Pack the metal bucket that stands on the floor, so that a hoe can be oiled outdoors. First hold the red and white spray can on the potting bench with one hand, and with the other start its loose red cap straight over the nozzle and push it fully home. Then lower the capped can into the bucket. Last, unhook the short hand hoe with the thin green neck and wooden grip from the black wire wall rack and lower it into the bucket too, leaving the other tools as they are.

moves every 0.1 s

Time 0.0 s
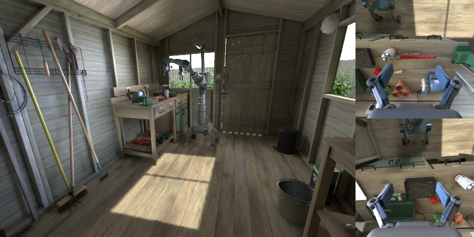C516 R516516930500600501461501408096e559473996 L456497817500600500462500408096e527461783

R502499501 L502498501
B501502504
B504508515
B508516530
B512524544
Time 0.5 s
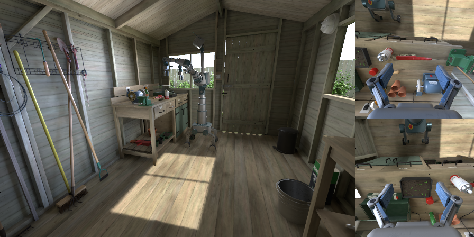C516 R511516923500600500467500405096e551473991 L458496807499600499467499405096e529462778

B514531556
B516536565
R500498493 B518539571
B518539573
B517537571
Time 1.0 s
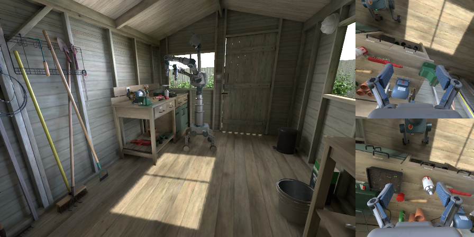C516 R489516880500600501492501400096e513473959 L467497754500600500492500400096e544462747

B516534566
B514530558
B511524547
B508517533
B505509518
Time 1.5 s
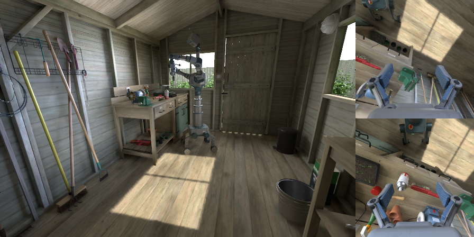C516 R482516849500600501510501400096e490473931 L483497722499600501510501400096e561461728

hold
hold
hold
hold
hold
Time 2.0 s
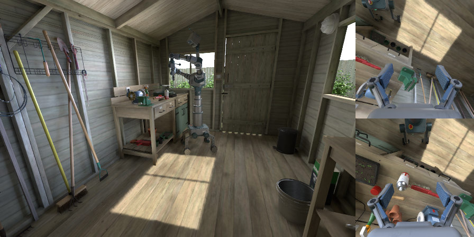C516 R482516852500600500510500400096e489473930 L483496724500600500510500401096e561461727

hold
hold
hold
hold
hold
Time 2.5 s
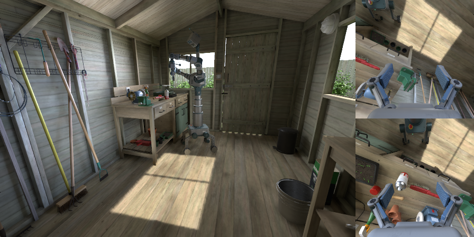C516 R482516850500600501510501400096e488473928 L483497722500600500510500401096e562462727

R496500508500495500500 L506505508503497499500
R492501513500490500500 L512513514506493498500
R487502518499485500500 L518521519509490498500
R483502521499481500500 L521526523511487497500
R482502523500479500500 L523529525512486497500
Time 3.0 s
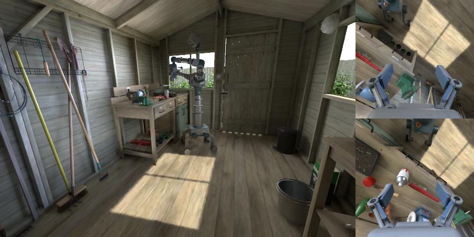C516 R475517858500600500535500406096e488478935 L491508731502599514527513405096e567468722

R481502523500479501500 L523529526512486496500
R482503524500479501500 L524529526513486496500
R482503524500479500500 L524529525513486497500
R482502523500479500500e502508513 L522529526513486497500
R481502523500479501500e503505512 L520527526513486496500
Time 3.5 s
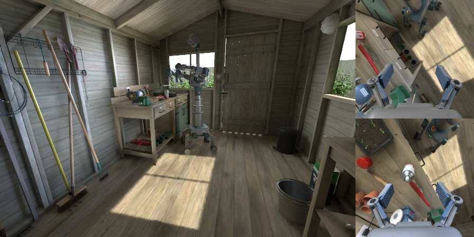C516 R465519870500600500568500427096e489484944 L502524744501593537552531420096e578490713

R481503523500479501500e505501513 L517524527513487496500
R482503523500479500500e505499512 L513522530513487496500e493584498
R482502523500480501500e504503510 L509519532512487496500e495569505
R481503524500480501500e502507509 L507517534512486496500e500550508
R482503524500479501500 L502513537512486496500e501536508
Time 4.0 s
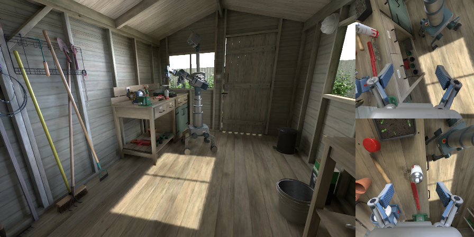C516 R455522883500600500591500458096e492486951 L508536760495582557572542445096e577529712

R482502524500479501500 L497510540513486496500e501525507
R482502523500479501500 L491507543513487497500
R482503523500479500500 L487504544513487497500
R481503523500479500500 L483500545512486497500
R481503523500479501500 L481498546512486497500
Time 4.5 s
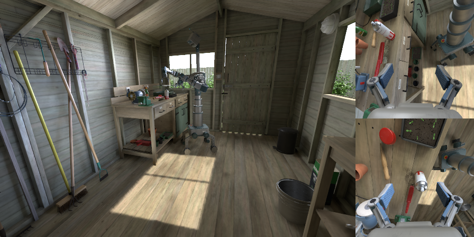C516 R445524895501600500600499496096e493490955 L501539783485568571586545475096e576536714

R482503523500479501500 L480497547513486498500e483506502
R483502523500479501500 L479497547513485498500e478516506
R482502523500479501500 L479498547513485498500
R482502523500479501500 L479498546513486498500
R482503523500479501500 L479497546513486497500
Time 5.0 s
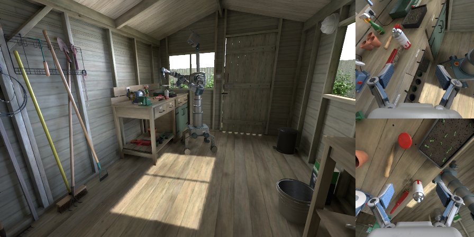C516 R435526907501600500594500535096e493493957 L490539809469552579591541509096e564543718

R482503523500479501500e500501500 L479497547513485497500
R482503523500479501500 L479497546512485498500
R483503522500479501500 L479497546512486498500e464537534
R484506520500479501500 L479498546512486498500e464541542
R485509519500479501500 L479498547513486498500e468548556
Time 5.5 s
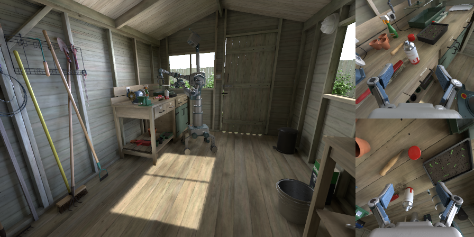C516 R425529919501600499573500568096e493494957 L479539834451537579587530540096e546560734

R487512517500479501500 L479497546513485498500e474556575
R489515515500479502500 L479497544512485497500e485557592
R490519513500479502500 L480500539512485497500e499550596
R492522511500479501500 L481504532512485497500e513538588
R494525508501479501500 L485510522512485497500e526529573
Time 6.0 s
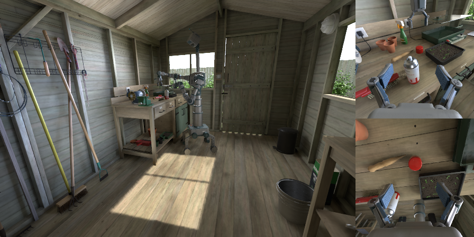C516 R419540927500600499541500591096e492499957 L469540855433523571574511566096e543587778

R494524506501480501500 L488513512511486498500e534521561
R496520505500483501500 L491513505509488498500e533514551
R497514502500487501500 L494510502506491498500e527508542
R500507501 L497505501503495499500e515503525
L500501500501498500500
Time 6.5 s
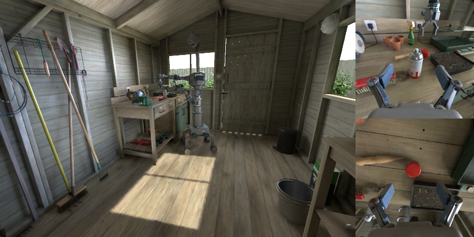C516 R417549929500600500519500598096e492503957 L465546858424518562563500578096e558594802

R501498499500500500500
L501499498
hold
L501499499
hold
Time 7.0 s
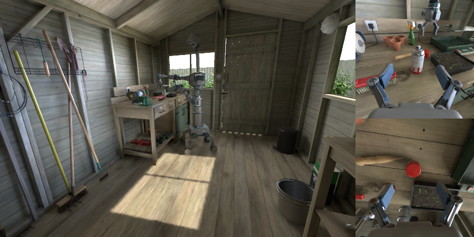C516 R417549929500600500519500598096e492503957 L465546858423517562563500578096e558594802

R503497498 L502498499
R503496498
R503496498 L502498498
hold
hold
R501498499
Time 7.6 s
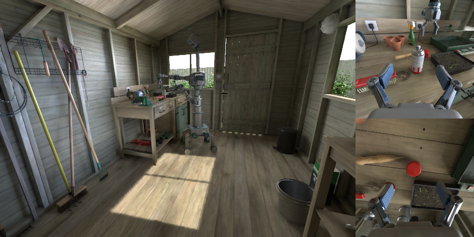C516 R418548929500600500519500598096e492503958 L466546858423517562563500578096e558594802

R501500499 L500499500
R502508499 L496502505e500499513
R502518498 L490507511e503498526
R502530499 L482513517e504496535
R502537498 L478517522500499500500e500495531
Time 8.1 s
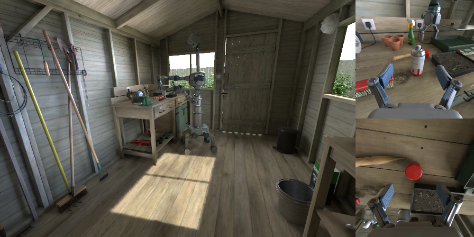C516 R418558928500600500519500598096e492506958 L460550864424517562563500578096e560593811

R503541498 L476518524e495495521
R503540497 L477518523
R503534498 L477518523
R503528498501500501500 L477517523501500500500
R502523499 L478515521e483494504
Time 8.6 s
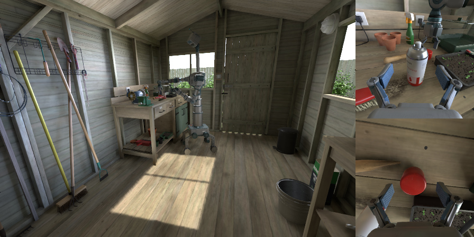C516 R419578928500600500519500598096e492515959 L447561878423517562563500578096e556590820

R501522499 L479513519e481495500
R501517499 L480512516e482494502
R501512499 L482510514e484493505
R501505499 L486506511e486493504
L490504507
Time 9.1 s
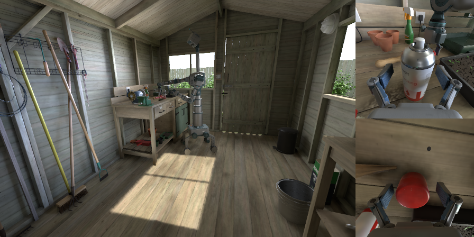C516 R418586928500600500519500598096e492519958 L437567886423517562563500578096e548587821

L495501503
hold
hold
R502497499500500500460 L501498499500500500460
R502498499500500500460 L501499499
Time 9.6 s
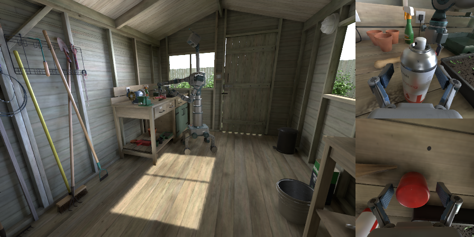C516 R419585928500600500519500598093e492519958 L436568887423517562563500578089e547586822

R501498499500500500460
R501498499500500500466
hold
hold
hold
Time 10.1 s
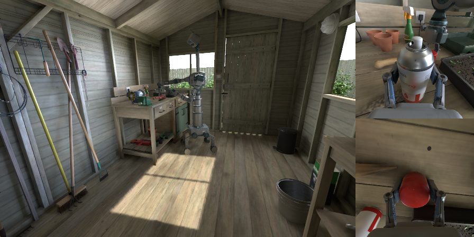C516 R418585928500600500519500598060e492519958 L436568887423517562563500578064e547586822

hold
R502486500
R502472500
R501458499e498481500
R501449499e498477499
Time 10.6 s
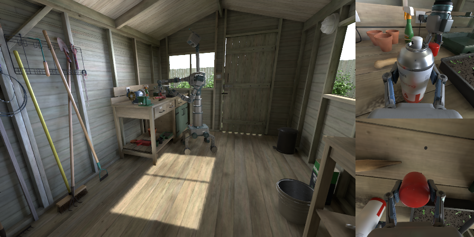C516 R418573928499600500519500598060e492515959 L436568887423517562563500578064e547586822

R502445499e498477498
R503445498e497479496
R504448495e498480495
R506452490e497481493
R510458481e498482492
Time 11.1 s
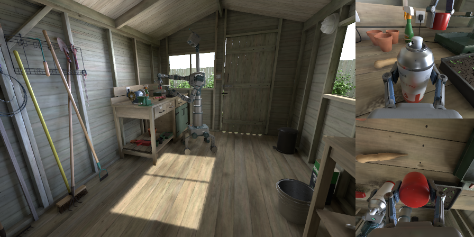C516 R420546925499600500519500598060e492502958 L436568887423517562563500578064e547586822

R514464473
R518470465
R520475460
R521479458
R522482457
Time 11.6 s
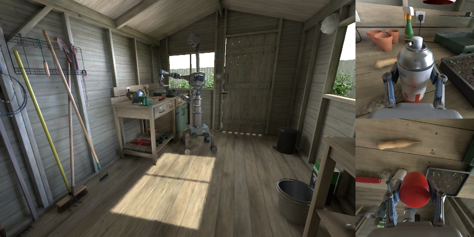C516 R429532905499600500519500598060e490496954 L436568887423517562563500578064e547586822

R523487454
R524491453e492494481
R521495459e493494482
R516498470
R509499485
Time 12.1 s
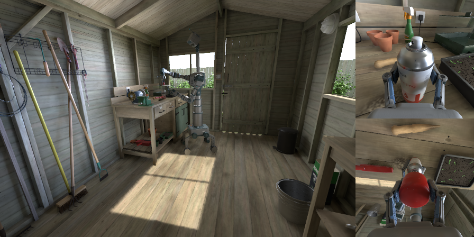C516 R438530885499600500519500598060e487493946 L436568886423517562563500578064e546586822

R503498495
hold
R501499500500500499500
hold
hold
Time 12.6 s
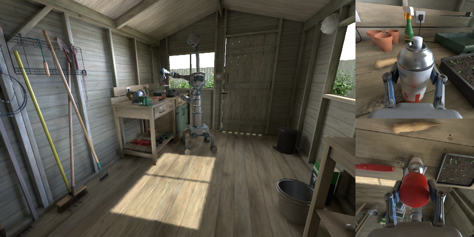C516 R438530885500600500519500598060e487493945 L436568887423517562563500578064e547586822

R502506499500500501490
R502514500
R501522502
R501526503
R501526501
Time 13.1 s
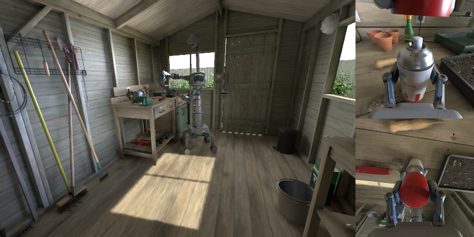C516 R438540886500600500519500598059e487498947 L436568887423517562563500578064e547586822

R501521500
R501518500
R502517500e500507502
R501515499e500506501
R501512499e499505499
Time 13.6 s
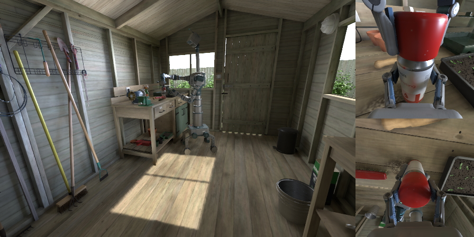C516 R438551886500600500519500598062e487503949 L436568887423517562563500578064e546587822

R501509499
R502505499500500500518
R502502499
hold
hold
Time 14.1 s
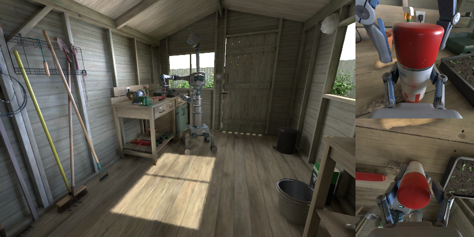C516 R438553886500600500519500598080e487504949 L436568887423517562563500578064e547586822

R501497499
R501493499
R501487499
R501481499
R502478499
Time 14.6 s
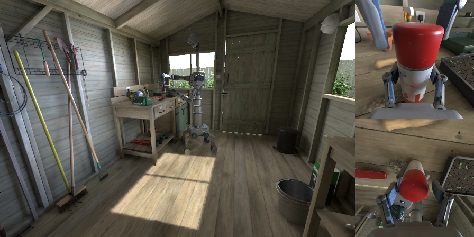C516 R438548886500600500519500598080e487502949 L436568887423517562563500578064e547586822

R502477499
R501477499
R501480499
R502485499
R501491499
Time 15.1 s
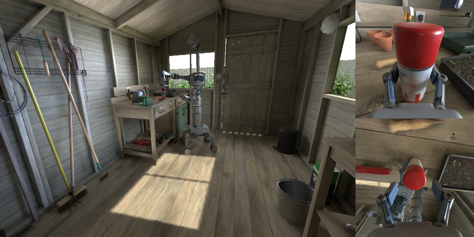C516 R439538886500600500519500598080e487498948 L436568887423517562563500578064e547586822

R501496499
hold
R501499499500499500460
R501499499500499500460
R501498499500500500460
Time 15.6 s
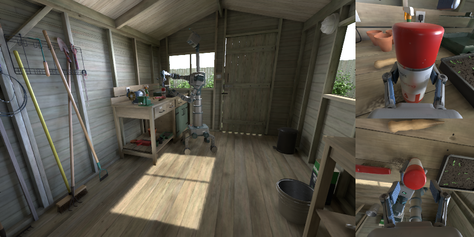C516 R438538886500600500518500598063e487498947 L436568887423517562563500578064e547586822

R502498499500500500460
R502498499500500500461
hold
hold
hold
R501499500
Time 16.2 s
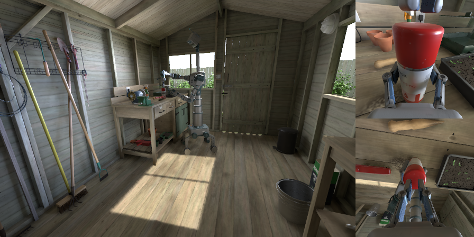C516 R439538886500600500518500598015e487498947 L436568887423517562563500578064e547586822

R501503500
R501507499
R501508499
R501508499
R501507499
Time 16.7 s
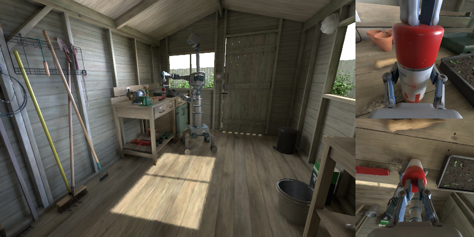C516 R439541886500600500518500598015e487500948 L436568887423517562563500578064e547586822

R501510499
R500513499
R500515499501500500500e499504500
hold
hold
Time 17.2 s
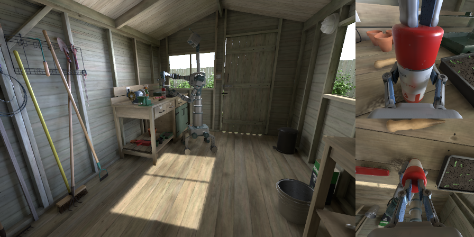C516 R439542886499600500518500598016e487499948 L436568887423517562563500578064e546586822

R500515499
hold
R500514499
R500506499500500499500
R500497499500501498500
R500492499
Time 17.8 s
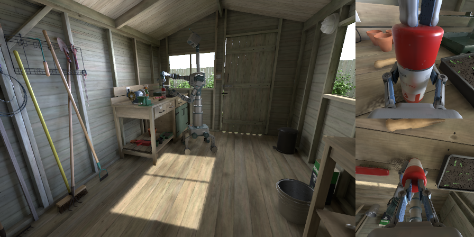C516 R438541886501600500519499598015e487499947 L436568886423517562563500578064e546587822

R501488499499500500540
R503491499500500501540
R502495499500500500540
R501498499500500500540
R501498499500500500534
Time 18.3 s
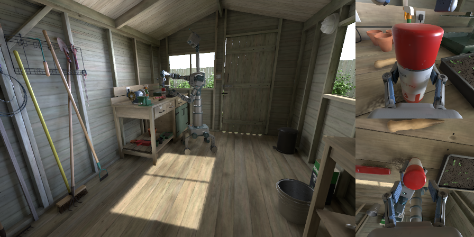C516 R438539886501600500519500598071e487498947 L436568886423517562563500578064e547587822

hold
hold
hold
R502500499
R501504499
R501508500
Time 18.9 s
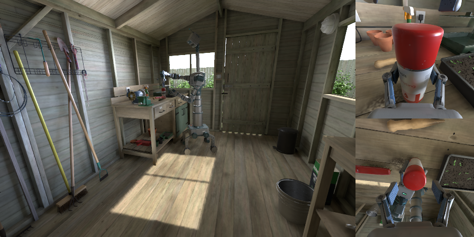C516 R438540886501600500519500598080e487498947 L436568886423517562563500578064e547586822

R501514500
R501518499
R501519499
R501518499
R501514499
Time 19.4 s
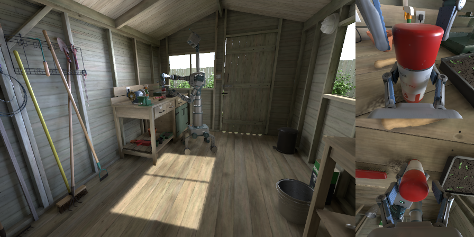C516 R438550886501600500519500598080e487503948 L436568886423517562563500578064e547587822

R501510499e499504499
R501505499e500501500
hold
hold
R501498499500500500460
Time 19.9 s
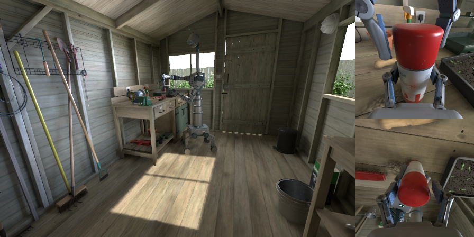C516 R438552886501600500519500598080e487504949 L436568886423517562563500578064e546587822

R501498499500500500460
R501499499500500500460
R502499499500500500460
R502499500501500500490
R501499500501500500490
R501499500500500500490
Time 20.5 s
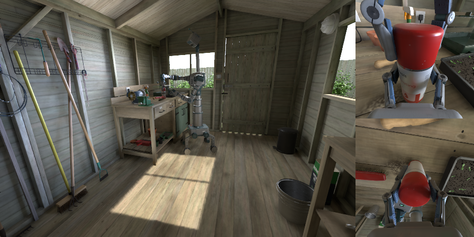C516 R438552886501600500519500598064e487504948 L436568887423517562563500578064e546587822

hold
R502497500
hold
R501496499
hold
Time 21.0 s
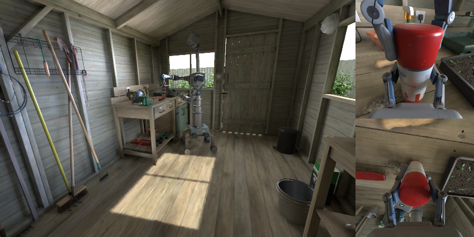C516 R438552886501600499519500598064e487504949 L436568887423517562563500578064e546587822

hold
hold
R502498500501500501511
R502500500
R502504500
R502509499
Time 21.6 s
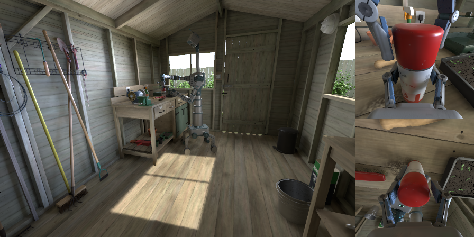C516 R438553886500600500519500598075e487504949 L436568887423517562563500578064e546587822

R501513499
R501513499
R501508499
hold
hold
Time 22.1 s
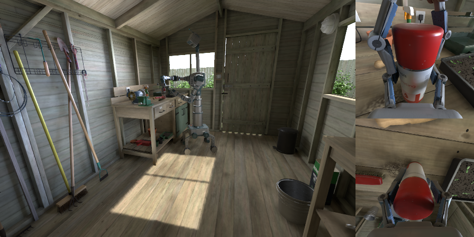C516 R438558886500600500519500598075e487507949 L436568887423517562563500578064e546587822

R501498499500500500481
hold
hold
hold
L501498499500500500532
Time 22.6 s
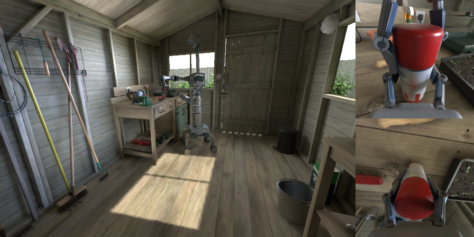C516 R438558886500600500519500598065e487507949 L436568887423517562563500578064e546587822

hold
hold
hold
hold
hold
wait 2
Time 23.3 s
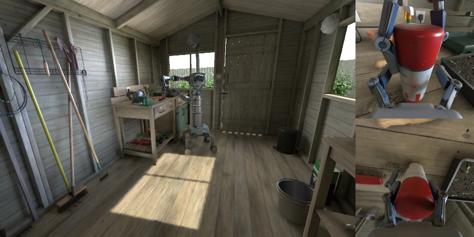C516 R438558886500600500519500598065e487507949 L436568887423517562563500578096e546587822

R502497499 L503498498
R502490499 L508497494
R502480499 L515496489
R501468498 L524494483
R502461499e500480497 L529493478
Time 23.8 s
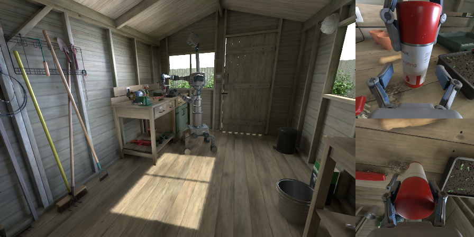C516 R438549886500600500519500598065e487504948 L443566881423518562563500578096e551589820

R503459499 L531494477
R504461501 L531495477e522509482
R507467506500499500500 L532499476500502500500e523510480
R511471512500498500500 L534501475500504500500e527508482
R519478520500495500500 L535502475500505500500e529506484
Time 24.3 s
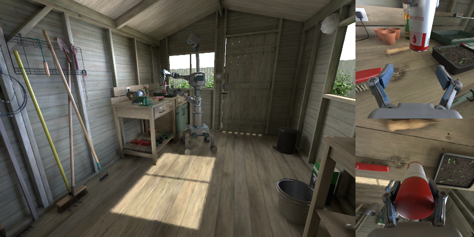C516 R441532890500600500517500599065e489495950 L460566868426518564565500576096e566594811

R525483529500492500500 L535503475500506501500e530505486
R529488535500491500500 L535504475500506501500
R531492536501491500500 L535504475500505500500
R527495530501492500500 L534504475500505500500
R520496522500494500500 L534504474501505500500
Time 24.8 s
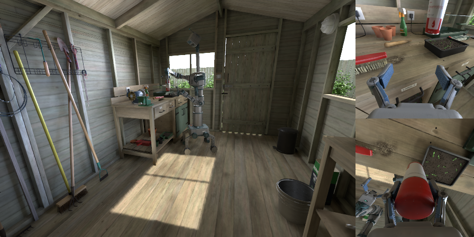C516 R456528907499600500501500600065e500496967 L478568854432517571572500569096e582596798

R512497512500497499500 L534504474501505500500
L535504474500506500500
L535504474500506500500
L533504475500505500500
L528503479500504500500
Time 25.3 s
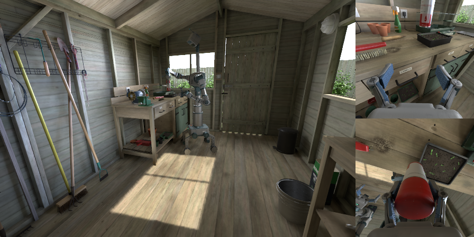C516 R458528908500600500500500600065e502496970 L495571840439518577578500562096e598591776

L521502485501503500500
L512501492
L504499497500501500500
hold
hold
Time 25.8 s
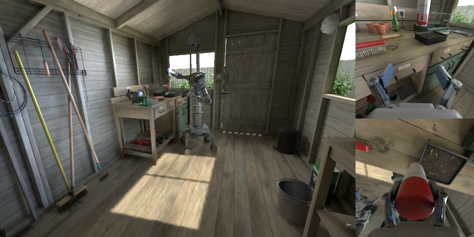C516 R458528909500600500500500600065e503496970 L499571837441517578580500560096e603587769

B500501501
B497507508
B491518521
B484530535
B477540548
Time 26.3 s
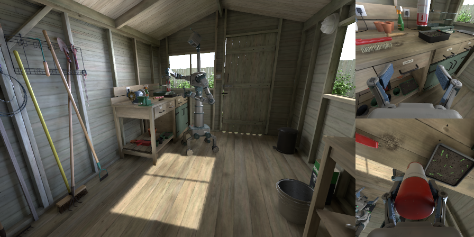C516 R459529893500600499492501600065e500496959 L506571825435518574575500566096e613587763

L505499491 B473548557
B470553564
B469554566
B469551565
B471546560
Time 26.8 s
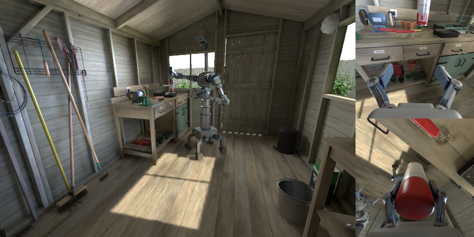C516 R476528835500600501469499595065e498496913 L537572780419517556557499582096e653586749

B475539551
B482531540
B489520526
B495509512
B500509511
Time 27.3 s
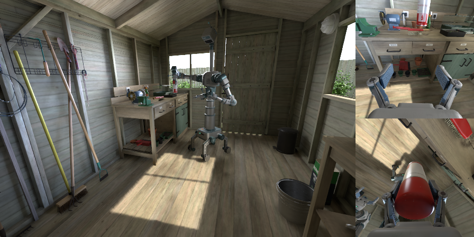C516 R487528814500600501459499591065e502497891 L554571766414517547548499588096e675587748

B502519523
B502534540
B502546554
B502554563
B502557567
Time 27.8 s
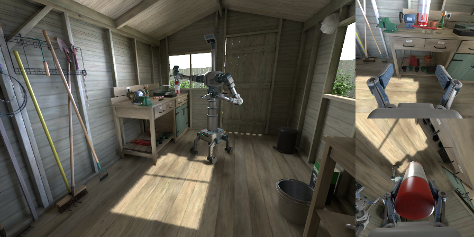C516 R498529773500600500443500582065e500496853 L573571738407518531531500595096e696586740

B502554565
B501547559
R496498508499500500500 B501536548
B501523533
B500510516
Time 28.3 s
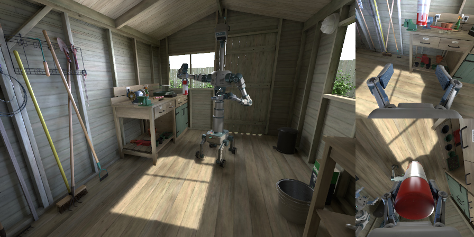C516 R521527733498600501429498571065e507496811 L600572712402517514514499599096e719587738

B502506511
B509512522
B516524538
B521536553
B524543562
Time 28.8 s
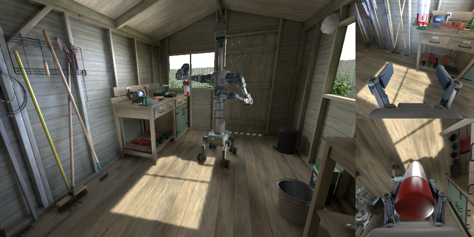C516 R527529708501600500421501561065e508496785 L609571697402518501501500600096e728587736

B526544565
B525541563
B521533554
L496498505499500500500 B516522541
B509511524
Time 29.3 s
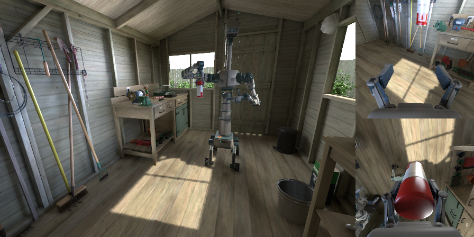C516 R558528665498600501410498544065e520496736 L640572670403516482482499598096e745587734

B504503512
B508504515
B518510530
B527518547
B534523559
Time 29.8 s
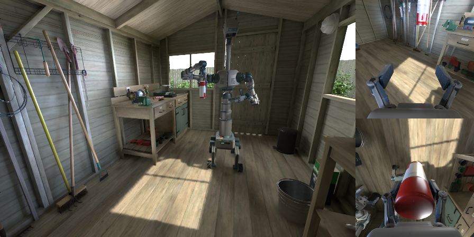C516 R564529646501600500406501534065e523496714 L646571661406518471470500596096e747587734

B538526566
B538525566
B535522561
B529516550
B520510536
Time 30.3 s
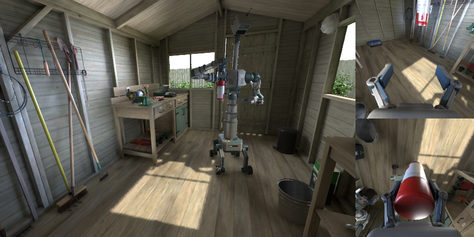C516 R599528607499600500401499512065e542496663 L675572639414517451451499587096e756587734

B510504518
B506501511
B512501519
B523504535
B534508550
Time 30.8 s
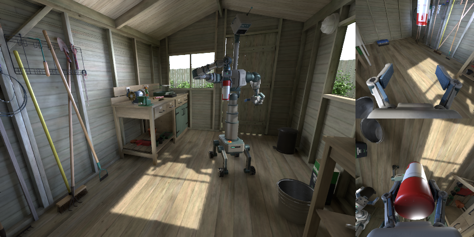C516 R608528595500600499400500503065e548496645 L681571633420517443442501582096e755587734

B541511561
B545511566
B545510566
B541509561
R499497503 B533507551
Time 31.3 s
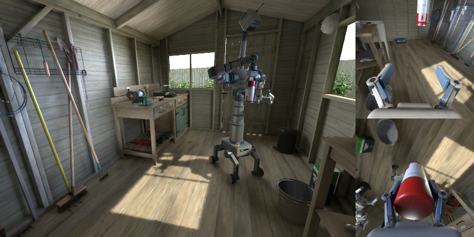C516 R648528561499600500402499480065e576496596 L710572616435517426425500566096e756587732

B524504536
B513501519
L497497503 B506499511
B510498517
B521498531
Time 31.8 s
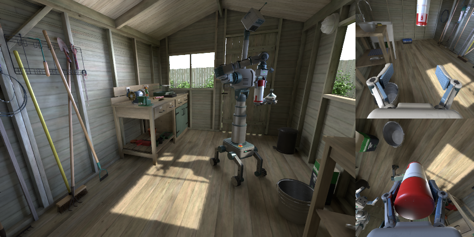C516 R660527554500600499404500472065e587496580 L717571613441517421420500560096e755587731

B531497546
B539497558
B545497567
B547497570
B546497569
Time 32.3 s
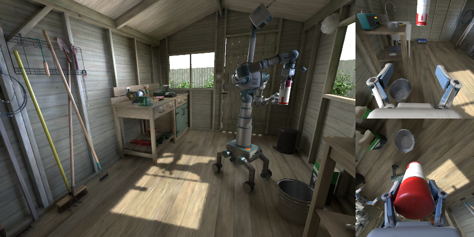C516 R699528530500600500413500450065e620496543 L741571602461517410408500540096e750587727

B543497564
B537497555
B528497542
B517498526
B506499511
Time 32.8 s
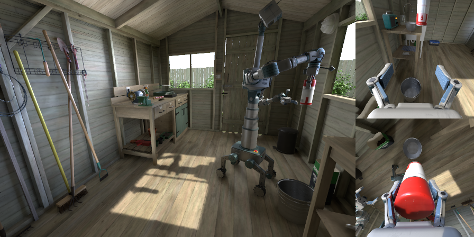C516 R729529521499600500422499437065e652496518 L759572598476517405403500525096e747587723

hold
hold
hold
hold
hold
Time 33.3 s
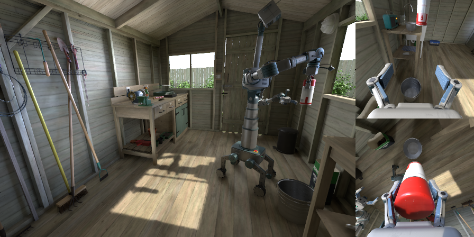C516 R728528521500600500422500437065e652496518 L758571598476517405403500525096e746587723

hold
R499499502
R501509503
R503521503500499500500
R503534504500498500500
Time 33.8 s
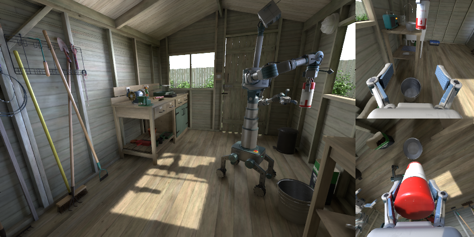C516 R729535522500600499423500436065e652499518 L758571599476517405403500525096e746587723

R504543506500497500500
R504547506500497500500
R505547506500498500500e502517499
R504547506500498500500e501517499
R504546506500497500500e504518500 Le501501499
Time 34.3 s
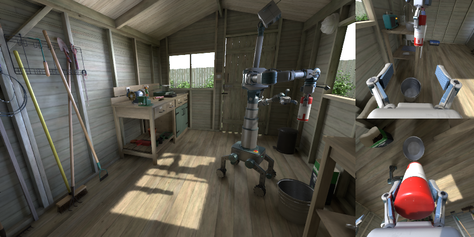C516 R731562525500600500426500433065e652509517 L758572599476517405403500525096e747587722

R504547505500497500500e504519500
R505544505500498499500
R503538506500498500500
R503526504
R501513503
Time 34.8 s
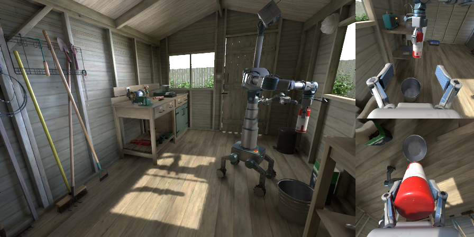C516 R733583526500600500429500430065e654518517 L758571598476517405403500525096e746587722

hold
hold
R500497501
hold
R500499501 L500501501
R500503501e500510500 L500505501e501505499
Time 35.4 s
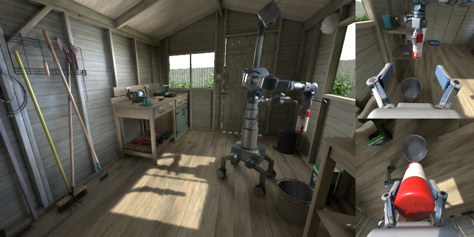C516 R733584526500600500429500430065e654519517 L758572598476517405403500525096e746587723

R500508502e500519500 L500509502e500511499
R499512501e500523500 L500512501e500515498
R500514501e500524499 L500515501e501518498
R500518501e501527499 L500519501e501520499
R499522502e501530499 L500523502e500520500
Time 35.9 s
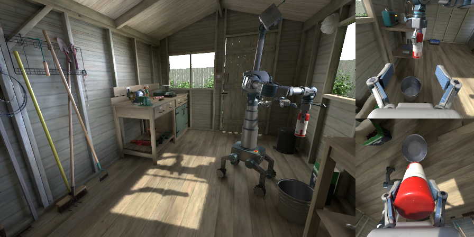C516 R733592526500600500429500430065e654531517 L758580599476517405403500525096e746595723

R500525502e501531499 L500526501e500519501
R500524501e501529499 L499524501e500519501
R499520501e502527498 L499521502500500501500e501520500
R499517501e501526498 L500519502e501521499
R500519501501500500500e502527498 L500522501501500501500e500521499
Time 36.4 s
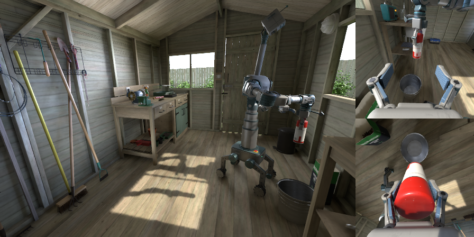C516 R733605527500600500429500430065e654546516 L758593599476517405403499525096e746605724

R500519501e502526498 L500523501e500520499
R500519501500500501500e502525497 L499526502501500501500e500519500
R499520502e502526497 L499528502502500502500e499520501
R500518502e502526497 L499527502502500503500e499520500
R500519501e501526497 L499528502502500503500e499519500
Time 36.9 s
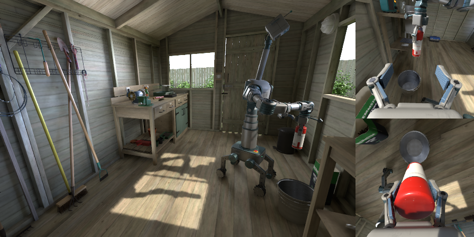C516 R733617527499600501429500430065e654561515 L757608599475520405403495524096e745615724

R500519501e501526497 L499528503503500502500e499519500
R500519501e501527497 L498529503503500502500e499518500
R500518501e502526497 L498528502502500503500e499518500
R499518502e502525497 L498528503502500503500e499518500
R500519501e502526497 L498529503503500503500e499518500
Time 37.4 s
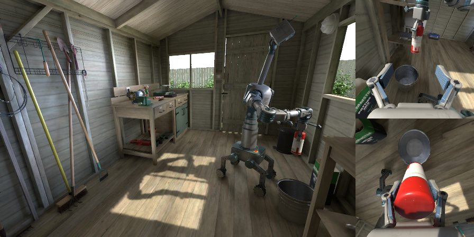C516 R733629527499600501429500430065e655575513 L756624600474523406404489524096e744625725

R500519501e502526497 L498528503503500503500e499518500
R500519501e502526497 L498529503503500503500e499517500
R499518501e502525497 L498528504503500503500e499516501
R499517502e502525496 L497527504503500503500e499516501
R500518501e502526496 L497529504503500503500e499516501
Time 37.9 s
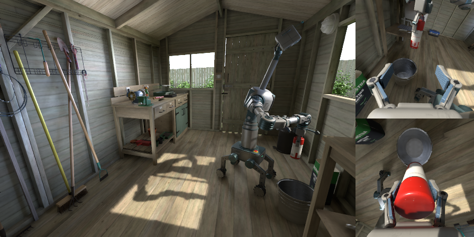C516 R733640527499600501429500430065e655588511 L755640601473527408404482523096e743633726

R500519501e503527496 L497531504503500503500e499516500
R500518501e503526496 L497530504503500504500e499516500
R500518501e503526496 L496529504503500504500e499516500
R500518501e503527496 L496529505503500504500e499516500
R500518501e503528496 L495530505504500504500e498516500
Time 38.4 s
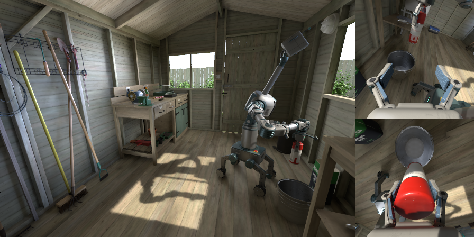C516 R733652527499600501429500430065e656602509 L753657603471531410406475522096e742641728

R500518501e503527496 L495529505504500503500e499515500
R500518500e503527497 L495529505504500504500e499514500
R500516500e502526497 L496527506503500504500e499513500
R500513501e503525496 L496523505503500503500e499513500
R500510501e504523495 L496518504503500502500e499514500
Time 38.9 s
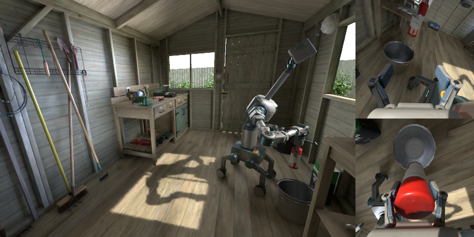C516 R733662527499600501429500430065e656616508 L751673606469535412408467520096e741648729

R500506501e503518497 L497513504502500502500e499511499
R500502501499500499500e502512499 L498508503e499506499
R500498501
hold
hold
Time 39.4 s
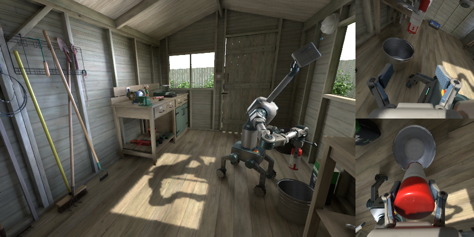C516 R733664526500600500429500430065e657621507 L750677606468536413408465519096e740650729

R500499501
hold
R500501501
R500511501
R499524502
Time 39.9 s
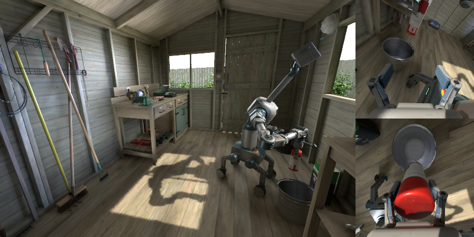C516 R733668526500600500429500430065e656622507 L750677606468537413408465519096e740650729

R499537502
R499546501
R499550501
R499551501
R499551501
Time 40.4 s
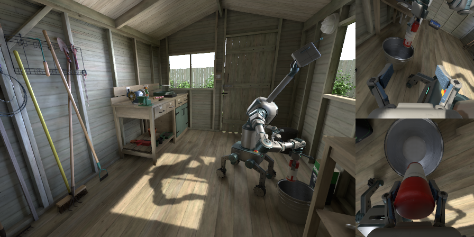C516 R733694527500600500429500430065e655631511 L750677606468537413408465519096e740650729

R499550501
R499549501
R500549501
R500550500
R500550500
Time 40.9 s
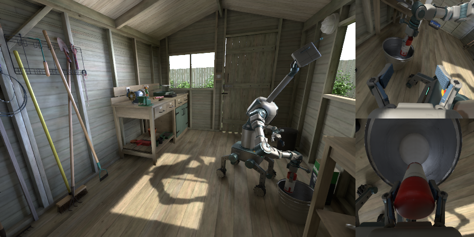C516 R733722527500600500429500430065e657642517 L750677606468537413408465519096e740650729

R500550500
R499550501
R499550501
R500549500
R500544500
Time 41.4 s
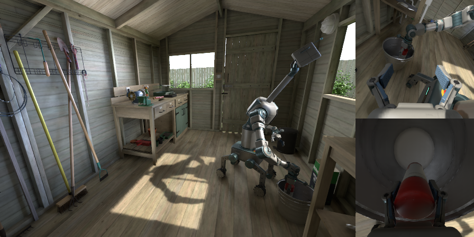C516 R732751527500600501429500429065e664653525 L750677606468537413408465519096e740650729

R500538500
R500534500
R500531500
R500524500
R500517501
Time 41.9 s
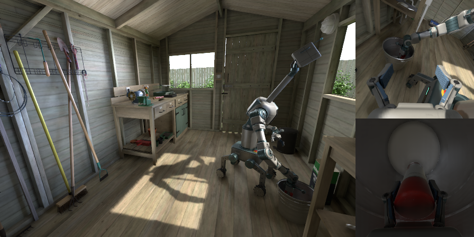C516 R732769527500600500429500429065e672660532 L750677606468537413408465519096e740650729

R500507500
hold
hold
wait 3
R499498499
hold
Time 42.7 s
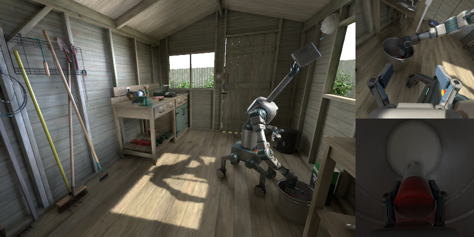C516 R732770527500600500429500429065e674661533 L750677606468537413408465519096e740650729

hold
R500497500
R500499500
R500501500
R500503500
R500503501
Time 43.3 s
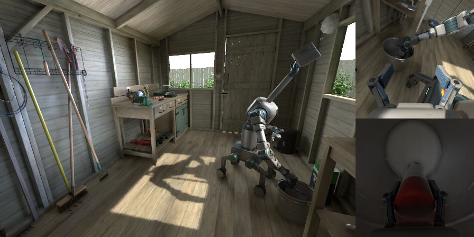C516 R732771527500600500429500429065e674662534 L750677607468537413408465519096e740650729

R500497500
hold
hold
hold
hold
hold
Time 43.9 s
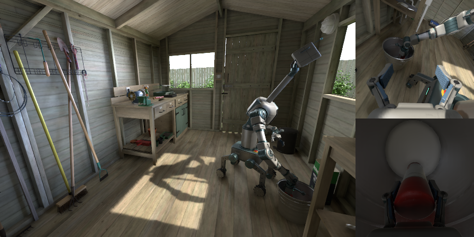C516 R732771526500600500429500429065e674662534 L750677606468537413408465519096e740650729

R500498501500500500515
hold
hold
hold
R499497500
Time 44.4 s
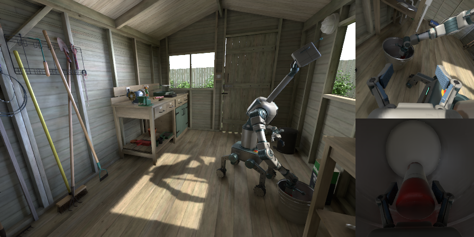C516 R732771527500600500429500429080e674662534 L750677607468537413408465519096e740650729

R500488500
R500475500
R500461500
R500452500
R500445500
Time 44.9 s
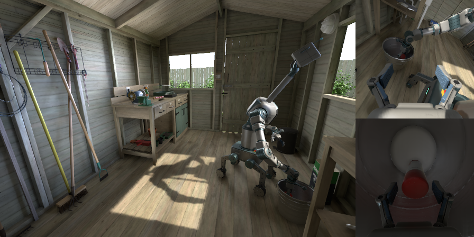C516 R732756527500600500429500429080e667656528 L750677606468536413408465519096e740650729

R500442500
R500441501
R500441501
R499440500
R500440500
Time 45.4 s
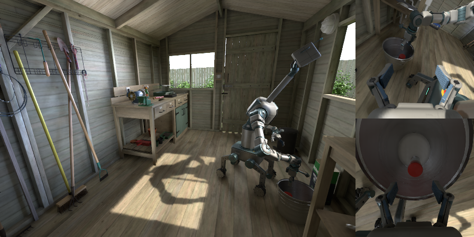C516 R732726527501600500429500430080e657644519 L750677606468536413408465519096e740650729

R500440501
R500441501
R499447501
R500455500
R500473500
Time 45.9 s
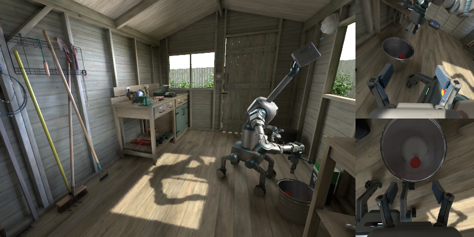C516 R732697527501600500429500430080e654634513 L750677606468537413408465519096e740650729

R500489501
hold
hold
R502486499498500498475
R504470499495500495500
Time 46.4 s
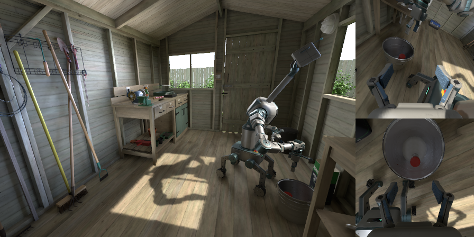C516 R733693526501600499429500430080e654633512 L750677606468537413408465519096e740650729

R506455498492500493500
R507447498491500491500
R509442496491499490500
R511442494491499490500
R518443488490500491500
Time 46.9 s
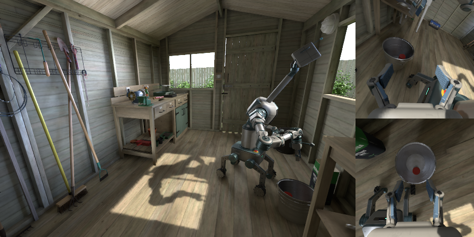C516 R737666524518597483429500429055e653624509 L750677606468537413408465519096e740650729

R524442484490500491500
R525439484490500490500
R522436486490500489500
R519434489490500490500
R516432492490500490500e519469490
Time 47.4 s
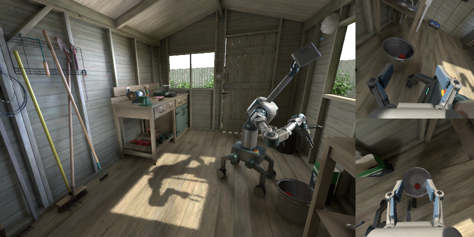C516 R749633516534587465429500429055e663615503 L750677606468537413408465519096e740650729

R512431496490500490500e512458490
R509430499490500489500e509456493
R506432502490500489500e506456496
R503436505491500490500e503455499
R500438507491500490500e500458501
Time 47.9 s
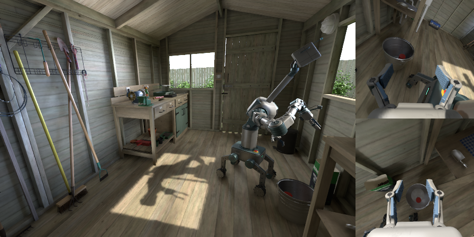C516 R753598515549572450429500430055e667591500 L750677606468537413408465519096e740650729

R499440508490500490500e500462503
R498444508490499490500e497468504
R498446508489499489500
R497449508489500488500
R498451508489500488500e497476506 Le501502499
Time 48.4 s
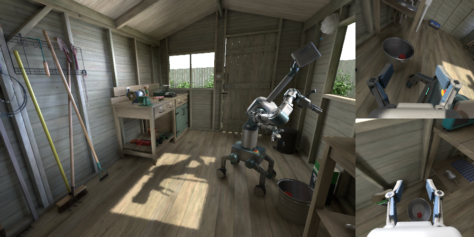C516 R752569519561550439429500429055e668574502 L750677607468537413408465519096e740650729

R500449507489500489500e496474507
R502446505489500489500e502479506
R507444503490500488500
R509442502489500488500
R509440502489500488500
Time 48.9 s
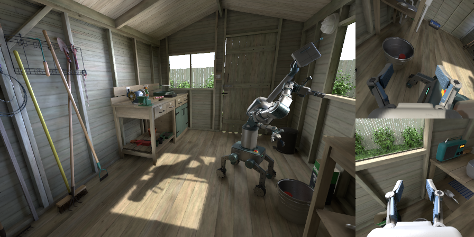C516 R755540520569524431429500429055e670562506 L750677606468537413408465519096e740650729

R509440502489500488500
R509440501489500488500
R509440501488500488500
R509440502488500488500
R508440502489500488500
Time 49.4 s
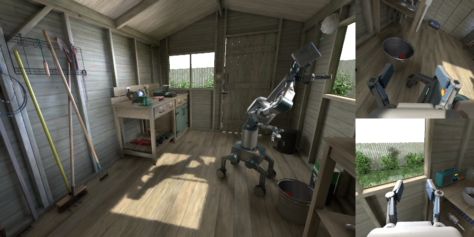C516 R760508521570495429429500430055e676553510 L750677606468537413408465519096e740650729

R508440502489499488500e520492506
R509440501488499488500e526496505
R509441501488500488500
R509443501489500488500e523493508
R506452502491500490500e524497507
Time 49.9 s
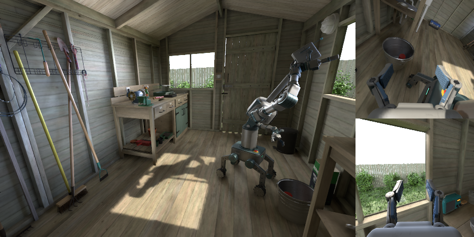C516 R764477521567467433429500429055e688547514 L750677606468537413408465519096e740650729

R505464501493500493500
R503480499495500496500
hold
hold
R500500500
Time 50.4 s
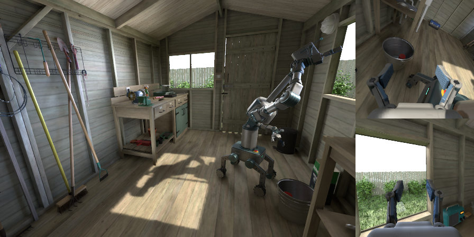C516 R766467521564458436429499429055e692545516 L750677607468537413408465519096e740650729

hold
hold
R499499501
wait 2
B500499499
B499493492
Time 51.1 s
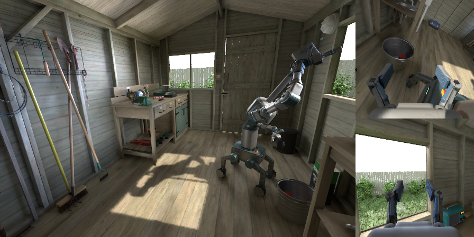C516 R766467521564458436429499429055e692546516 L750677606468536413408465519096e740650729

R498499501 B497482480
B494468466
R490499493501500499500 B491456453
B489446443
B488441436
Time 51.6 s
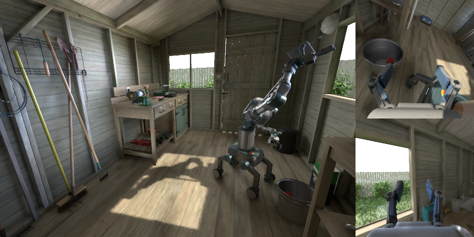C516 R732467503554458427420500440055e656546507 L728677590456536418412465532096e734651712

B487439433
R501498504 B487440432
B487443435
B488448441
B491456451
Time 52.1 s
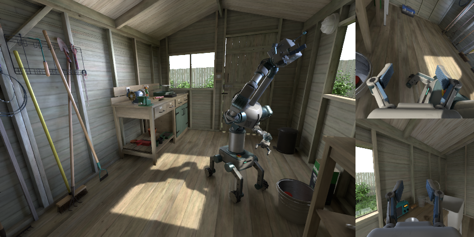C516 R666468482536458416408500461055e596545505 L684677567438537431422465552096e721650685

B494467462
B496480476
B498491489
R508497505 B502492490
B506482480
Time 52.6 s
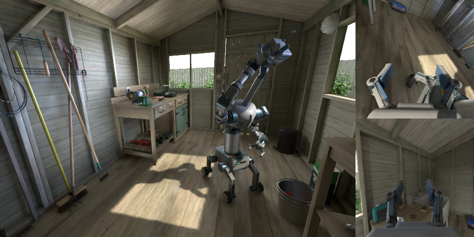C516 R644467480529458414405499469055e576545508 L668677562432536437427465559096e716650676

B510467466
B512454453
B514445443
B515440437
B516439433
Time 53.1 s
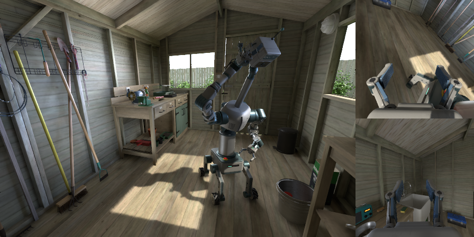C516 R594467468512458410401500487055e531546509 L634677545421536450439465571096e700651649

B515441433
B514445436
B513451443
B511458453
B509468465
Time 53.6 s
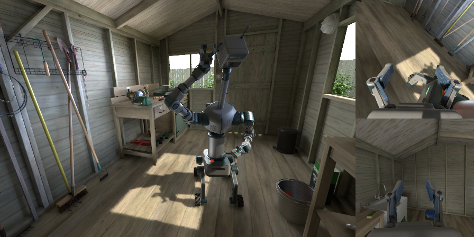C516 R534468467492458409400500509055e484545520 L590677533413537469456465583096e679650620

B505481478
B503492490
B506494490
B514486479
B523474464
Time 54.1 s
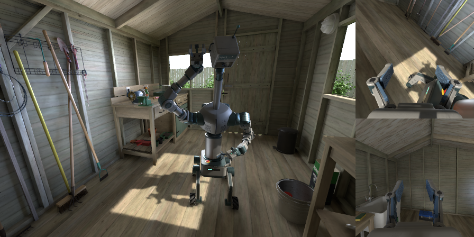C516 R522467468486458410401498516055e472545524 L580677530410536475462465586096e673650610

B531463452
B536456442
B539453436
B540452433
B540453433
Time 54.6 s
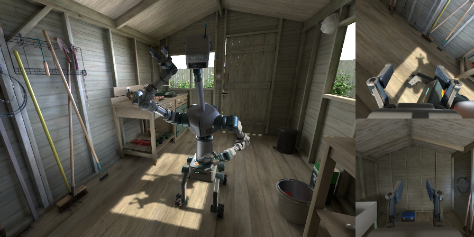C516 R464467471466458416407500537055e429546537 L536677519407537495481465592096e644651577

B538457437
B534462444
B529468453
B522476465
B513485478
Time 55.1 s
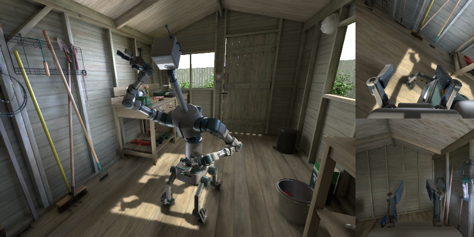C516 R418468483451458423416500554055e398545554 L499677516408537513499465594096e617650552

B506494490
B508497489
B519493478
B532487464
B543481452
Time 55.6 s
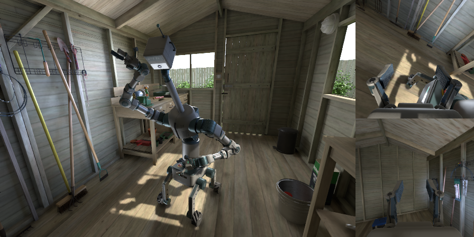C516 R406467485445458427420499561055e389545559 L487677513409536520506465593096e606650540

B550477442
B556475435
B558475432
B558476433
B554477437
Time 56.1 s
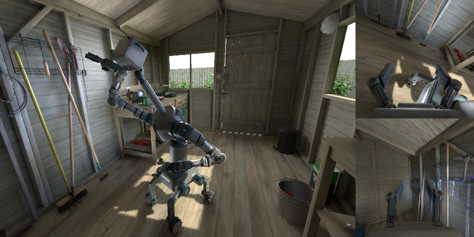C516 R357468503430458442437500578055e359546577 L443677510416537541528465589096e566650508

B547480444
B539484453
B529488465
B518493479
B508498491
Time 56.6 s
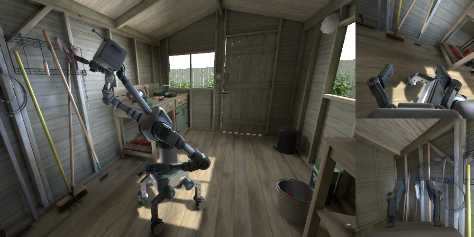C516 R329468520422458454449500586055e343545592 L416677513424537553542465584096e537650491

B510501489
B521503476
B535503461
B547503450
B556502441
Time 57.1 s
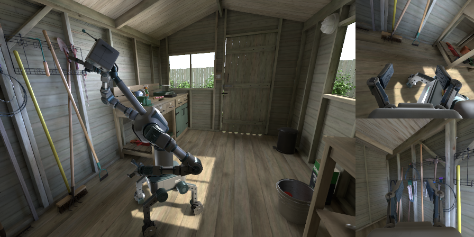C516 R315467527417458463459499591055e336546598 L400677511430536561551465579096e518650477

B561502434
B563503431
B562503432
B558503437
B551503444
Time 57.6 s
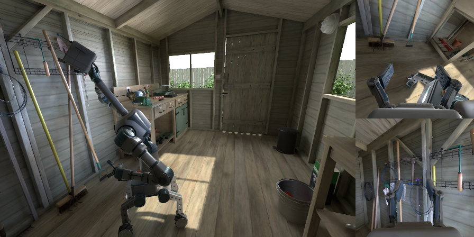C516 R284467550410458484483499599055e322546614 L363677514447536577568465564096e469650452

B541503455
B529502468
B516502483
B507502492
B509506487
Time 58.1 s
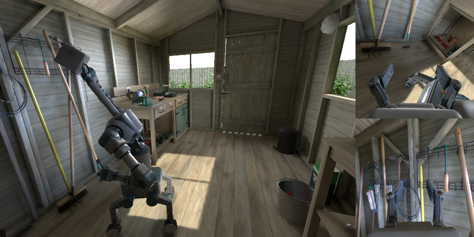C516 R273467563409458494493500600055e318545622 L347677519456537582575465556096e446650445

B520513474
B533520460
B543525449
B549528440
B553530434
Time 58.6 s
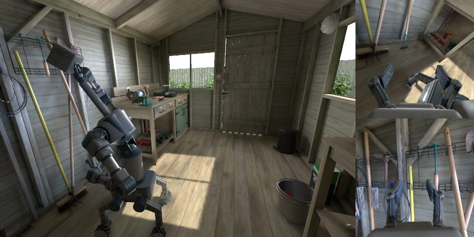C516 R262467574409458508509499600055e315545625 L328677518469536588583465544096e414650430

B555530433
B554529435
B551526439
B544523446
B534519457
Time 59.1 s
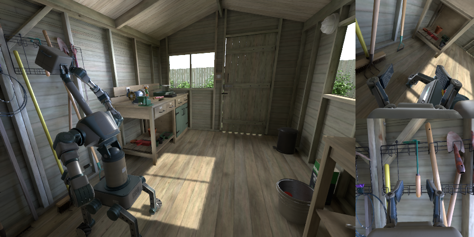C516 R247468593414458529532499595055e312546631 L300677524490536593591465523096e363650419

B523514470
B512508485
hold
hold
hold
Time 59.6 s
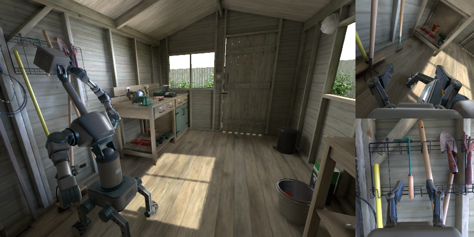C516 R246467599416458534537500593055e312546633 L294677526495536593592465518096e351650418

hold
hold
hold
hold
hold
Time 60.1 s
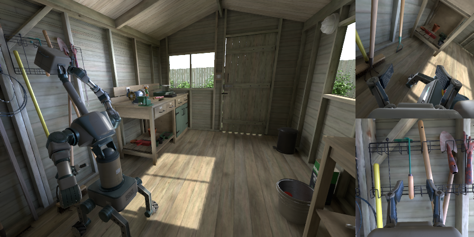C516 R246467599416458534537500593055e311545632 L294677526495537593592465518096e351650418

R490498501
R478497503
R466497505
R459496507
R456495508500499501500
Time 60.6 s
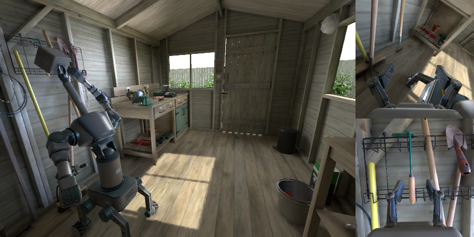C516 R232466601415459534537500593055e306546629 L294677526495537593592465519096e351650418

R456496507
R462497507
R468498507500500501500
R475498507
R479498507
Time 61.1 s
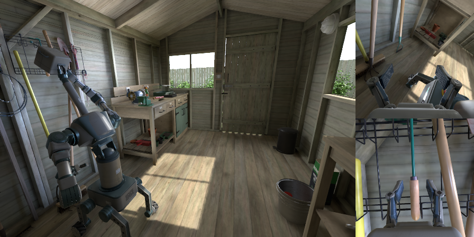C516 R212466606416458533537500593055e299547622 L293677526495536593592465519096e351650418

R482498507
R483498507
R485499506
R489499504
R495499502
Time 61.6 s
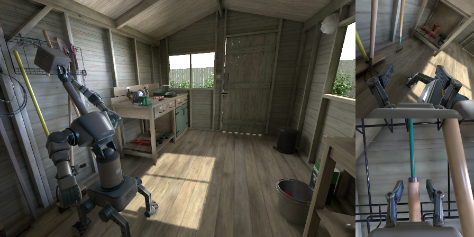C516 R203465610416458533537500593055e295547618 L293677526495536593592465519096e351650418

hold
hold
R502498500500500500460
R502498500500500500460
R502498500500500500460
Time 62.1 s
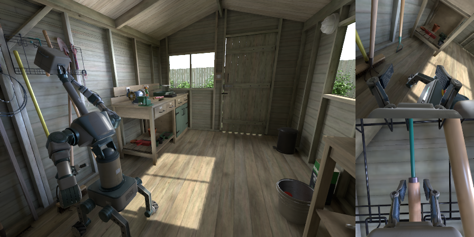C516 R202465610416458533537500593032e295547617 L293677526495536593592465518096e351650418

R502498500500500500460
R502499501500500500475
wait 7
R502498501
hold
hold
R502494501
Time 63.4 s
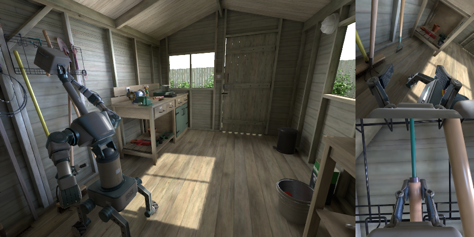C516 R202465610415458533537500593025e295547618 L293677526495536593592465518096e351650418

R503489501
R504485499500500501500
R508485498
R516489495
R524493492
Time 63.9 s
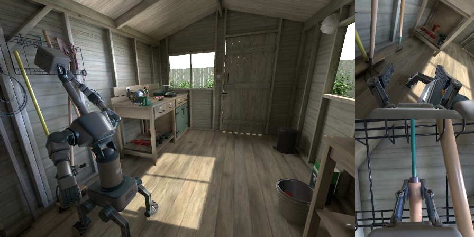C516 R207460608416458533537500593025e297543615 L293677526495536593592465518096e351650418

R528496491
R529497491
R533497489
R539498487
R545499490499499500500
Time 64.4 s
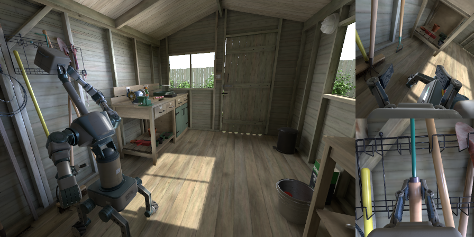C516 R224460602416457533536500593025e302543622 L293677526495536593592465518096e351650418

R548501495497497499500
R551506505494495498500
R553510514491492498500
R553516519489491497500
R551521519489492496500
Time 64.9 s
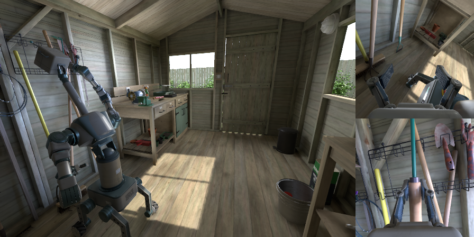C516 R252466606411465528525513596025e314547635 L294677526495537593592465518096e351650418

R548526517489493495500
R545530515489493494500
R540536514489493492500e527520525
R536539513489495491500
R533542512488496489500
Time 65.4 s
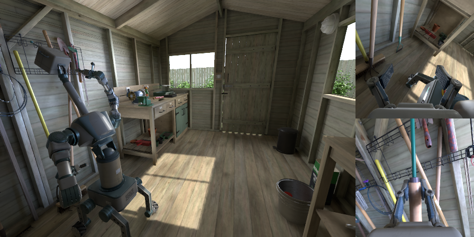C516 R274486614405481524517531594025e328557648 L294677526495537593592465518096e351650418

R530545510488497488500
R527547509488497488500
R524549508488498487500
R522551507487499486500
R520552506486501485500e536520512
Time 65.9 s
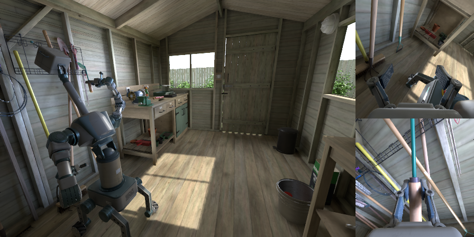C516 R287513619403508522523548585025e341568656 L294677526495537593592465518096e351650418

R519553505485502483500e539518510
R519553503485502483500e533520508
R516552502484502483500e527519505
R514550501484503483500e527517503
R514548500484504482500
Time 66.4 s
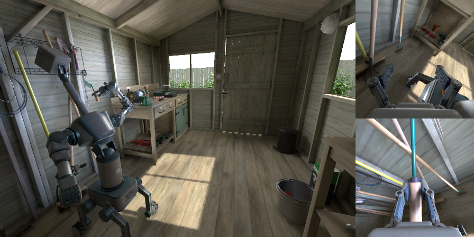C516 R296543621411542519543562566025e360578659 L294677526495537593592465518096e351650418

R514548499484504482500
R512546498484505482500
R512543496484505482500
R510540495484505482500
R508538495484506483500
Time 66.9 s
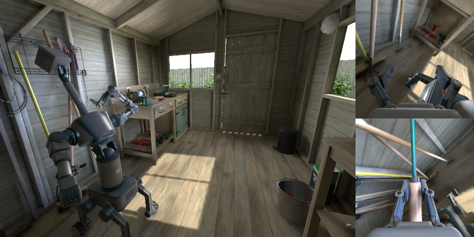C516 R302568619431572508568561541025e373584658 L294677526495537593592465518096e351650418

R506536495484507483500
R505535494485506483500
R503534493485506483500
R500535492485506482500
R496538492485506482500
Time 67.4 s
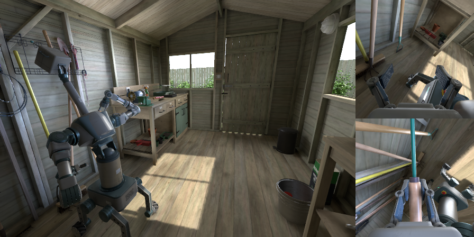C516 R303588616458590490589544515025e378587657 L294677526495537593592465519096e351650418

R492541492486506482500
R490544491487506483500
R487546490488505484500
R485549488489504486500
R484550487490503488500
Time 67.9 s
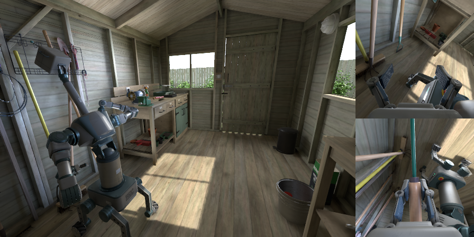C516 R296615611484594470599516499025e373592659 L294677526495537593592465519096e351650418

R485551486492501490500
R487551485494500492500
R489551483495499494500e484517502
R491551481495498496500
R493550479496497497500
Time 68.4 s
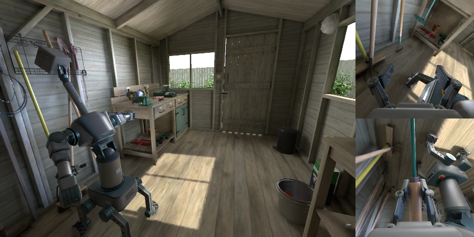C516 R290644603498591458600502499025e364601660 L294677526495537593592465519096e351650418

R495548478497497498500
R496539481498497499500
R497528485498497500500
R499514492
R500503497
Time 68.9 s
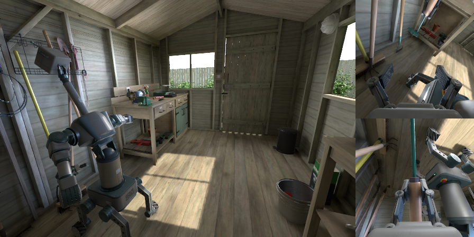C516 R289661595501589454600500503025e358611659 L294677526495537593592465519096e351650418

hold
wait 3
R500497499
R499497498
hold
hold
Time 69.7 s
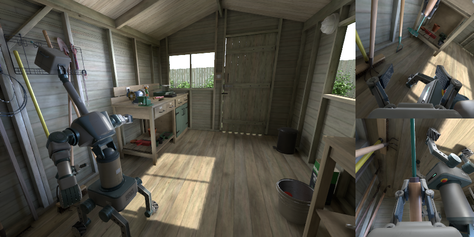C516 R288661595501589454600500503025e357611659 L294677526495537593592465519096e351650418

hold
B498499503
B491494511
B480487523
B470480536
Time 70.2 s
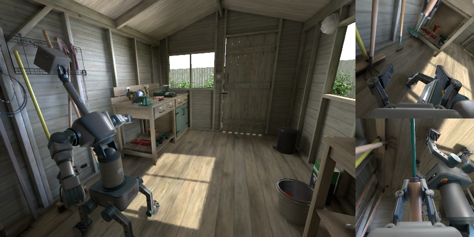C516 R290661593503589455600500507025e357611659 L297677525492536593591465521096e359650418

B462474546
B455469555
B450465561
B447463565
B447462566
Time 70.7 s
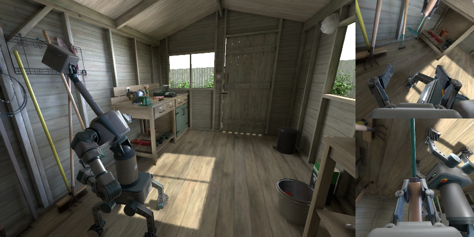C516 R303660584512589456596500527025e354611663 L324677519473536589585465540096e406650428

B448463565
B451465562
B456470555
B462474547
R500498500 B470480536
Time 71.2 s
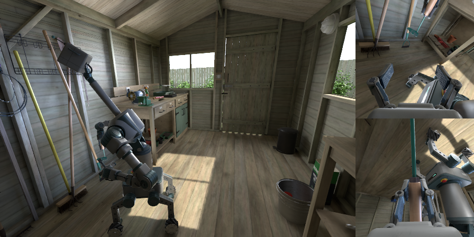C516 R317660579521589460588501547025e350611666 L352677520454537581574465557096e452650447

B480487525
B490494512
B493498507
B487499514
B474497527
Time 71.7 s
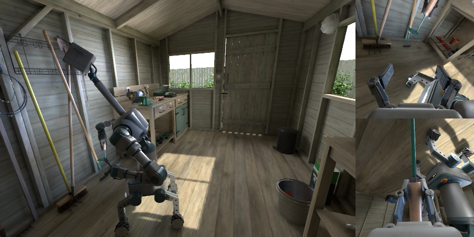C516 R322661576524589461585500553025e349611666 L361677519449537578570465562096e465650454

B462494540
B451492550
B444490558
B439489564
B437489567
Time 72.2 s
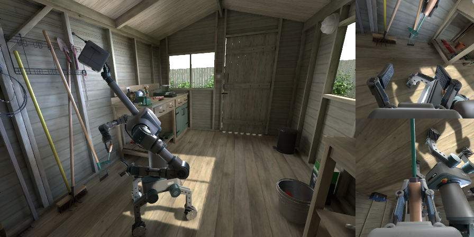C516 R342660564531589467573500568025e352611658 L391677516435536567557465574096e506650471

B437489566
B441490562
B447491556
B456493547
B466495536
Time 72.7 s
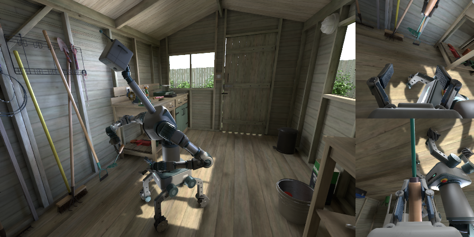C516 R367660555537589474556500583025e356611649 L425677519422536551540465585096e547650501

B478497523
B489499511
B493502508
B485506517
B472509530
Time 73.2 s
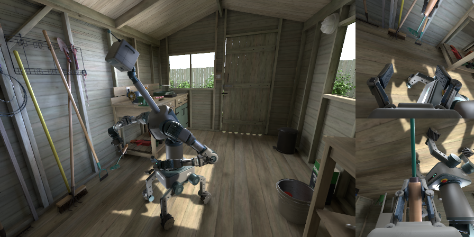C516 R374661553540589476551500586025e358611645 L435677520419537546534465587096e558650510

B460513543
B450515553
B443516560
B439517565
B439517567
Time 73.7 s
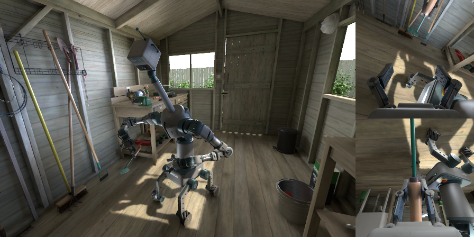C516 R407660541543589485533500595025e371611628 L473677521412536529516465592096e595650535

B440516565
B444515560
B452514552
B462512542
B473508530
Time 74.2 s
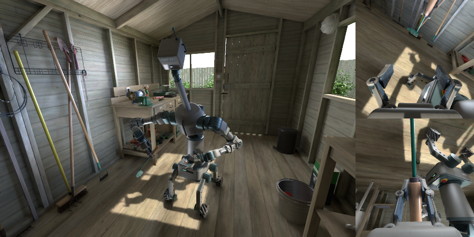C516 R441660535545589494512500599025e388611613 L509677530407536510496465594096e626650569

B485505516
B493504508
B492509513
B483517526
B473527539
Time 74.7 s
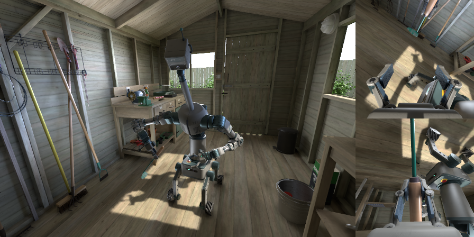C516 R451661533546589497506500600025e395611607 L520677532407537504489465593096e635650580

B465535550
B459540558
B455541564
B453541566
B454540565
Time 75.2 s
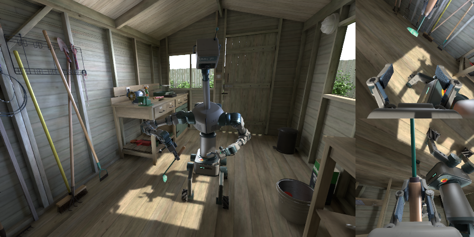C516 R497660526545589507484500599025e425612585 L565677540408536483470465589096e665650611

B458537560
B464532552
B472526541
B481518528
B491509514
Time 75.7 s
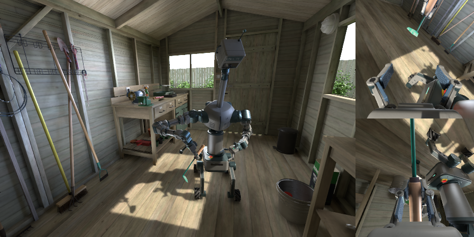C516 R533660528542589515467500594025e450611574 L597677553413536468455465582096e682650641

B496507508
B496514515
B492527529
B488541542
B484551552
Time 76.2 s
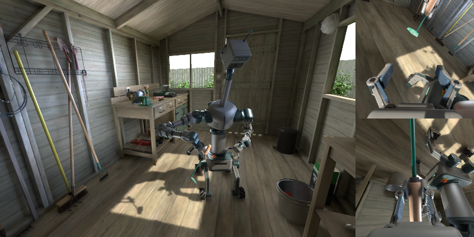C516 R550661526543589518459501591025e466611565 L612677557416537460447465578096e692650651

B481556560
B479558565
B479557565
B480555562
B482549556
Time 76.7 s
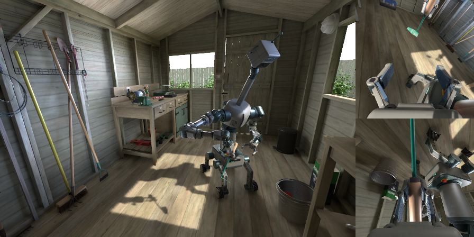C516 R607660529536589528439500579025e514611547 L659677574427536442431465564096e714650684

B486541547
B490531535
B494519522
B498508510
B502509511
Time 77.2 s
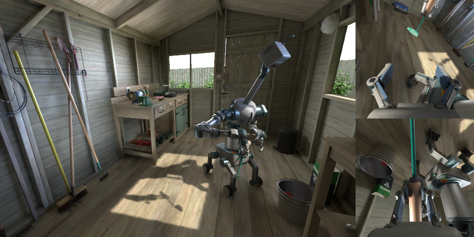C516 R633660536532589531430500571025e538611543 L680677586434536434425465555096e720651701

B505521522
B507536537
B509548549
B511557559
B511560565
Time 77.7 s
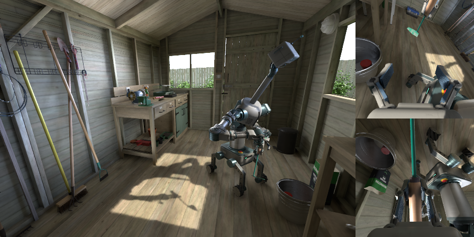C516 R668661538528589536420501560025e575612531 L707677594445537425417465543096e732650715

B511560567
B510558565
B510553559
B508545551
B507534540
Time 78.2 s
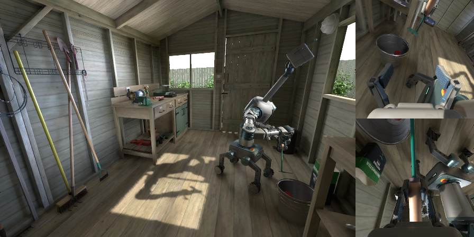C516 R723660553518589541409500541025e632611525 L748677617463536414410465524096e744650740

B504522526
B502509511
hold
hold
hold
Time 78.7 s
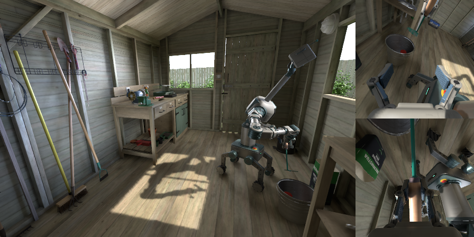C516 R732661557517589542407501536025e643611526 L754677622468537413408465519096e744651744

hold
hold
hold
hold
hold
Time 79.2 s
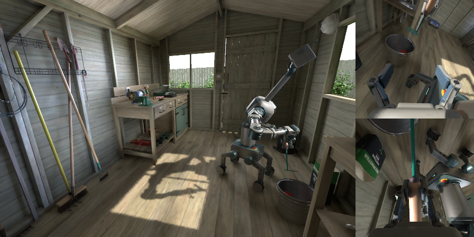C516 R732660557517589542407500536025e644611526 L755677622468537413408465519096e745650745

hold
R504505495500499500500
R509513489500498500500
R514521483500497500500
R517526478499496500500
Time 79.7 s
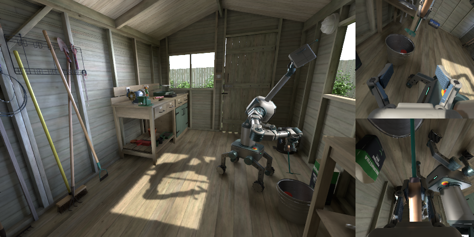C516 R735666552515589543406500534025e647615525 L754677622468537413408465519096e745650745

R519528476499496500500
R519529476499496500500
R518530478499496500500
R516531480499496500500
R512536485
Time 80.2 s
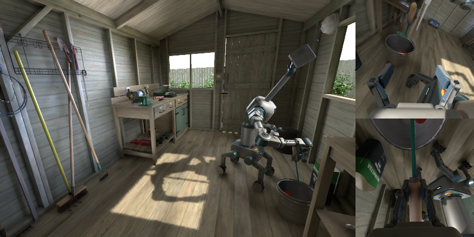C516 R745684540511589545403499526025e660625524 L754677622468537413408465519096e745650745

R508542490e515516504
R504548495e513517506
R501550498e512520508
R500551500e512523510
R500552500e514523511
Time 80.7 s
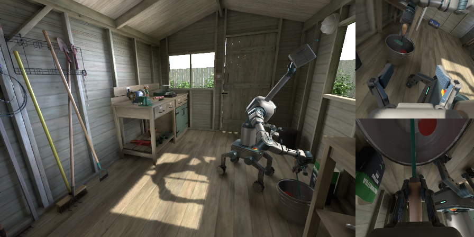C516 R747710537511589545403499525025e667635527 L754677622468537413408465519096e745650745

R500551500e516523512
R500550501e517523513
R500548501
R500545500
R500537500
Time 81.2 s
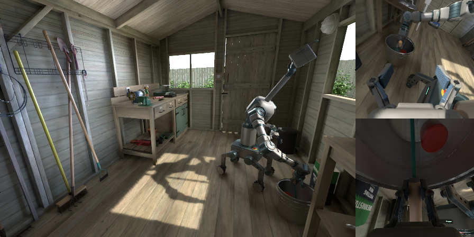C516 R747738537511589545403499524025e676647534 L754677622468537413408465519096e745650745

R500532501
R500528500
R500527500
R500522500
R500517501
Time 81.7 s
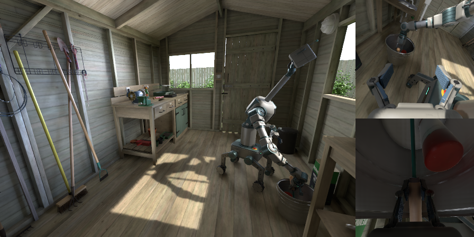C516 R747754537511589545403500525025e686655542 L754677622468537413408465519096e745650745

R499511500
R499507501
R500503501
hold
hold
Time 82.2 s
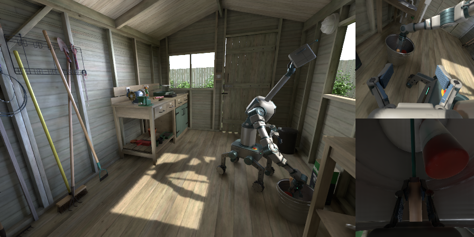C516 R746758536511589544403499524025e689656544 L754677622468537413408465519096e745650745

hold
R500498500500500500500
hold
hold
R499498501
R500497500
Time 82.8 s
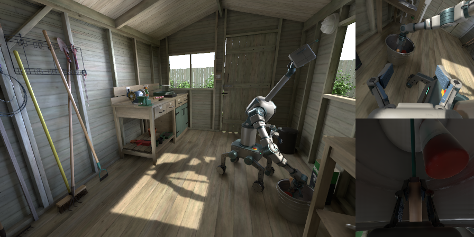C516 R747758536511589544403499524025e689656543 L754677622468537413408465519096e745650745

hold
hold
hold
R500497501500500500510
R500497501500500500509
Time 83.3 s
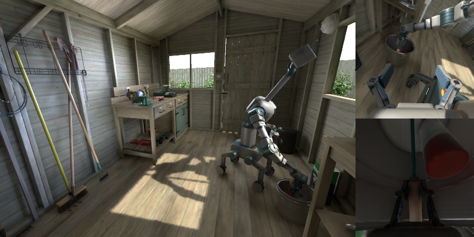C516 R747757536511589544403499524030e689656543 L754677622468537413408465519096e745650745

hold
R499498500
R499499500500500500516
hold
R500498501
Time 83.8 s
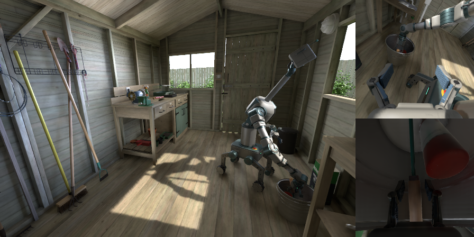C516 R747757536511589545403499524050e689656543 L754677622468537413408465519096e745650745

hold
R499496500
R499492497499500499500
R498485494
R497475489
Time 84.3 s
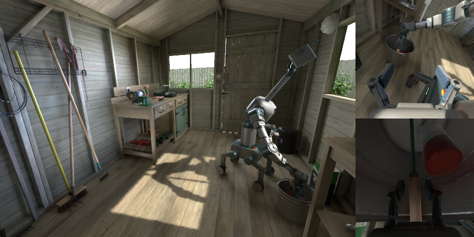C516 R746753534511589544403500524050e686655542 L754677622468537413408465519096e745650745

R496467485
R496463485
R497462487499500501500
R497458490494500502500
R498453493488500503500e477473481
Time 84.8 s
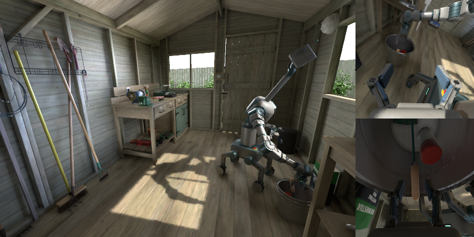C516 R744733527510592537403500525050e675646533 L754677622468537413408465519096e745650745

R498449496484500504500
R499448498483500504500
R499448499483500504500
R499451499483500504500
R499459500486500504500
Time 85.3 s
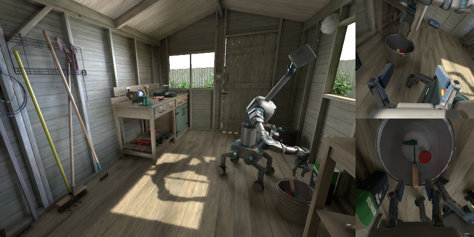C516 R744707526503600506403501525050e665632526 L754677622468536413408465519096e745650745

R500470500490500503500
R500484500495500502500
R500494500
hold
hold
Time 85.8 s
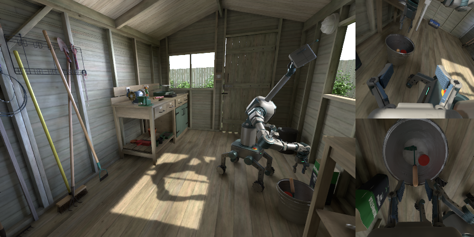C516 R744701526501600500403501525050e665629525 L754677622468537413408465519096e745650745

hold
hold
hold
hold
hold
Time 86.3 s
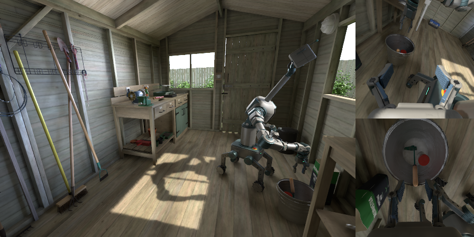C516 R744701526501600500403501525050e665629525 L754677622468537413408465519096e745650745

hold
hold
hold
hold
hold
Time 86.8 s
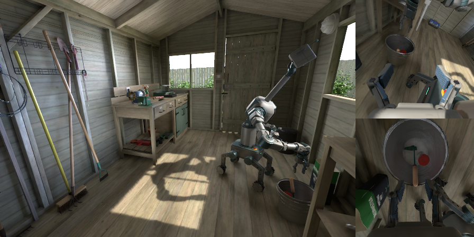C516 R744701526501600500403501525050e665629525 L754677622468537413408465519096e745650745

done
